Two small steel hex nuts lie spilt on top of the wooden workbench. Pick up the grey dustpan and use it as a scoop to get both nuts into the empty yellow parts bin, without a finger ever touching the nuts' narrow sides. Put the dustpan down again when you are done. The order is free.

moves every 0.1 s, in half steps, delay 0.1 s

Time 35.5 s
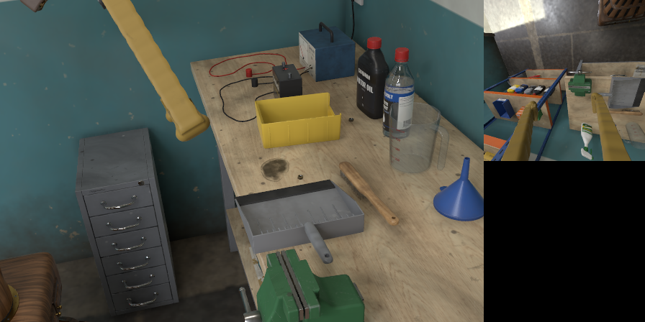C532 R476587414541589481477531592140

hold
R502502501499498502500
R508504503499492502496
R517508506496482505500
R526514509493472508495
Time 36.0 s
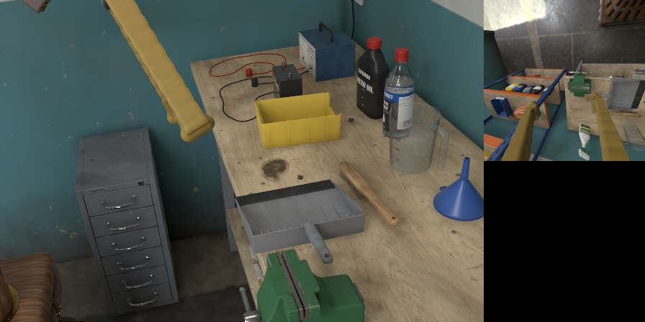C532 R478588414540590482470531590136

R538522513492460512500
R548528519489448513493
R555532524489440513500
R561536526488432515492
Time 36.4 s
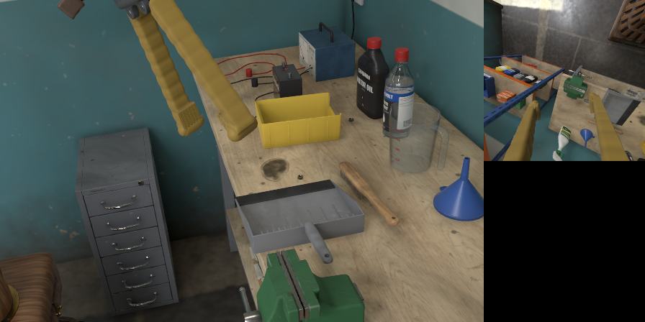C532 R488594418537592489436534569125

R562540529489428513500
R563542531490426511492
R563542533490426509500
R563544533491426507492
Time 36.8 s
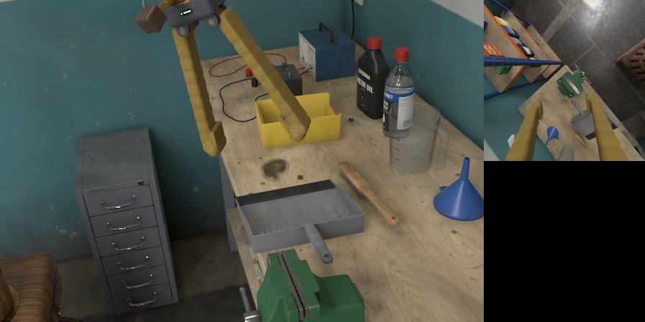C532 R502603425530595499407530520113

R559544536494424506500
R559542538495424502493
R557544537496424501500
R556546539496424501492
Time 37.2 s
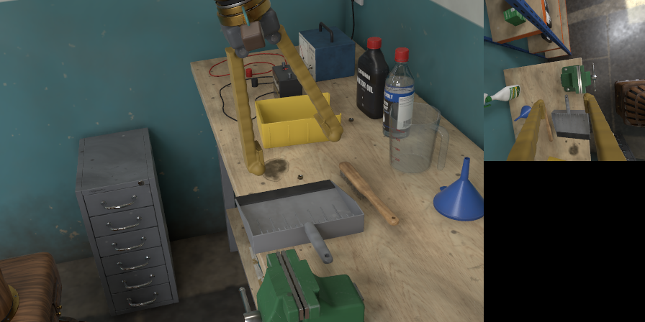C532 R515613434524597510411526463102

R555548541498426499500
R555548543499426496492
R553548542500424494500
R553548542502424494493
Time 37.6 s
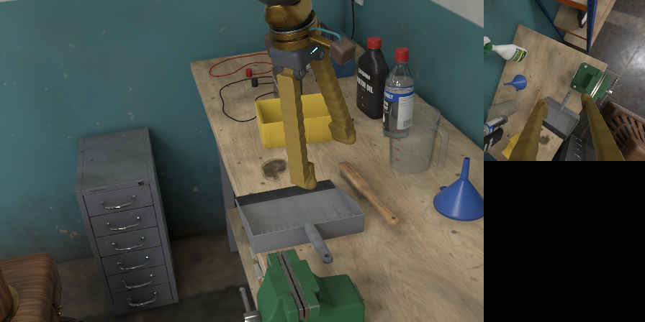C532 R527624443517597519446526420089

R552548546503424492500
R549550547504426489492
R547550547507426487500
R545552548507426486492
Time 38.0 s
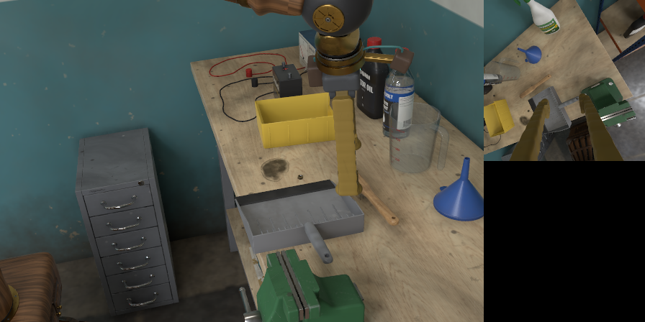C532 R538635453509595529500529404077

R544552550508426484500
R544550550509426482493
R541552551510428483500
R539552552513430481492
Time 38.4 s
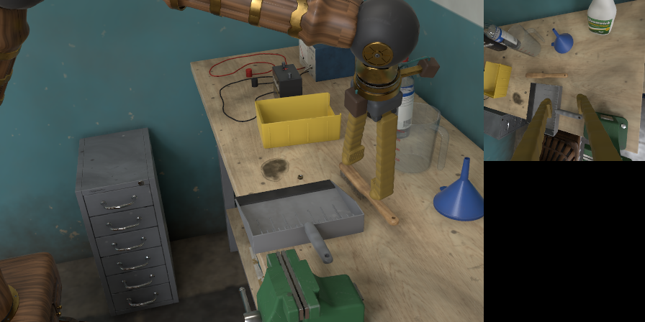C532 R548647465501593538555531422066

R538554554514430478500
R537554551515430476492
R535554551517430476500
R532554554518430474494
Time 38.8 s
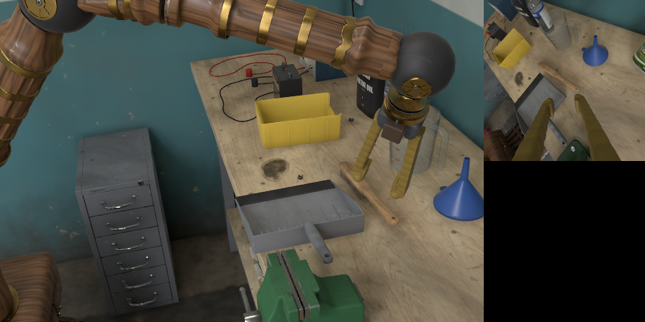C532 R556659476493588546591525467054

R528552552518434474500
R526548547520442475496
R522542540518452479500
R516534533515462482500
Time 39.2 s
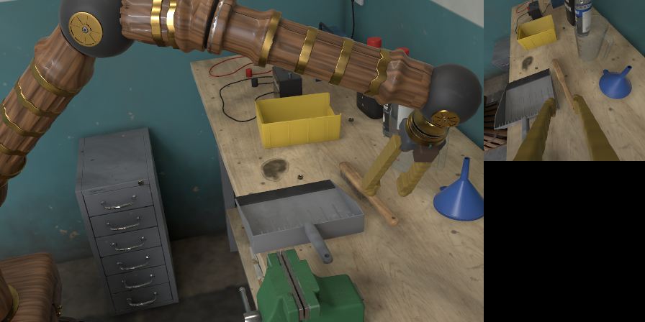C532 R562670487486584553599509513046

R511522523509472486500
R507514515507484492500
R504506508504492495500
hold
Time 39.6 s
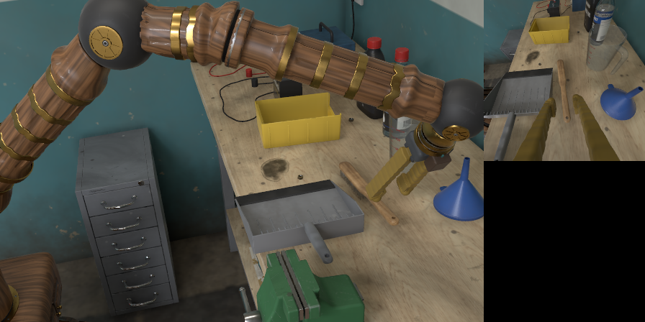C532 R564674491483582555596501528046

hold
hold
hold
R498506506
R495516513500500500496
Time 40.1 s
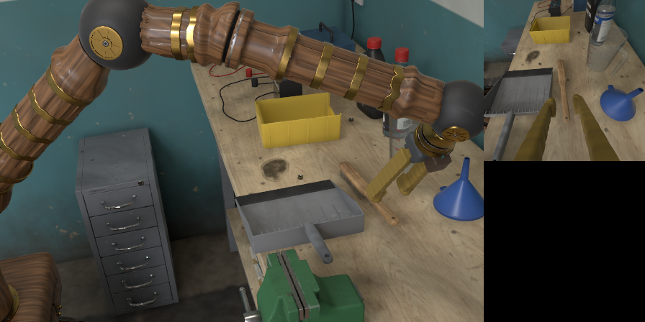C532 R563674491484582555596500528046

R493532525
R490544535501500498494
R488548538
R487546536
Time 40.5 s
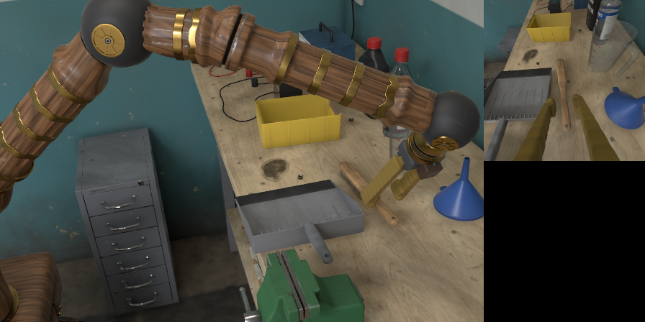C532 R561683498484582555596500528043

R489538530500500500496
R494530523
R497522516
R497514509
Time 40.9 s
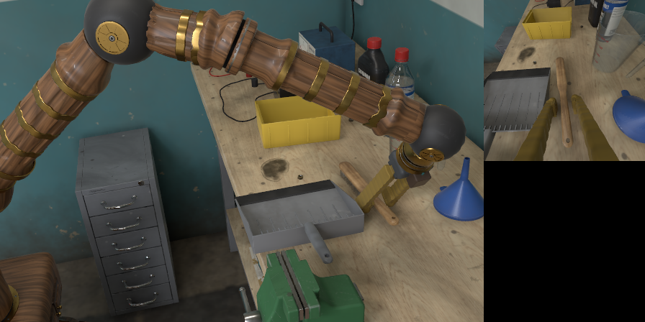C532 R560690503484582555596500529039

hold
R499500502
R500498500500500500461
R500500500
hold
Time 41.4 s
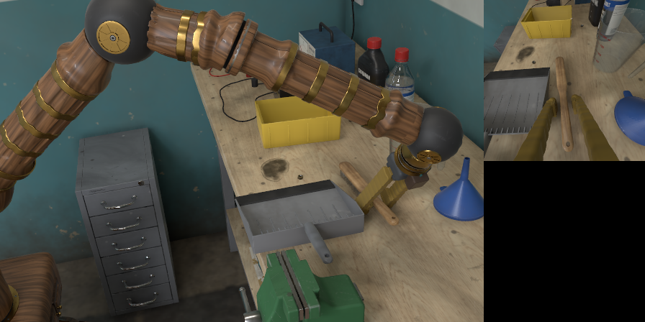C532 R560691504484582555596500528039

hold
hold
hold
hold
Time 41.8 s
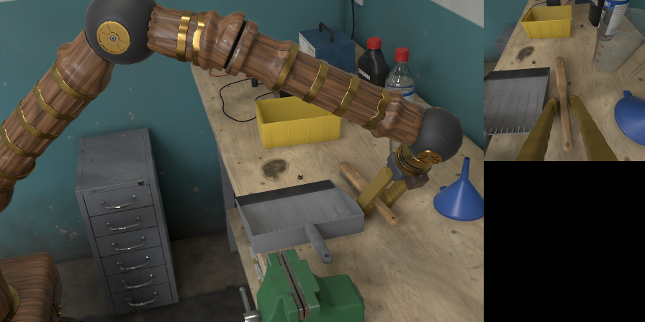C532 R560691504484582555596500528021

hold
hold
hold
hold
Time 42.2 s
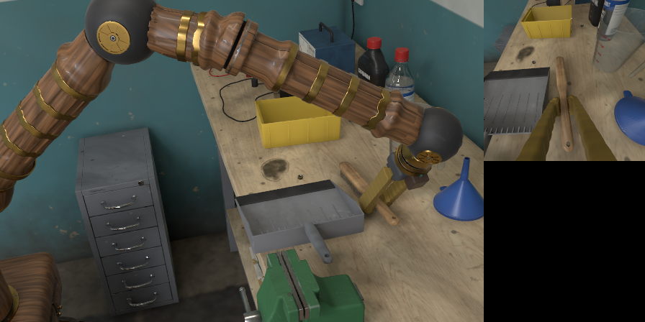C532 R560691504484582555596500528018

hold
R499490502498500499500
R499478502496500499500
R501458504492500497500
R501440509491500497500
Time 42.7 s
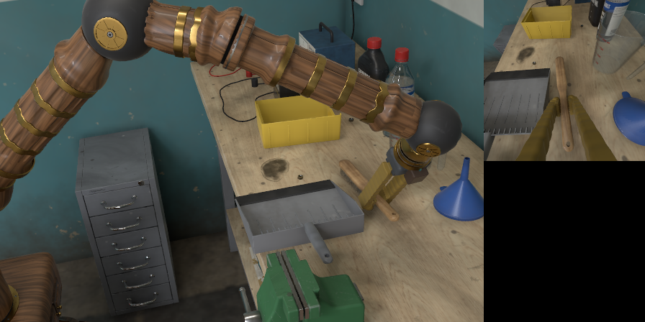C532 R560687504485584553596499528018

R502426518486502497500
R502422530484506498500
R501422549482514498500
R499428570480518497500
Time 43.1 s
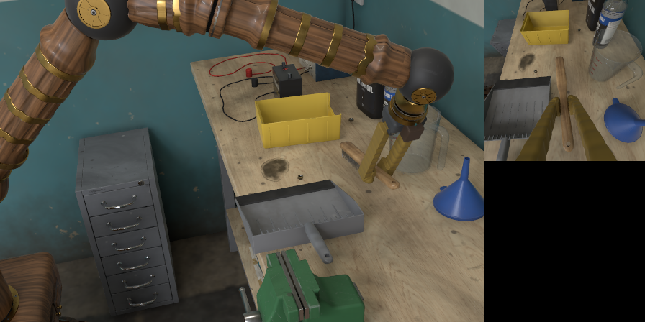C532 R560670511489590543597501523018

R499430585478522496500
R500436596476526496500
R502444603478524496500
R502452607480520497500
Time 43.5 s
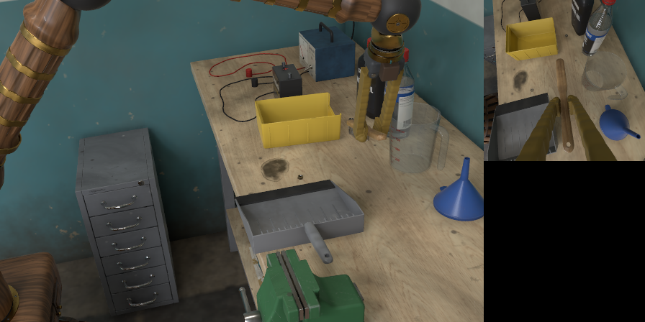C532 R560656532498596527600501505003

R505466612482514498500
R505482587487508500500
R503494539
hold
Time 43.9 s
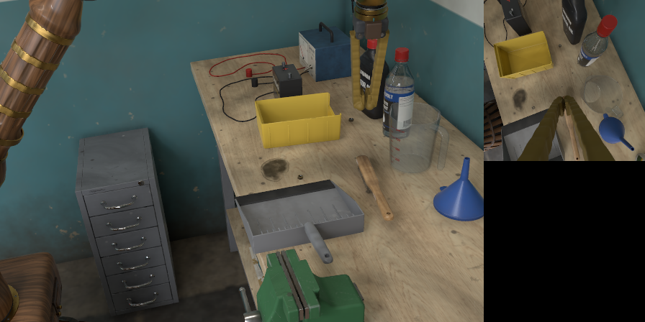C532 R561651550500599516600500498000

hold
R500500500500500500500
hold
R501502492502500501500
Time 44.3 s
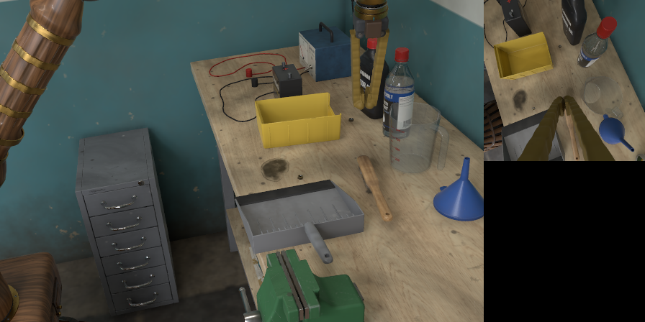C532 R561651550500599516600500498000

R500508481504500499510
R501520462511498500500
R502530441515496499519
R502542422519496500500
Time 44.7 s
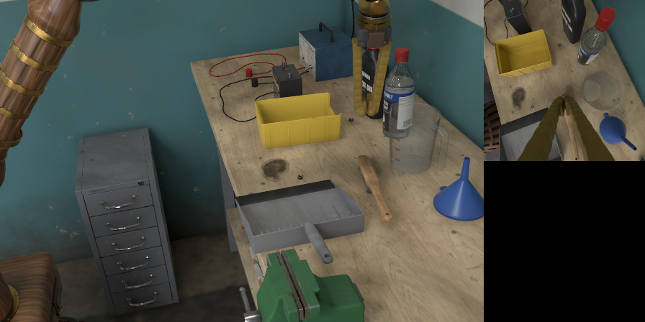C532 R561656541500597523600500499000

R503548410523496500529
R505552402525496501500
R503552401525496501527
R502550405525496501500
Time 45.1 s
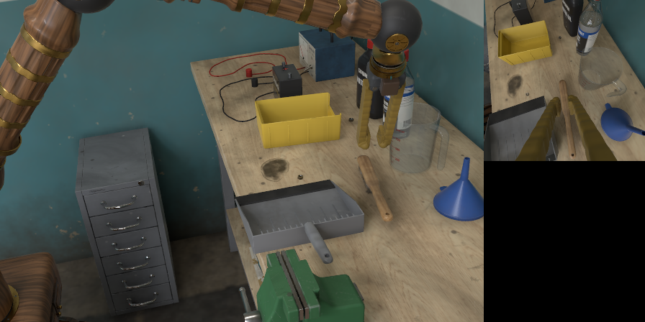C532 R562667521499591541600500502028

R503546410523498500515
R502542422519498500500
R503534439515498501500
R502520458511498500500
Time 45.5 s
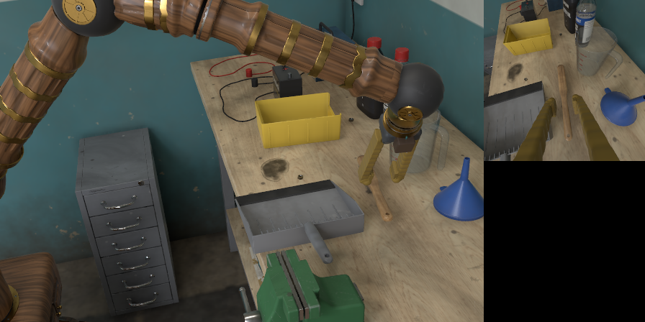C532 R563676503498583555600500504043

R501514475506498500500
R501506485
hold
hold
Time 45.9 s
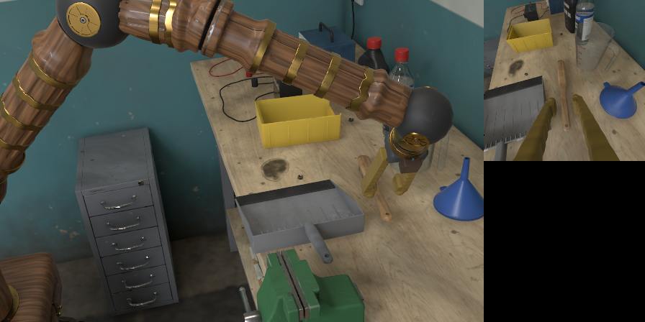C532 R563678500497582558600500505043

hold
R498504506
R499512510
R498524516
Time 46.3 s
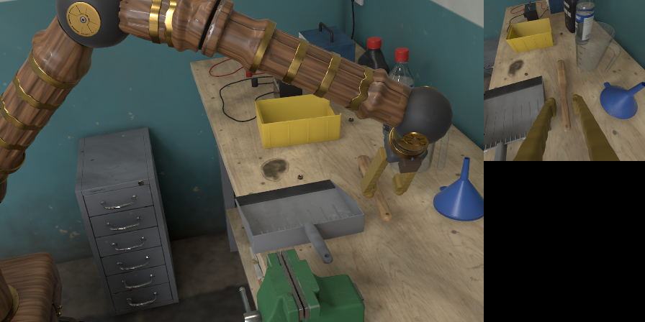C532 R563679501497582557600500505043

R500532523500500500496
R499536527
R497536527500500500494
R499532521
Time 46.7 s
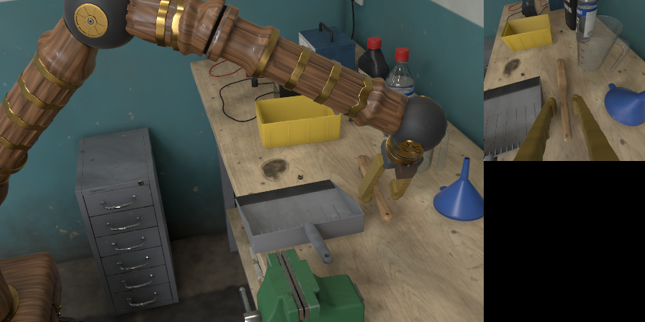C532 R562687506497582557600500505037

R498524516
R500516513
R500508506
R499504502
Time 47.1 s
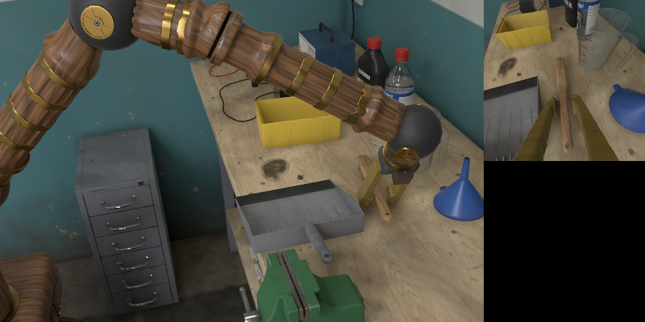C532 R562691509497582557600500505037

hold
R499500502500500500463
hold
R500498500
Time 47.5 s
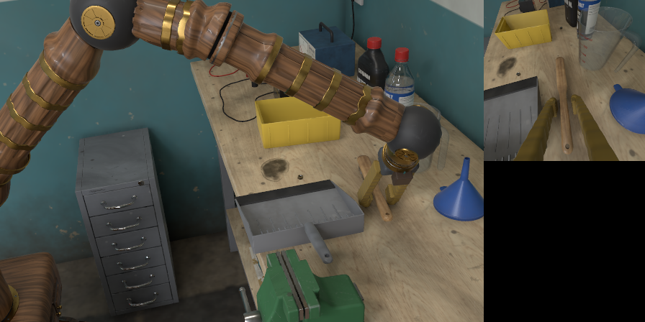C532 R562692509497582557600500505037

hold
hold
hold
hold
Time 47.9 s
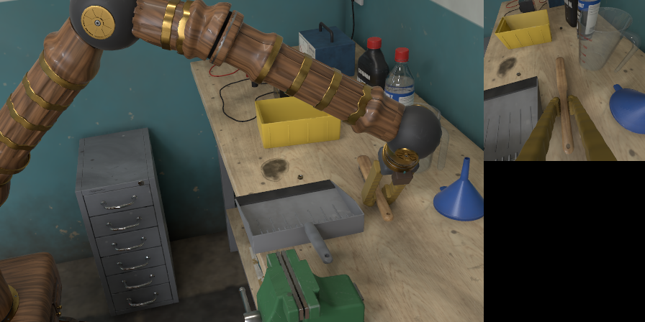C532 R562691509497582557600500505019

hold
hold
hold
R499494502498500499500
R499488504496500499500
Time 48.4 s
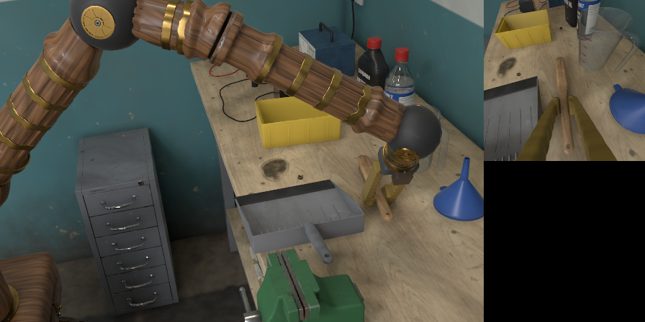C532 R562691509497582557600500505018

R497478508494500500500
R498470512492502499500
R497458514487502500500
R497450516487502500500
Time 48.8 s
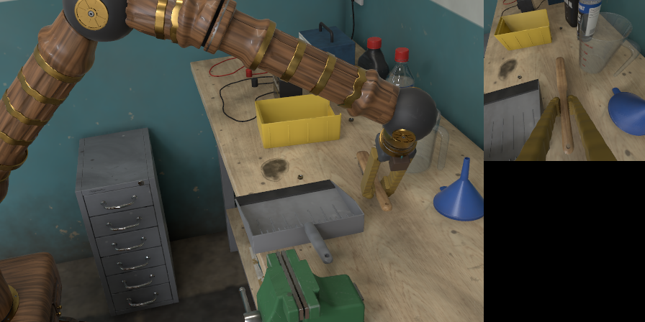C532 R562685512498586551600500504018

R498450518487502500500
R498456518487500500500
R497466514492500499500
R499480508496500501500
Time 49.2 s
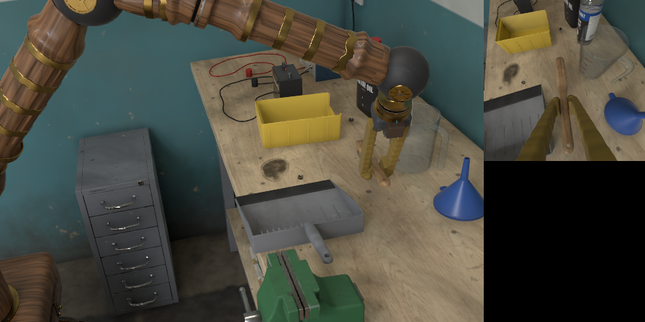C532 R561675515499590543600500503018

hold
hold
hold
hold
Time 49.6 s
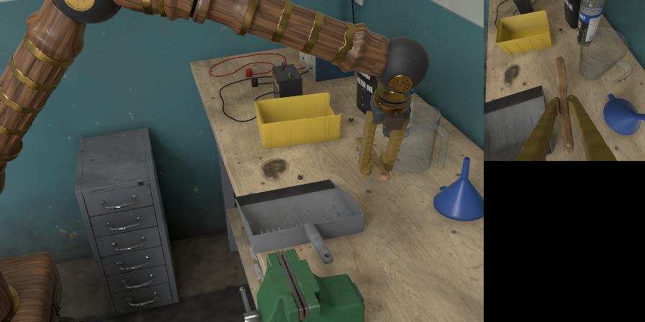C532 R561675516498591542600500503018

R499492508498502499500
R499482521496502499500
R497468537490502499500
R498456554485504501500
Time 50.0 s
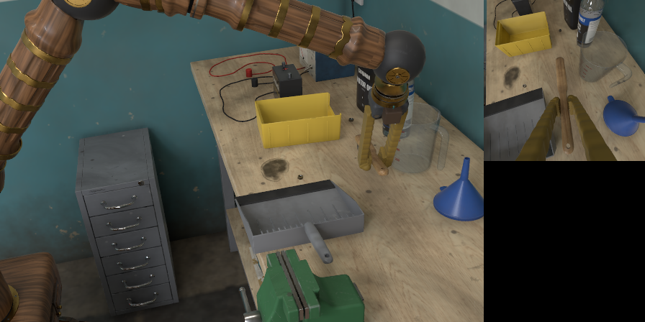C532 R561671520499592539600500502018

R499444570483506500500
R498440582481506500500
R500444589481506500500
R501452592483504500500
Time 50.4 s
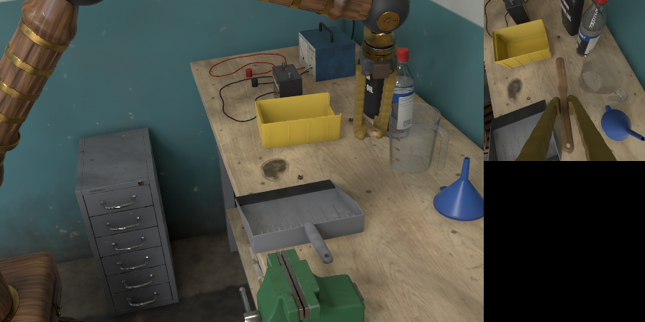C532 R561659538501597524600500497018

R504464597485502501500
R506476602487502502500
R507490605489500502500
R507498605489498500500
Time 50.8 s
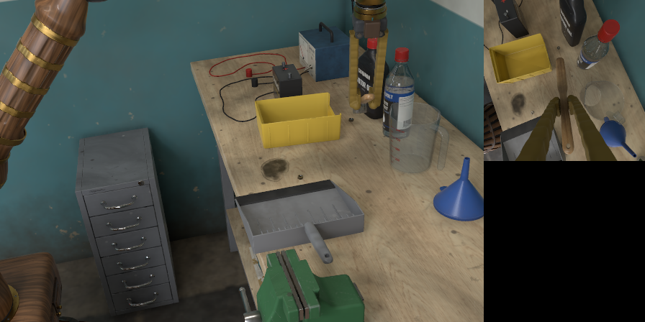C532 R562653560500599512600500496018

R508506607490498499500
R509508605490498499500
R510514597491498501500
R508518584494498500500
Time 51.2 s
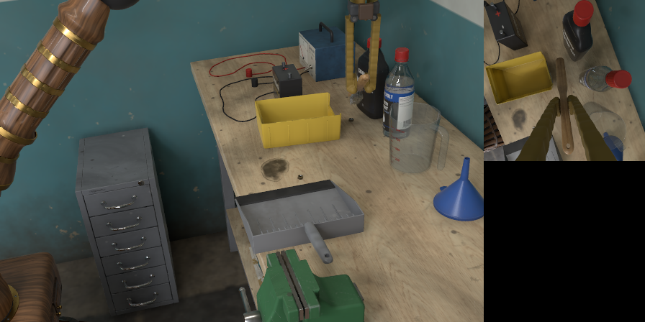C532 R564655583500600502600500498018

R505532553
R502540524500500500500
R501536509
R499524502
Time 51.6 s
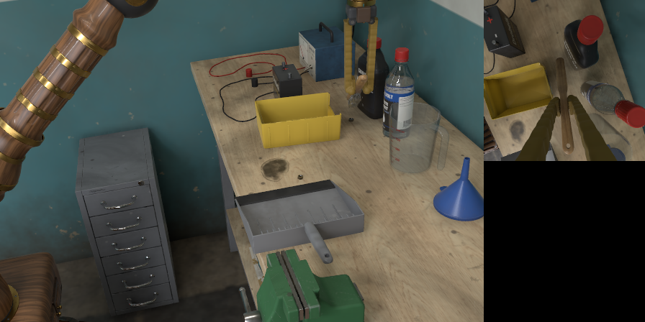C532 R564663590500600500600500498018

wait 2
R500498500
R500500500
hold
R500504500498500499500
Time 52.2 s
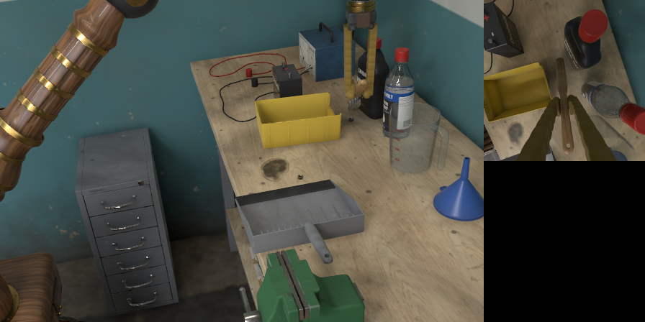C532 R564665590500600501600500498018

R500510500
R499518497497498501500
R498522493497498501500
R500516477497500501500
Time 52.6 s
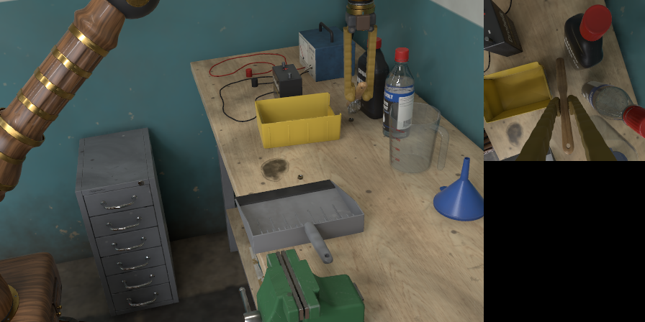C532 R564668590500600499600500499018

R500504460
R498500446498500499500
R497500437
R491498429497508501500
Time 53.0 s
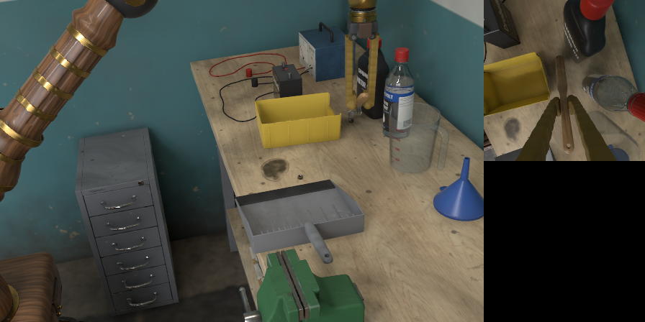C532 R564669580500600498600500499018

R480498425497518501500
R465498426498530499500
R451496436498540499500
R441496445497546501500
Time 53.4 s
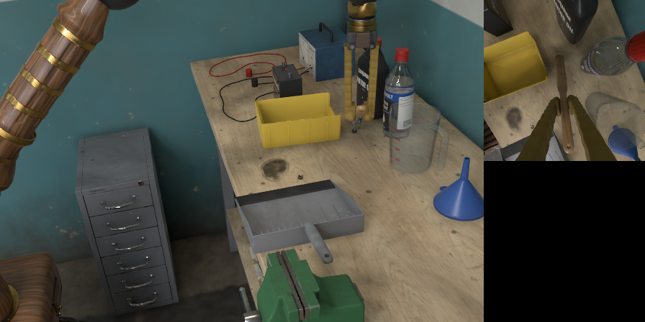C532 R558670564500600498598500481018

R435496451497548503500
R432496459499550502500
R427498466499550502500
R423498472499548502500
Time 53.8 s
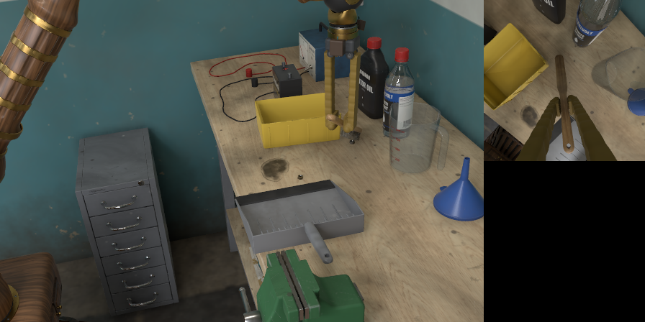C532 R544669554499600497584499446018

R421498478499548504500
R420496486499548504500
R420496493499548502500
R419498501499548502500
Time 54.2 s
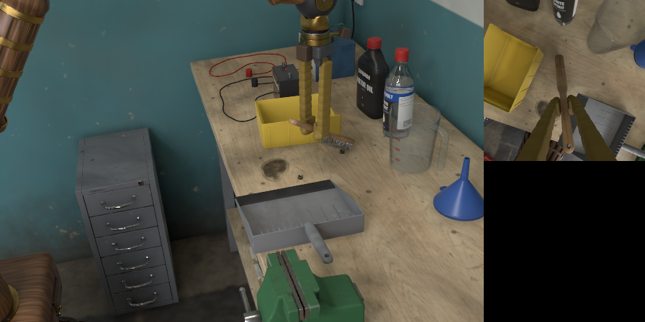C532 R526669550497600497558499419018

R418498505501544503500
R419498501501532503500
R420498493501520504500
R419498484499510504500
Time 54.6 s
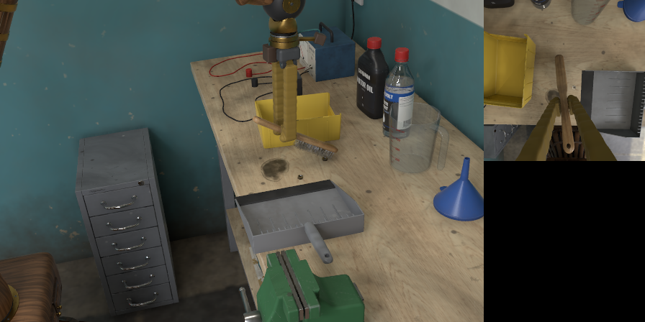C532 R508669550496600498533500406018

R423496479499504502500
R441486481500500500500
R464472487501498496500
R489458490503496491500
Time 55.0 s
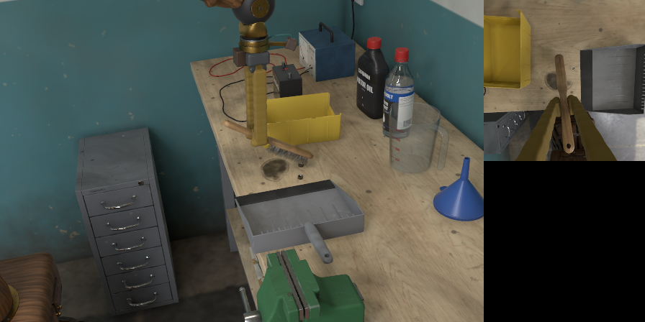C532 R494667546497600498530500405018

R507448487506492483500
R510454483507486481500
R505468480506486483500
R502484488504492489500
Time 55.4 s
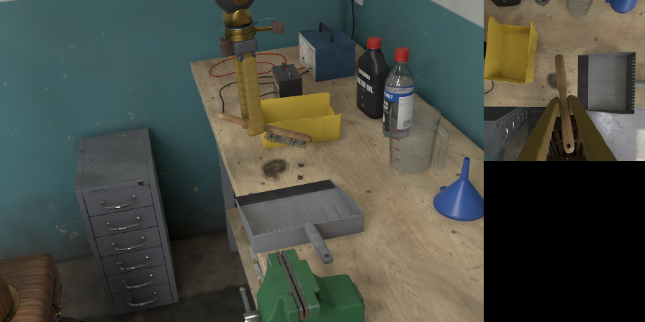C532 R494658542508600503537500407018

R501494496
hold
hold
R505500491501494498500
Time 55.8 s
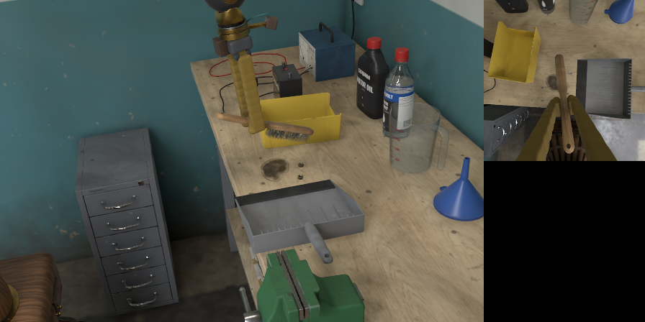C532 R494657541511599505539500408018

R514500479503486497500
R526504463507476498500
R540508448508466496500
R554510439508458494500
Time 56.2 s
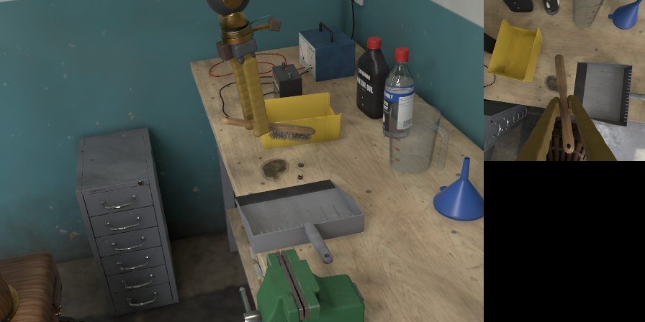C532 R499658535511599510552503415018

R564510434509452493500
R575512433509448493500
R584514437509446493500
R591516441511444493500
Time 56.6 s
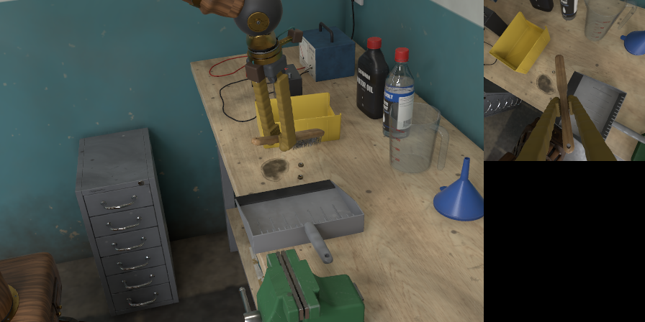C532 R514660521509597522580506441018

R595516447512444491500
R598516457512444491500
R602516464512444491500
R601518472512446491500
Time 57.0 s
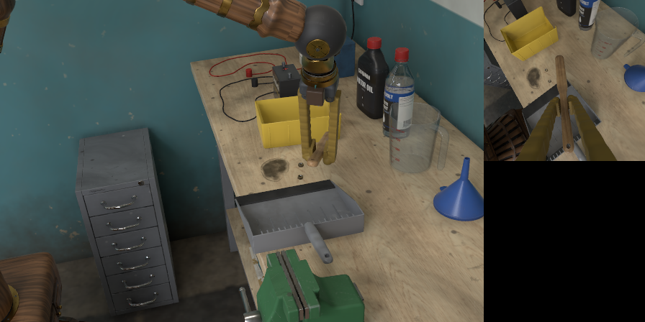C532 R536664510500594533598506482018

R598518480513450492500
R585526488513456494500
R570536493514464497500
R550550497516476497500
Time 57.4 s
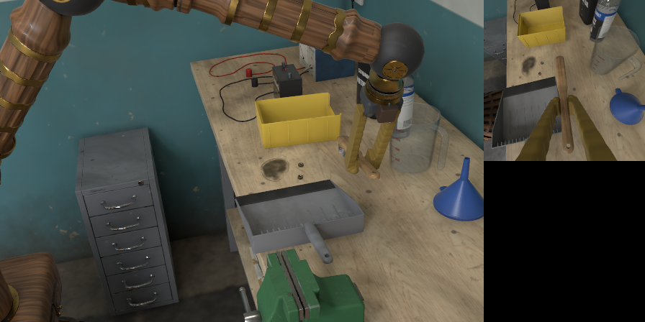C532 R556669506490591540598503519018

R529564497517486500500
R514566497515494501500
R505562498512500502500
R500550500
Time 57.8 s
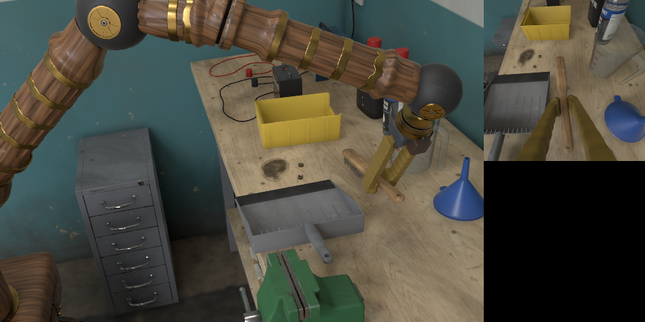C532 R562683505485586548596500529018

R500538500503500499500
R499524497
R498514499
R500506500
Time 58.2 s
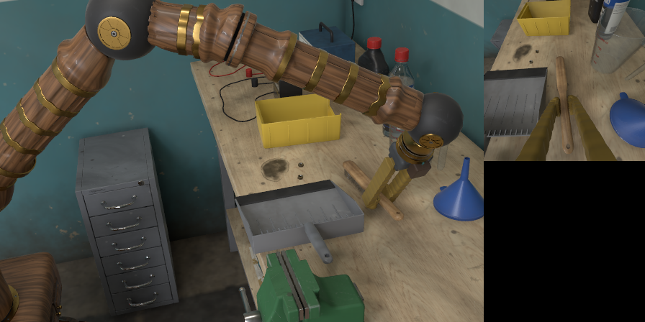C532 R562691505485585551596500529018

hold
R500500500
hold
R500500500499500502520
hold
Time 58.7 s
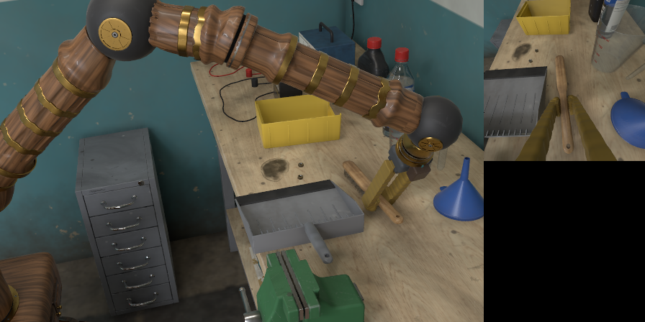C532 R562691505485585550596500529018

R500500500500500500500
hold
hold
hold
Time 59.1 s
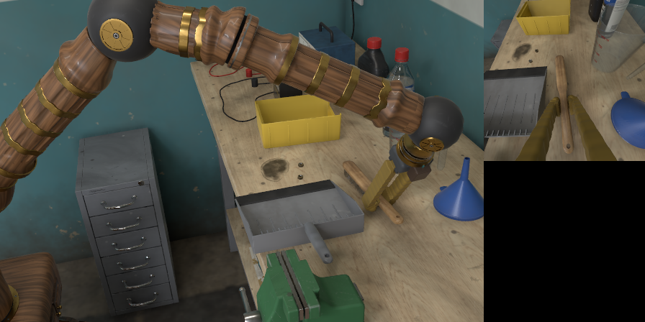C532 R562691505485585550596500529025

hold
hold
hold
R501494496
R503488492
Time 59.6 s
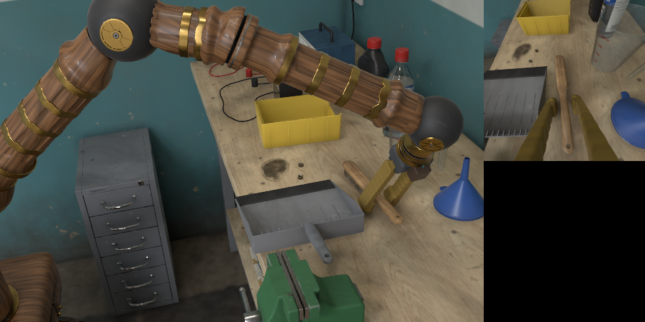C532 R562691505485585550596500529038

R503476486
R504464482
R506448479
R506436479
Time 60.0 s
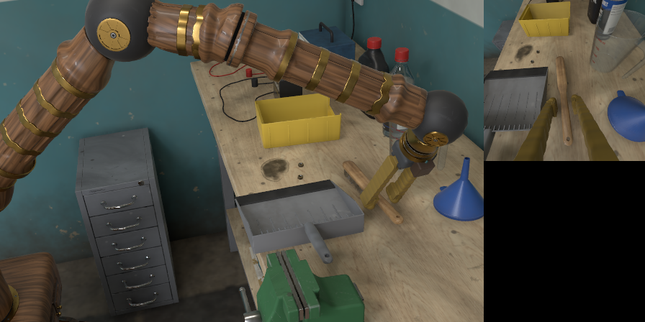C532 R563685502485585550596500529038

R504440482
R504456489
R502478494
R501492498
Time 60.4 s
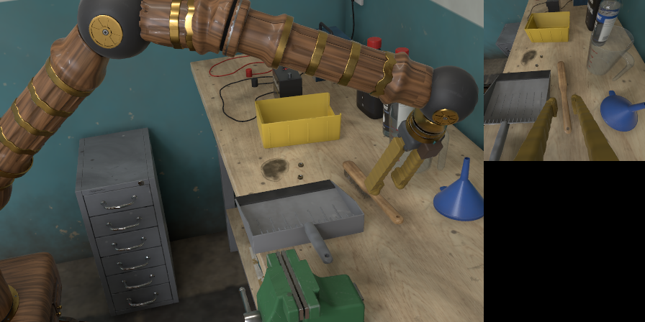C532 R564674498485585550596500529038

hold
hold
R491500495498500499500
R478498486496502499503
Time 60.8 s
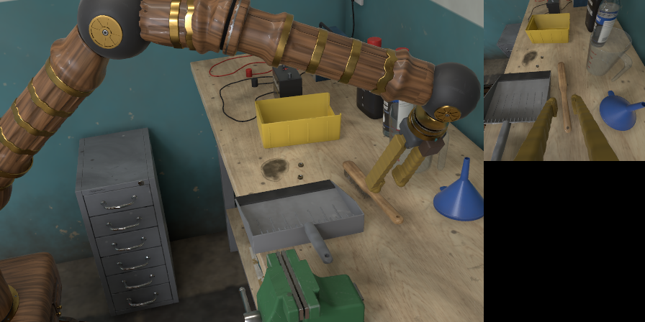C532 R563673498485585550596500529038

R461496473491502497500
R443498458484504497506
R420494444477504494500
R405494434472504494509
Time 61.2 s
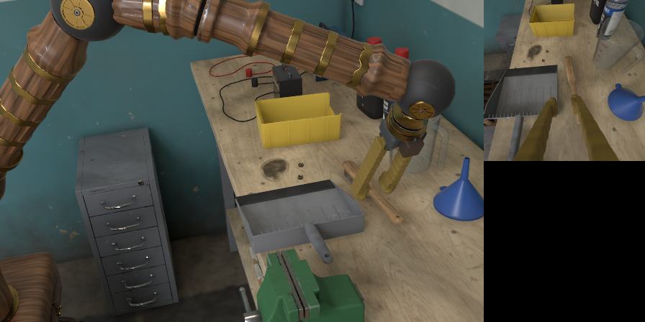C532 R551673489489590541597500526041

R399492432470506494500
R401494433470504494503
R415494442474504495500
R431496454477504498500
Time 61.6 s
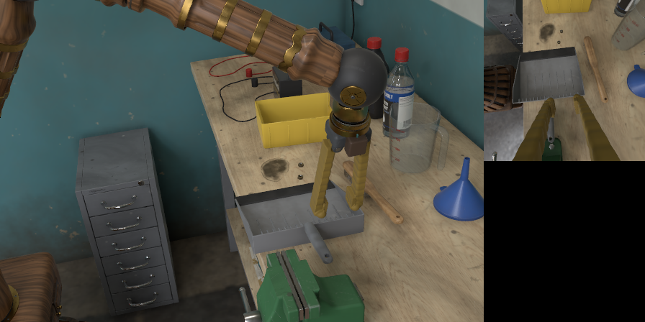C532 R530672475496597524598499522050

R454496469483502500500
R473498480489500500500
R486500491
R496498499
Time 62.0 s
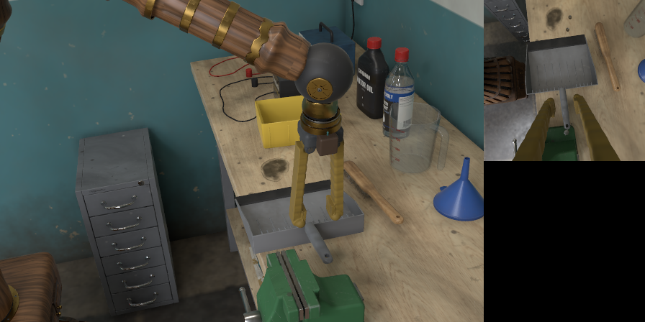C532 R523672470497599517598499521050

hold
hold
R500508500
R499518502
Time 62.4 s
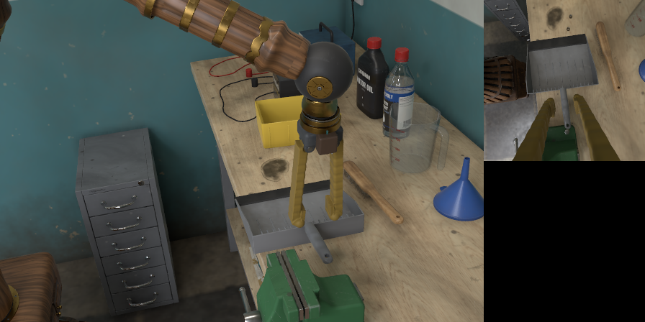C532 R523672470497599516598500521050

R499534504498500499500
R499548504
R499556504
R499558504500500500497
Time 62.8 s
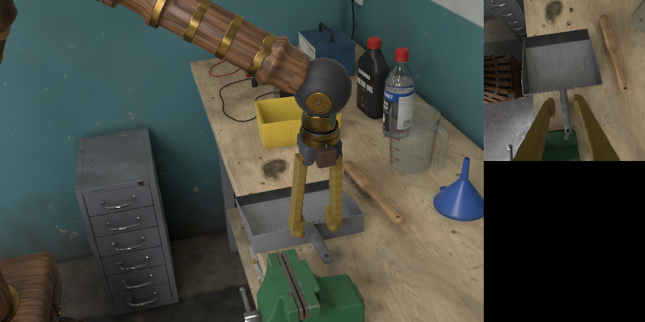C532 R523682470497599515598500521050

R497552508
R498542512498500499492
R497528514
R497518516500500500490
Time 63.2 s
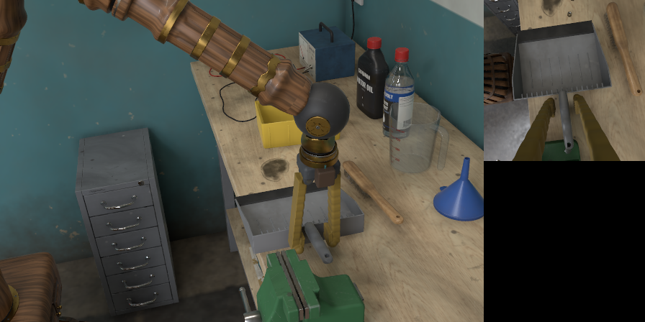C532 R522692473497599515598500521044

R495510513
R497506509
R501504504
hold
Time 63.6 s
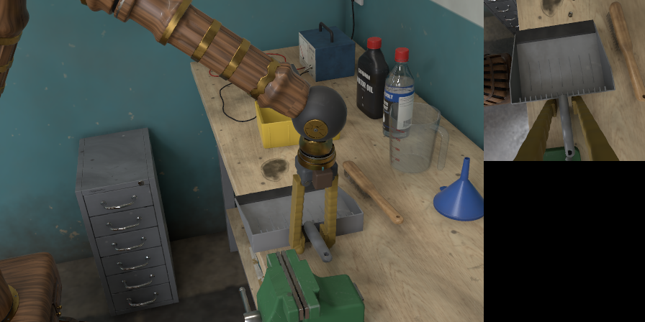C532 R522694475496599515598500521040

R500500500
R498500499500500500460
hold
R500498500
hold
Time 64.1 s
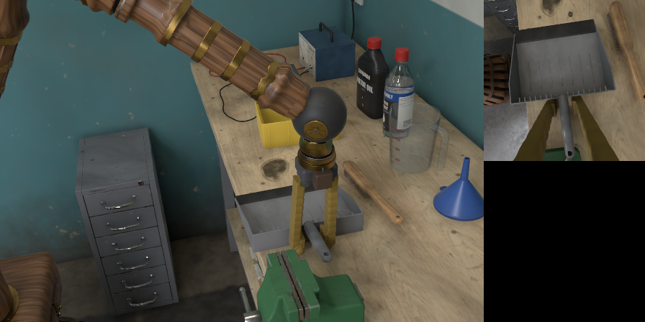C532 R522694475496599515598500521040

hold
R500500500
hold
hold
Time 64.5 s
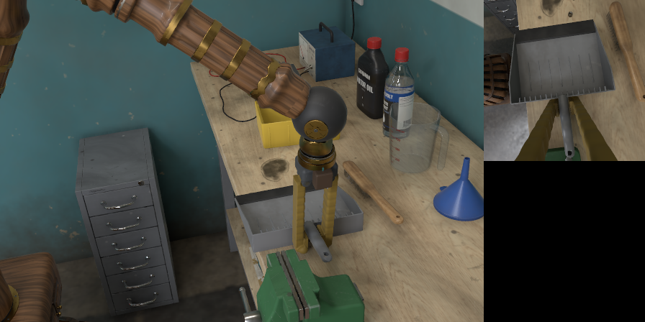C532 R522694475496599515598500521018

hold
hold
hold
hold
R500492500498500499500
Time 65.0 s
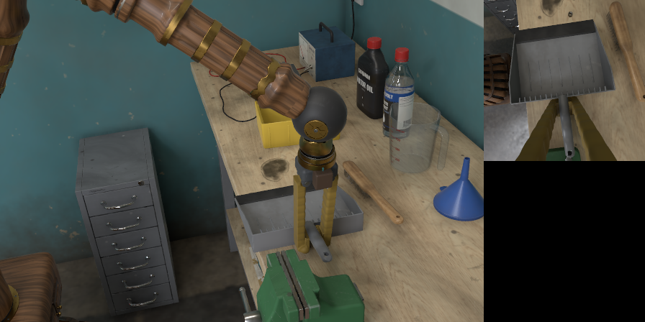C532 R522694475496599515598500521017

R501480498
R501460498496500499500
R499444497494500498500
R495430496492504499500
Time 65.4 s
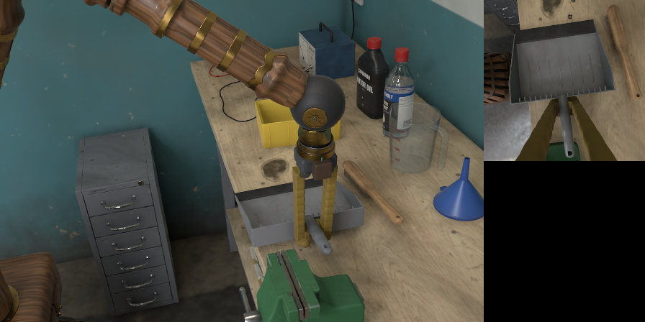C532 R522686474498599511598500521017

R486426497491510501500
R470426500489520502500
R451434506486532503500
R434436517484542503500
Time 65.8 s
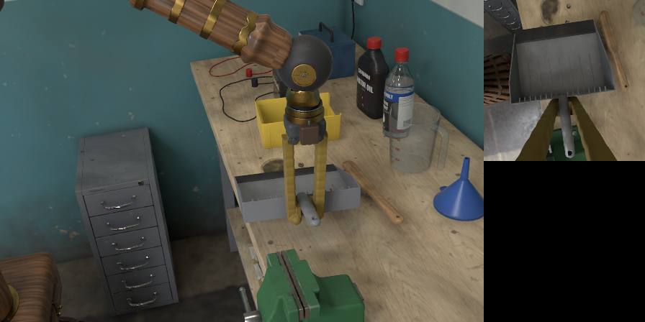C532 R515671474499600501600501505017

R422440529483550505500
R421442544485552507500
R425444556487554508500
R432448567487554508500
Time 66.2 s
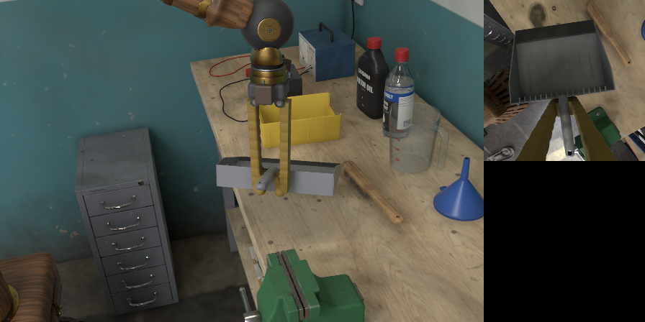C532 R498658483495599488594501465017

R438454578488554510500
R449462588489554513500
R461468597490554516500
R473474605492554516500
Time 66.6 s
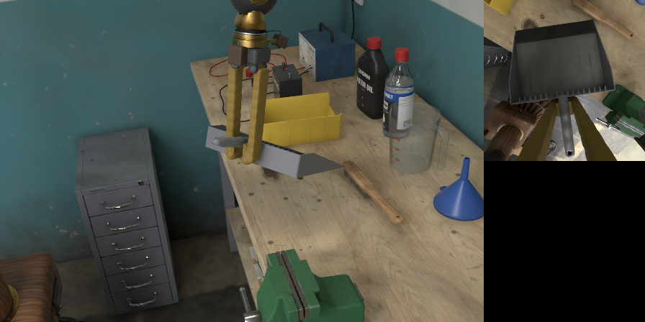C532 R486649502482596481571500430017

R484480611494556517500
R496486613496556518500
R506490613497552516500
R513504596497544514500
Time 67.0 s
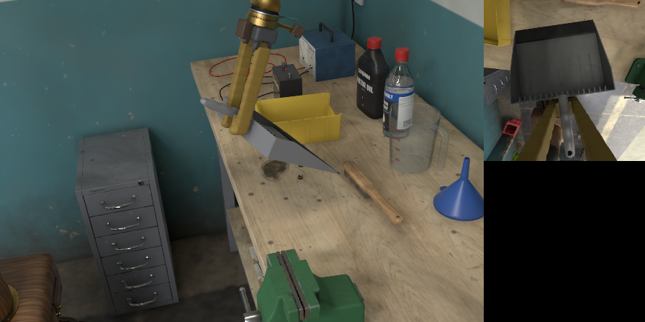C532 R485646526464592485537499407017

R512518572499534510500
R510536542502520507500
R506546519503508503500
R502538507
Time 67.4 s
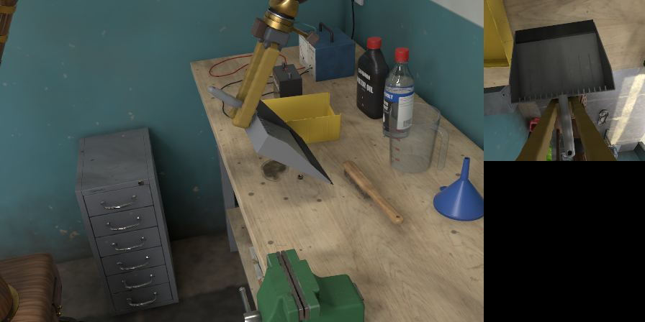C532 R486653536456589490521500402017

R501524503
R502510501
hold
hold
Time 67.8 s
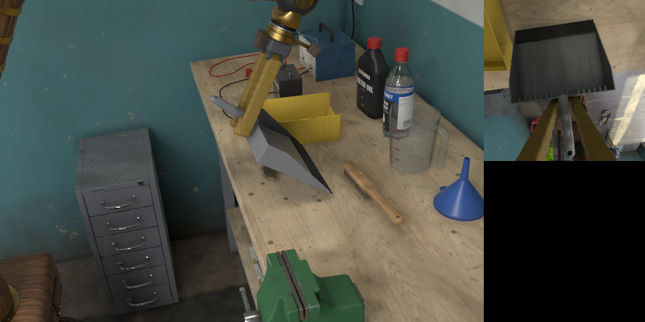C532 R486656537456589491521500402017

hold
R500504500499500497500
R498512499
R488518498
R474518495501502498500
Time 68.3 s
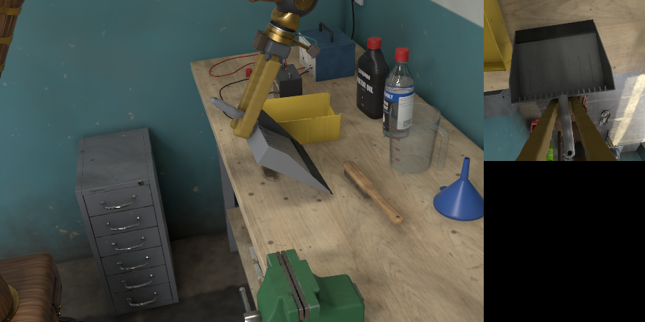C532 R486658537457590490521499402017

R452510491
R436502488
R427498485
R427496485
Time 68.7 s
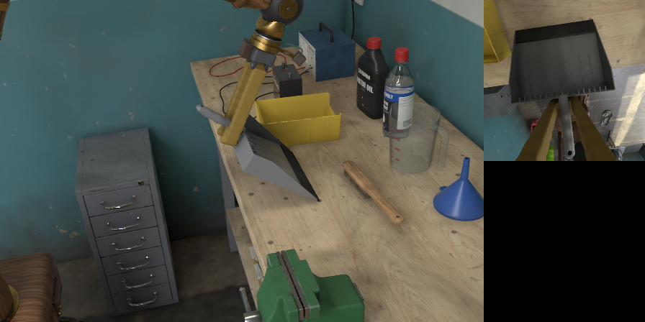C532 R474661534458590491520500402017

R427498485
R427498485
R427498485
R429498485
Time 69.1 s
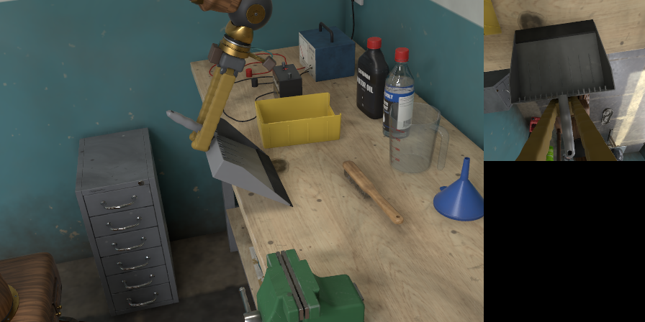C532 R458660531458590491520500402017

R435498485
R445498489499500502500
R460498492
R477496494
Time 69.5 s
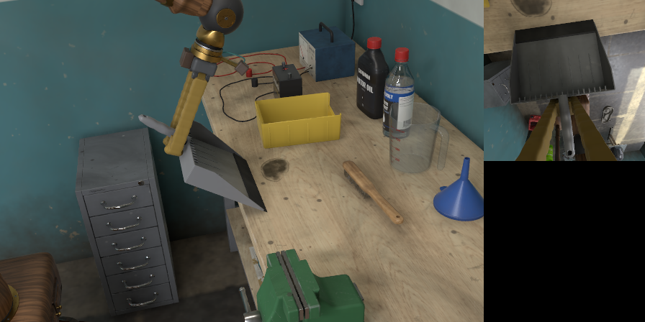C532 R444661528457590491520499402017

R490498499
hold
hold
hold
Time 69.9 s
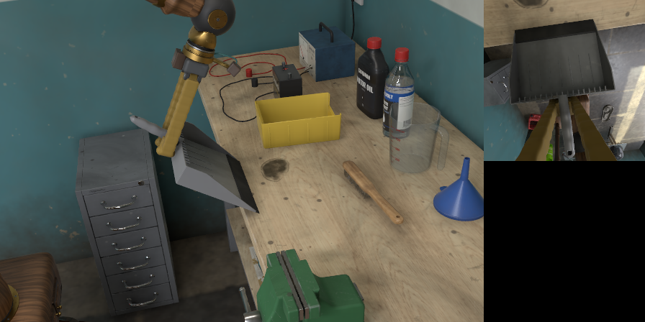C532 R442660527457590490520499402017

R497498497
R493498495499498502500
R489498496
R485498495
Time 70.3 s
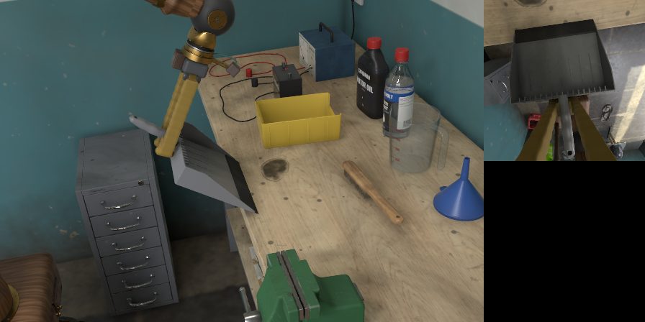C532 R441660527456589490521500402017

R489498496
R492496497
R498492499501500498500
R502490501502500494500
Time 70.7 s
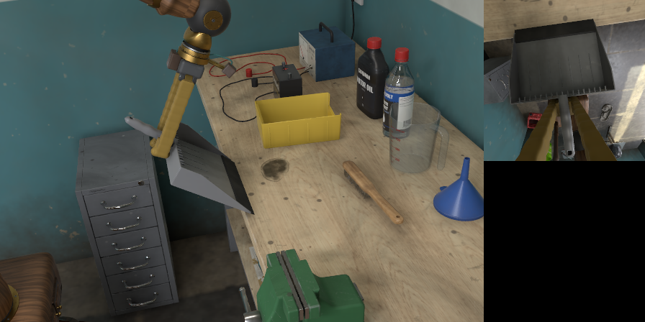C532 R439660526456589490521499402017

R482500496505500480500
R455518490508500467500
R437540486508500460500
R427558485507500462500
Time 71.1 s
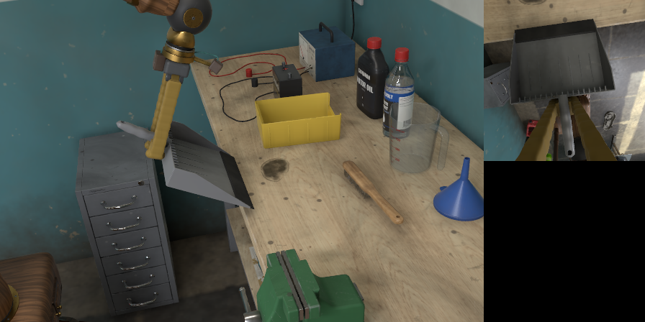C532 R433663525471596494521500402017

R431568486508500467500
R443572488508500467500
R463576491507500469500
R480576495506500470500
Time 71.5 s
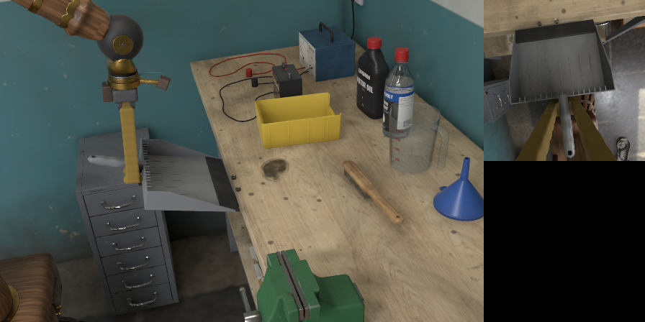C532 R420679522496600499521499402017

R494562500506500479500
R506546502503498484500
R512526502501500490500
R510510501502500494500
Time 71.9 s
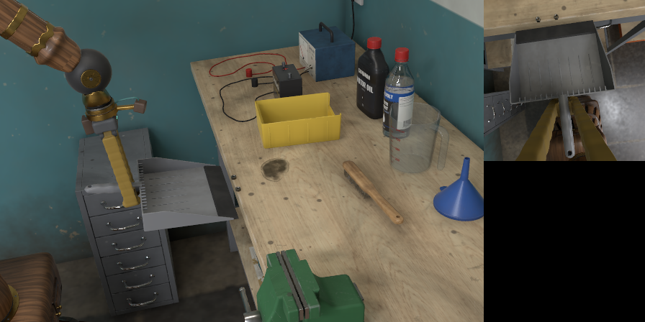C532 R419692522510599502522499402017

R506502502
hold
hold
hold
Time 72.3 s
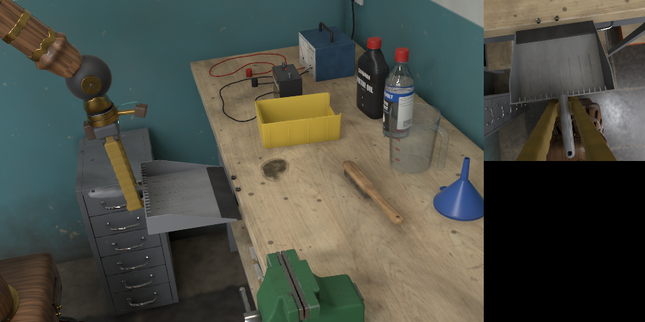C532 R420693522512599502522500402017

R504498501501502496500
R508498503
R509498503
R511498504501500496500
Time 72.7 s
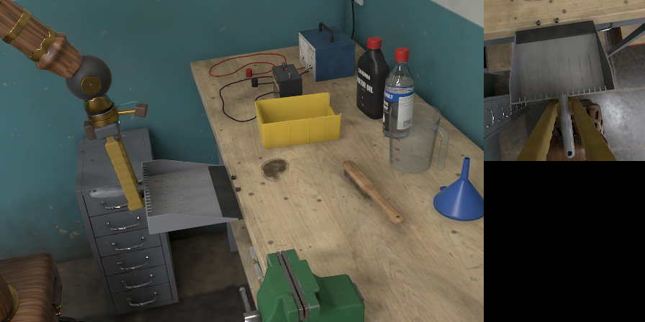C532 R421693522512599503521500402017

R508494503
R502490501
R500490500
hold
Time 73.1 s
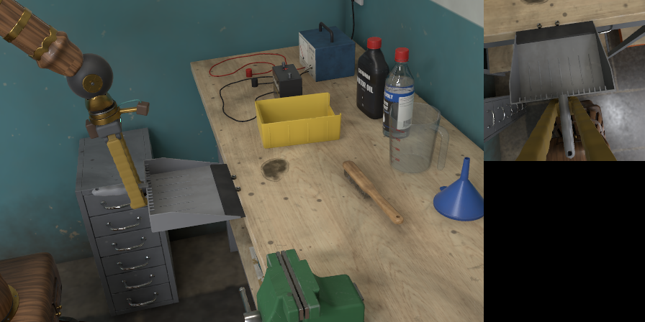C532 R422692523513599503521500402017

R500496500
hold
hold
hold
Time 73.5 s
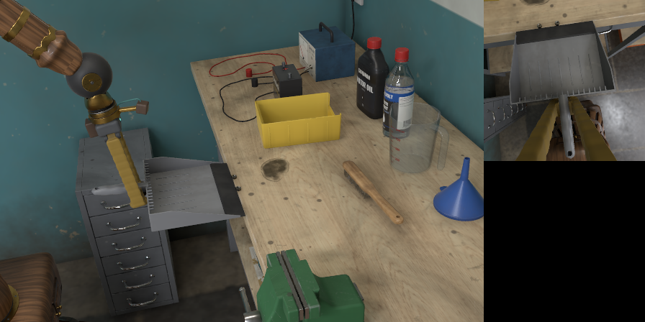C532 R422691523513599503521500402017

R502498501
R504498501
R506500502
R508500501
R516502503
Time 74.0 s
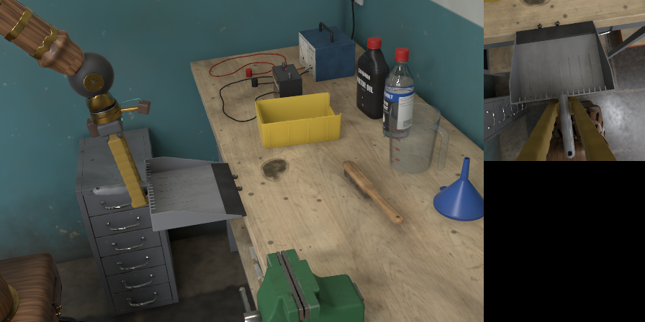C532 R424692523513599503521500402017

R526502505500500500500
R543502509499500502500
R559502513
R559502513498500506500
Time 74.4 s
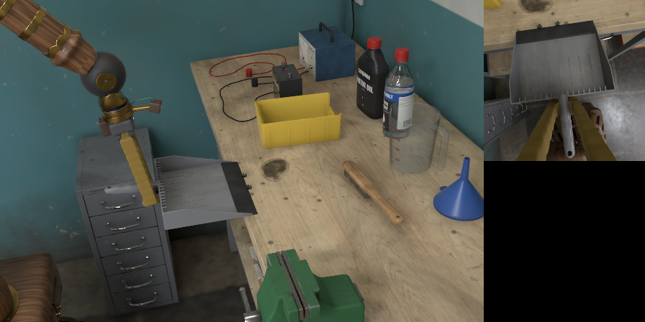C532 R433692525513599503521500402017

R552502510
R538502507
R522500504
hold
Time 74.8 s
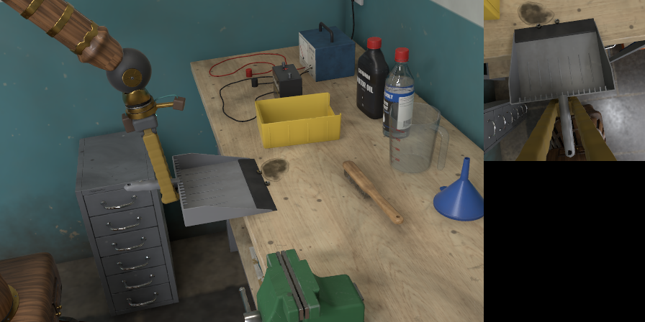C532 R441692527512599502521500402017

hold
hold
hold
hold
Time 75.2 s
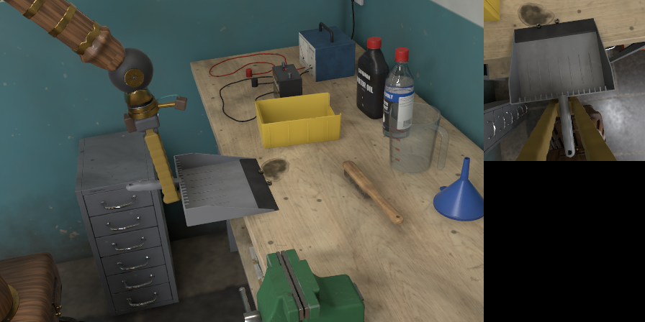C532 R442693527511599502521500402017

hold
hold
R530500506499500502500
R555500511501500504500
R552500510
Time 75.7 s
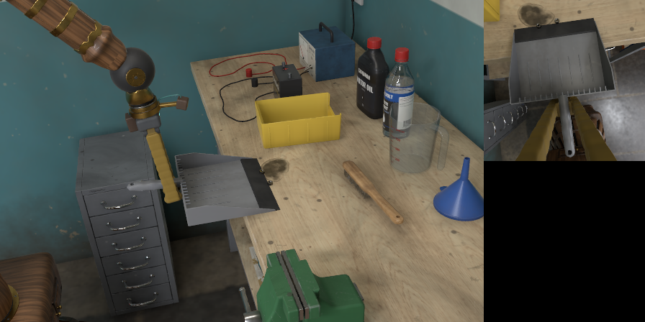C532 R446693528510599502521500402017

R538502507499500502500
R523500506499500502500
R512500502
hold
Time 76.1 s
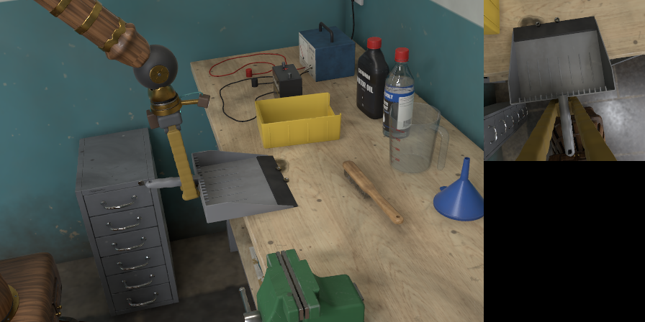C532 R453693529509600502521500402017

hold
hold
hold
hold
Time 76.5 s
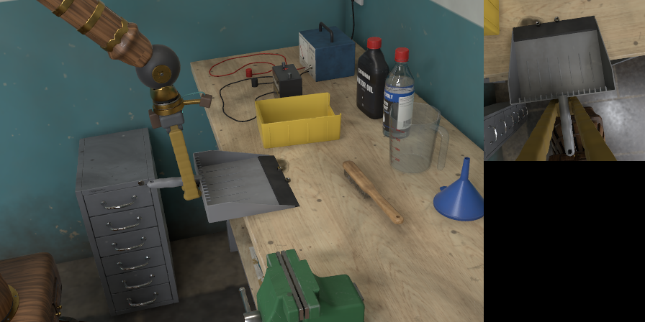C532 R454693529509600502521500402017

hold
hold
R547498510499500502500
R587498518501500504500
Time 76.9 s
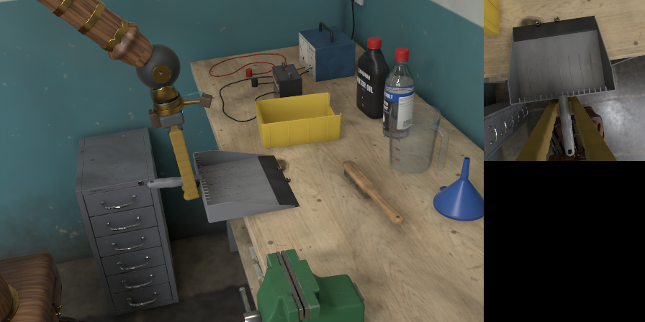C532 R458693530509600502521500402017

R573502515
R538500507
R516498503
hold
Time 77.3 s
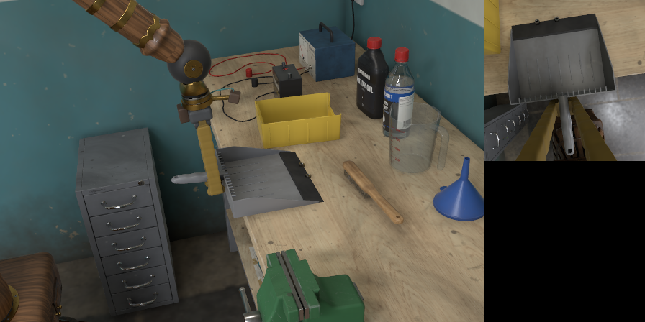C532 R468693533506600502521501402017

hold
hold
R500498500501500496500
R502498501501500492500
R506496500503500486500
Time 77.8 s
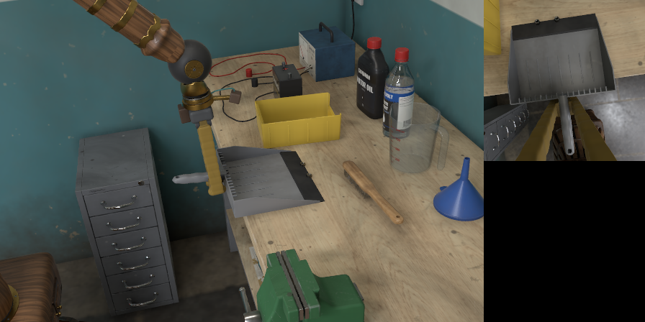C532 R469693533507600503521501402017

R509494499504500482500
R511490493505494480500
R512488483505488480500
R515482469506482483500
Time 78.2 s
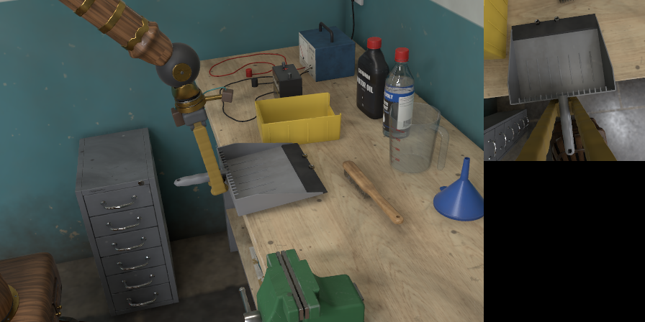C532 R471692532519598506524501403017

R517476457505474487500
R521470452504470489500
R526472450504470489500
R532474452502470488500
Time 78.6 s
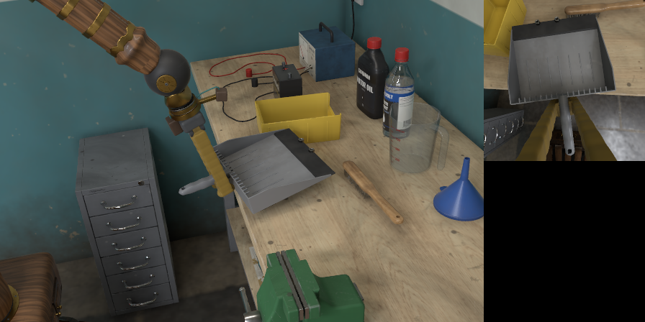C532 R475687522525595516544503410017

R535474455502468488500
R538474458504468489500
R541474464504470489500
R538478471503474491500
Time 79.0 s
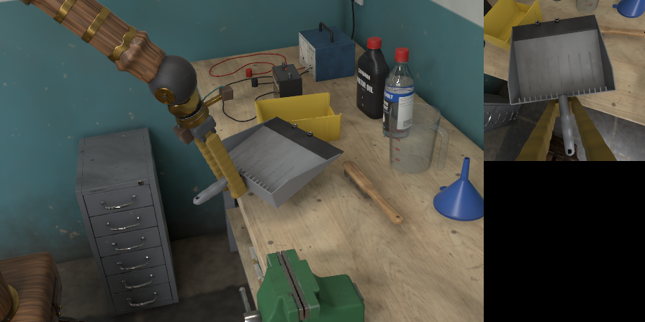C532 R483681513527593526565502424017

R531482477503480492500
R522486485502486494500
R513490492501492496500
R508494496501498496500
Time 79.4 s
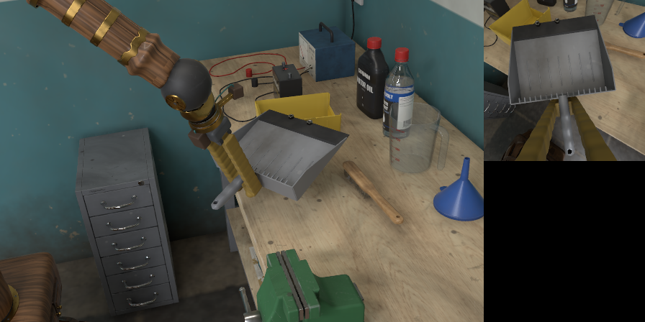C532 R489678508527591531576500435017

hold
R500498500503500499500
R500498500503498499500
hold
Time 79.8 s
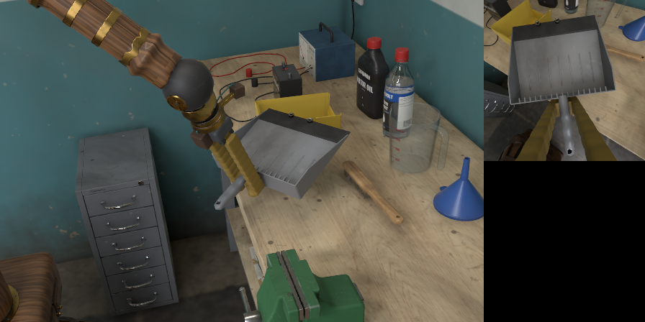C532 R490678508527591532576500435017

hold
R502500507505500498500
R503504514508498496500
R510512525512496491500
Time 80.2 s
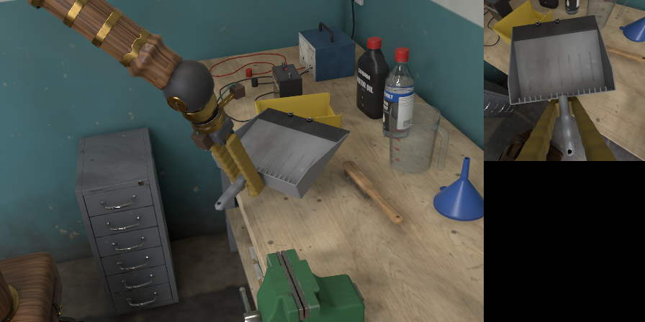C532 R490678509528590534577500436017

R517516536515494486500
R524520547521492484500
R525522556523492483500
R522516559520494486500
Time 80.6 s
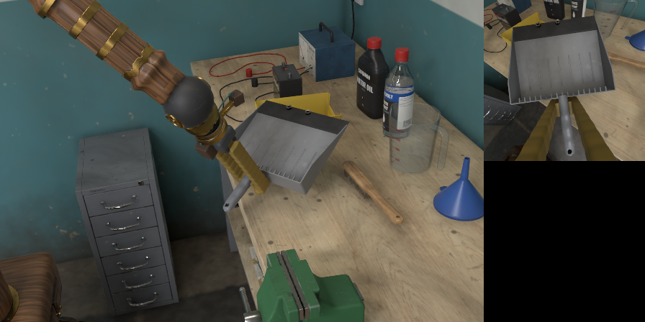C532 R495682518533583545580501440017

R513506558512496491500
R501496556503500499500
R488486551494502506500
R478476550488502510500
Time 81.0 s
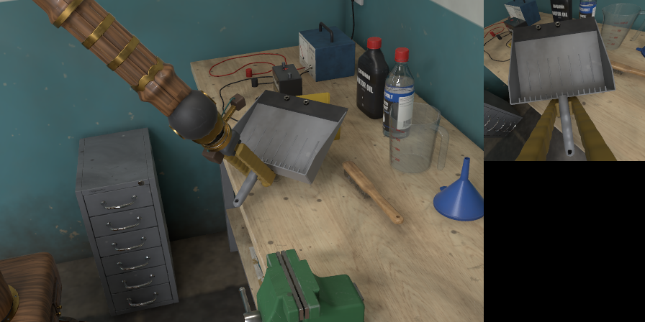C532 R496684531535580549581501441017

R474470548485502514500
R477468547482504515500
R479468548481504517500
R481464546481504517500
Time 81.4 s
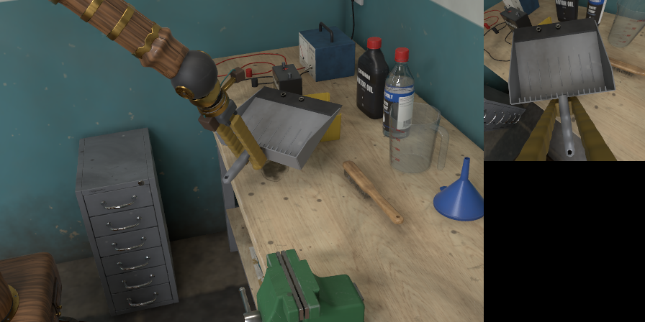C532 R491678541527589536579501438017

R485460543481504519500
R489458536478502520500
R494454528477500522500
R501450522477500524500
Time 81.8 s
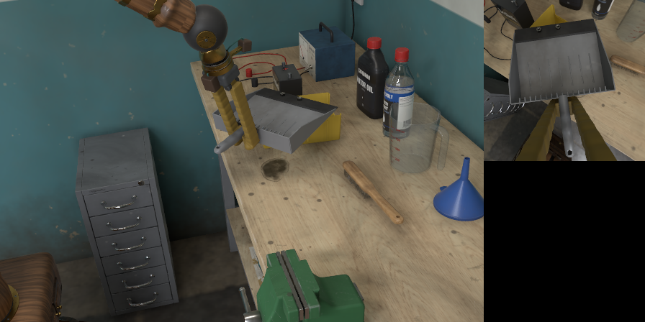C532 R488669550514597518577500437017

R507450517474500525500
R510448512473500522500
R514446514475500523500
R515444518477502524500
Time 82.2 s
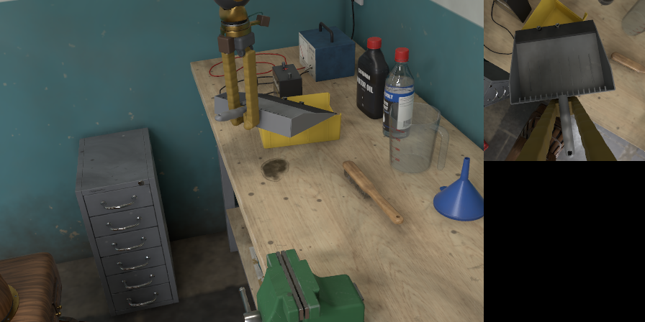C532 R489657554497600496577500436017

R515444518477502522500
R516444521477500522500
R518446521477498522500
R517452523478500520500
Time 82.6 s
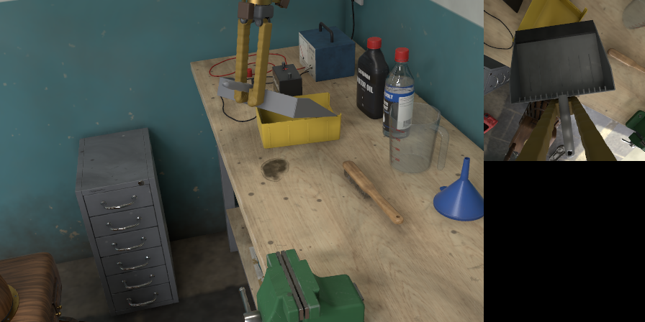C532 R493645558481596477577500436017

R518460521481500519500
R515472518486500514500
R509484512492500510500
R504490506
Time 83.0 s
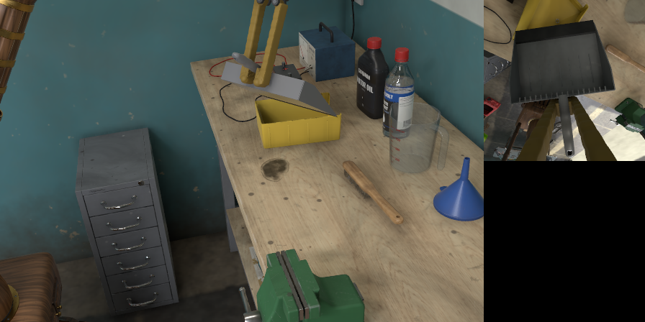C532 R496637562470589465577500436017

hold
hold
hold
hold
R500500489503498499500
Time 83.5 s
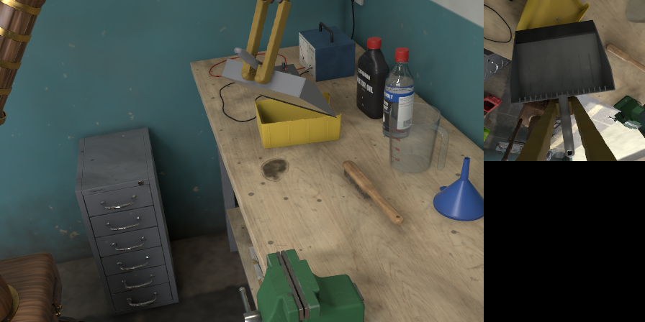C532 R497636562469588464577501436017

R501502473505494498500
R502502452511488493500
R501504430514484490500
R506508406517478487500
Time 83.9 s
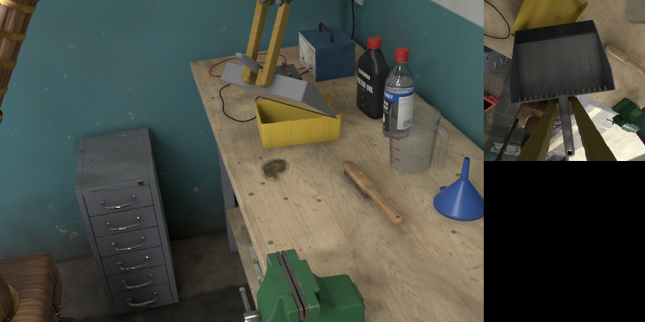C532 R497637554473590467581502441017

R510514389520474486500
R517518381521472484500
R523524381520468486500
R529532383519466490500
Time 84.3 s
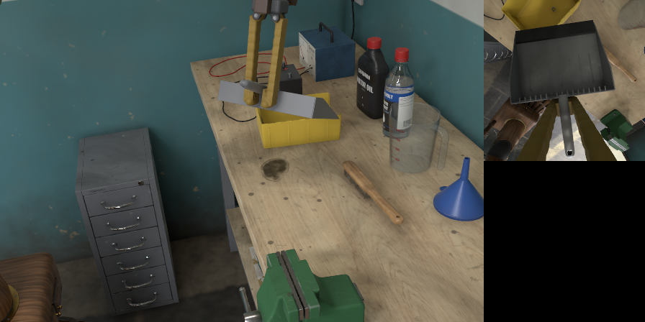C532 R500641530487597478591503458017

R533538384518468492500
R538544386515468493500
R543550390515466493500
R548554396515466495500
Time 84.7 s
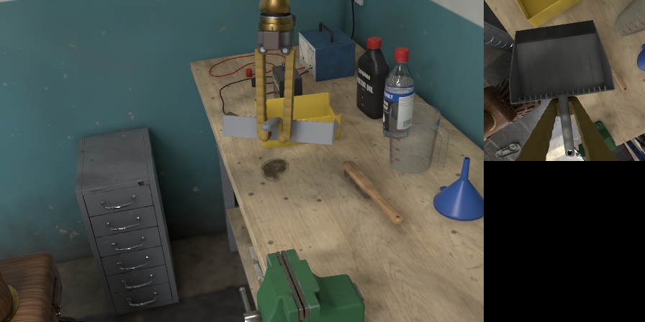C532 R508651504495599490599503483017

R548554402514466497500
R546556412512468496500
R543560422512472496500
R535564438513476498500
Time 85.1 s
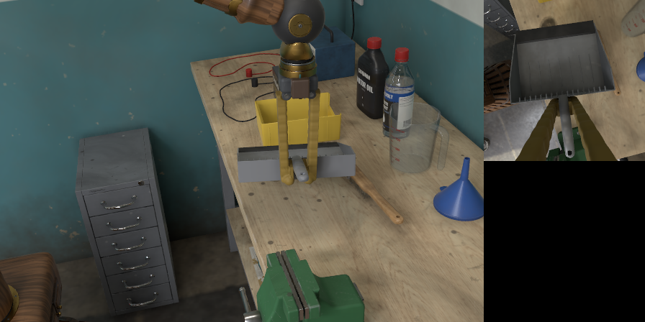C532 R519664484498600500600502509017

R526566456513482498500
R516570474511490498500
R507570487511496500500
R502564494510498501500
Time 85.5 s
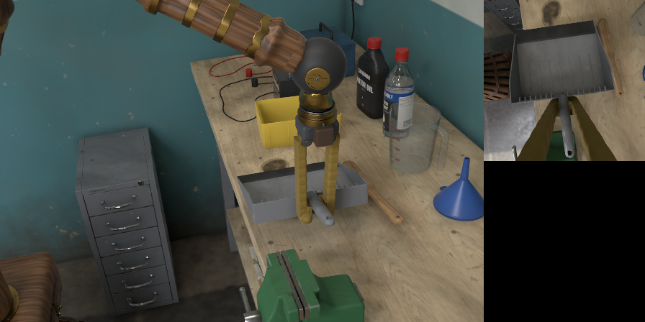C532 R524680475498600510598500521017

R501552498508500501500
R498540499
R500530500
R500520500502500501500
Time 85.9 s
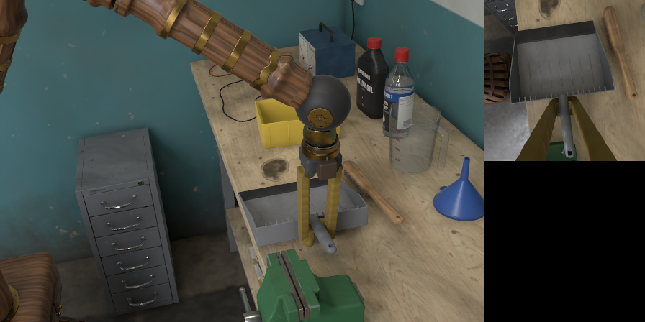C532 R524691475497599513598500521017

R500512500
R500506500
hold
hold
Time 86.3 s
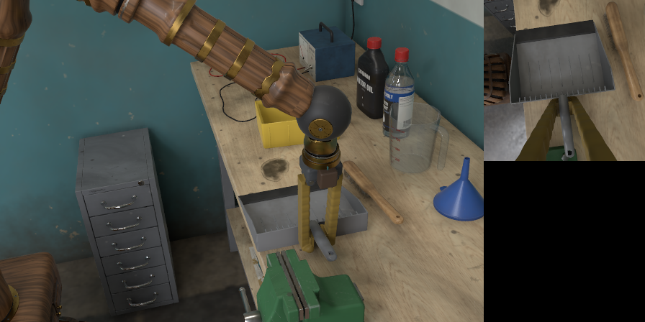C532 R524693475497599515598500521017

hold
R500500500497500501533
hold
hold
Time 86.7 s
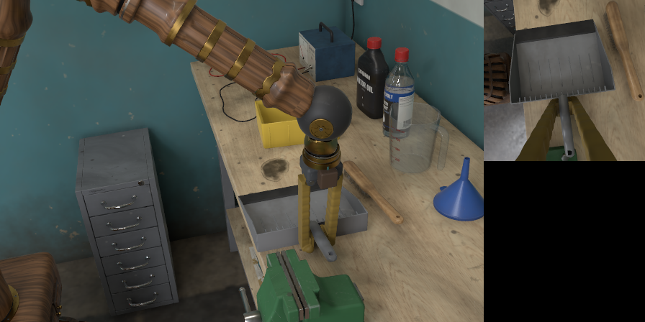C532 R524694475496599514598500521017

hold
hold
hold
hold
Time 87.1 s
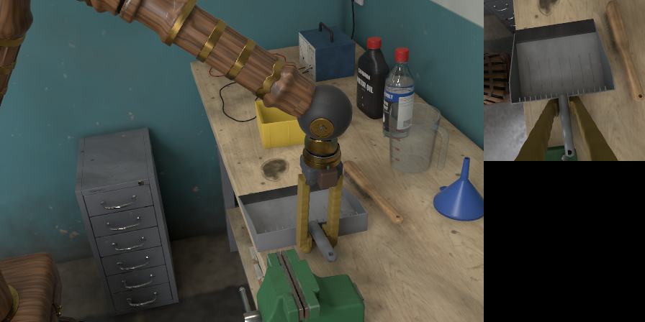C532 R524693475496599514598501521036

hold
hold
hold
R501494498
R501486496
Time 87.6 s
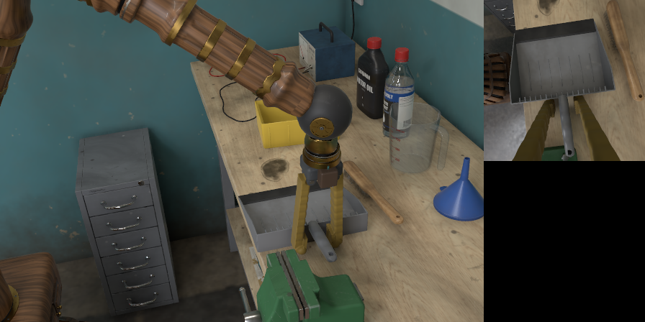C532 R524693475496599514598501521050

R500472494
R501458490
R501440490500500500505
R501424490
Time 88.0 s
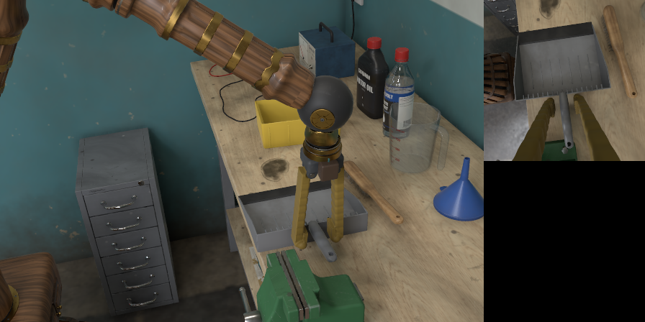C532 R524686473496599514598501521050

R503412491500500500513
R503406492
R502406494500500500514
R501418496
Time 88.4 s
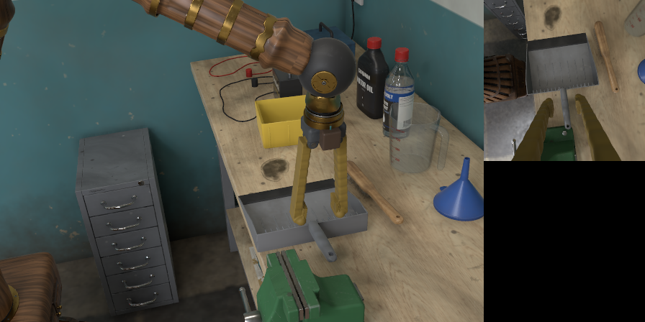C532 R525666471497599514598500521066

R501440498
R501460498
R499480497
R500492500
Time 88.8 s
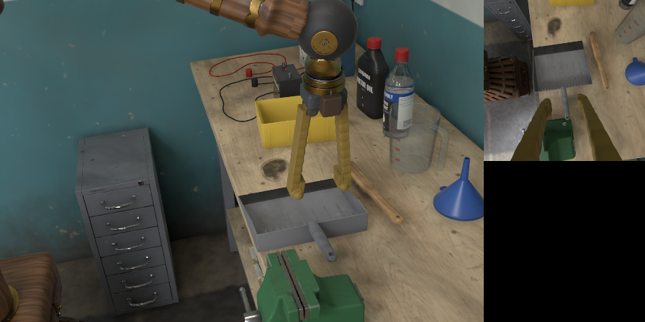C532 R525654471497599514598500521069

R500498500
hold
hold
hold
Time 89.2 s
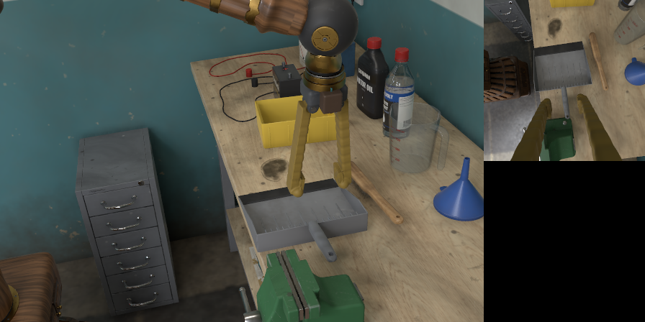C532 R525654471497599514598500521069

hold
hold
hold
hold
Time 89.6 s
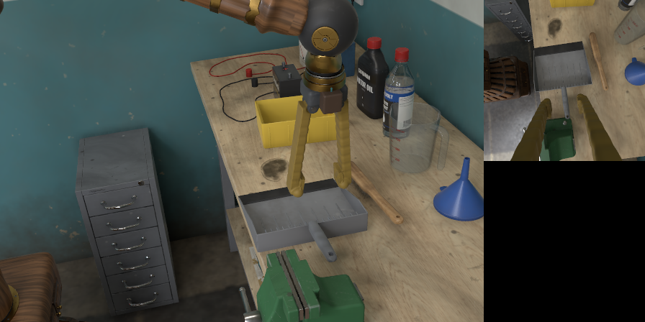C532 R525654471497599514598500521069

hold
hold
hold
hold
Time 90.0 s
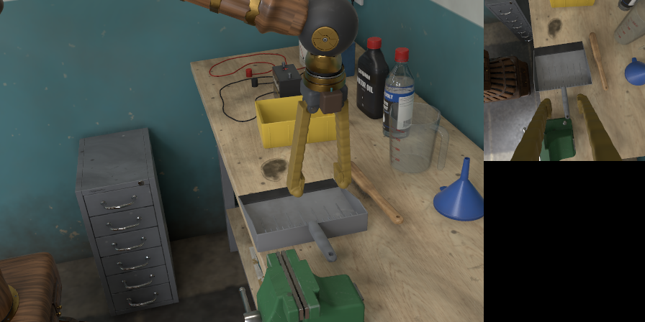C532 R525654471497599514598500521069

done
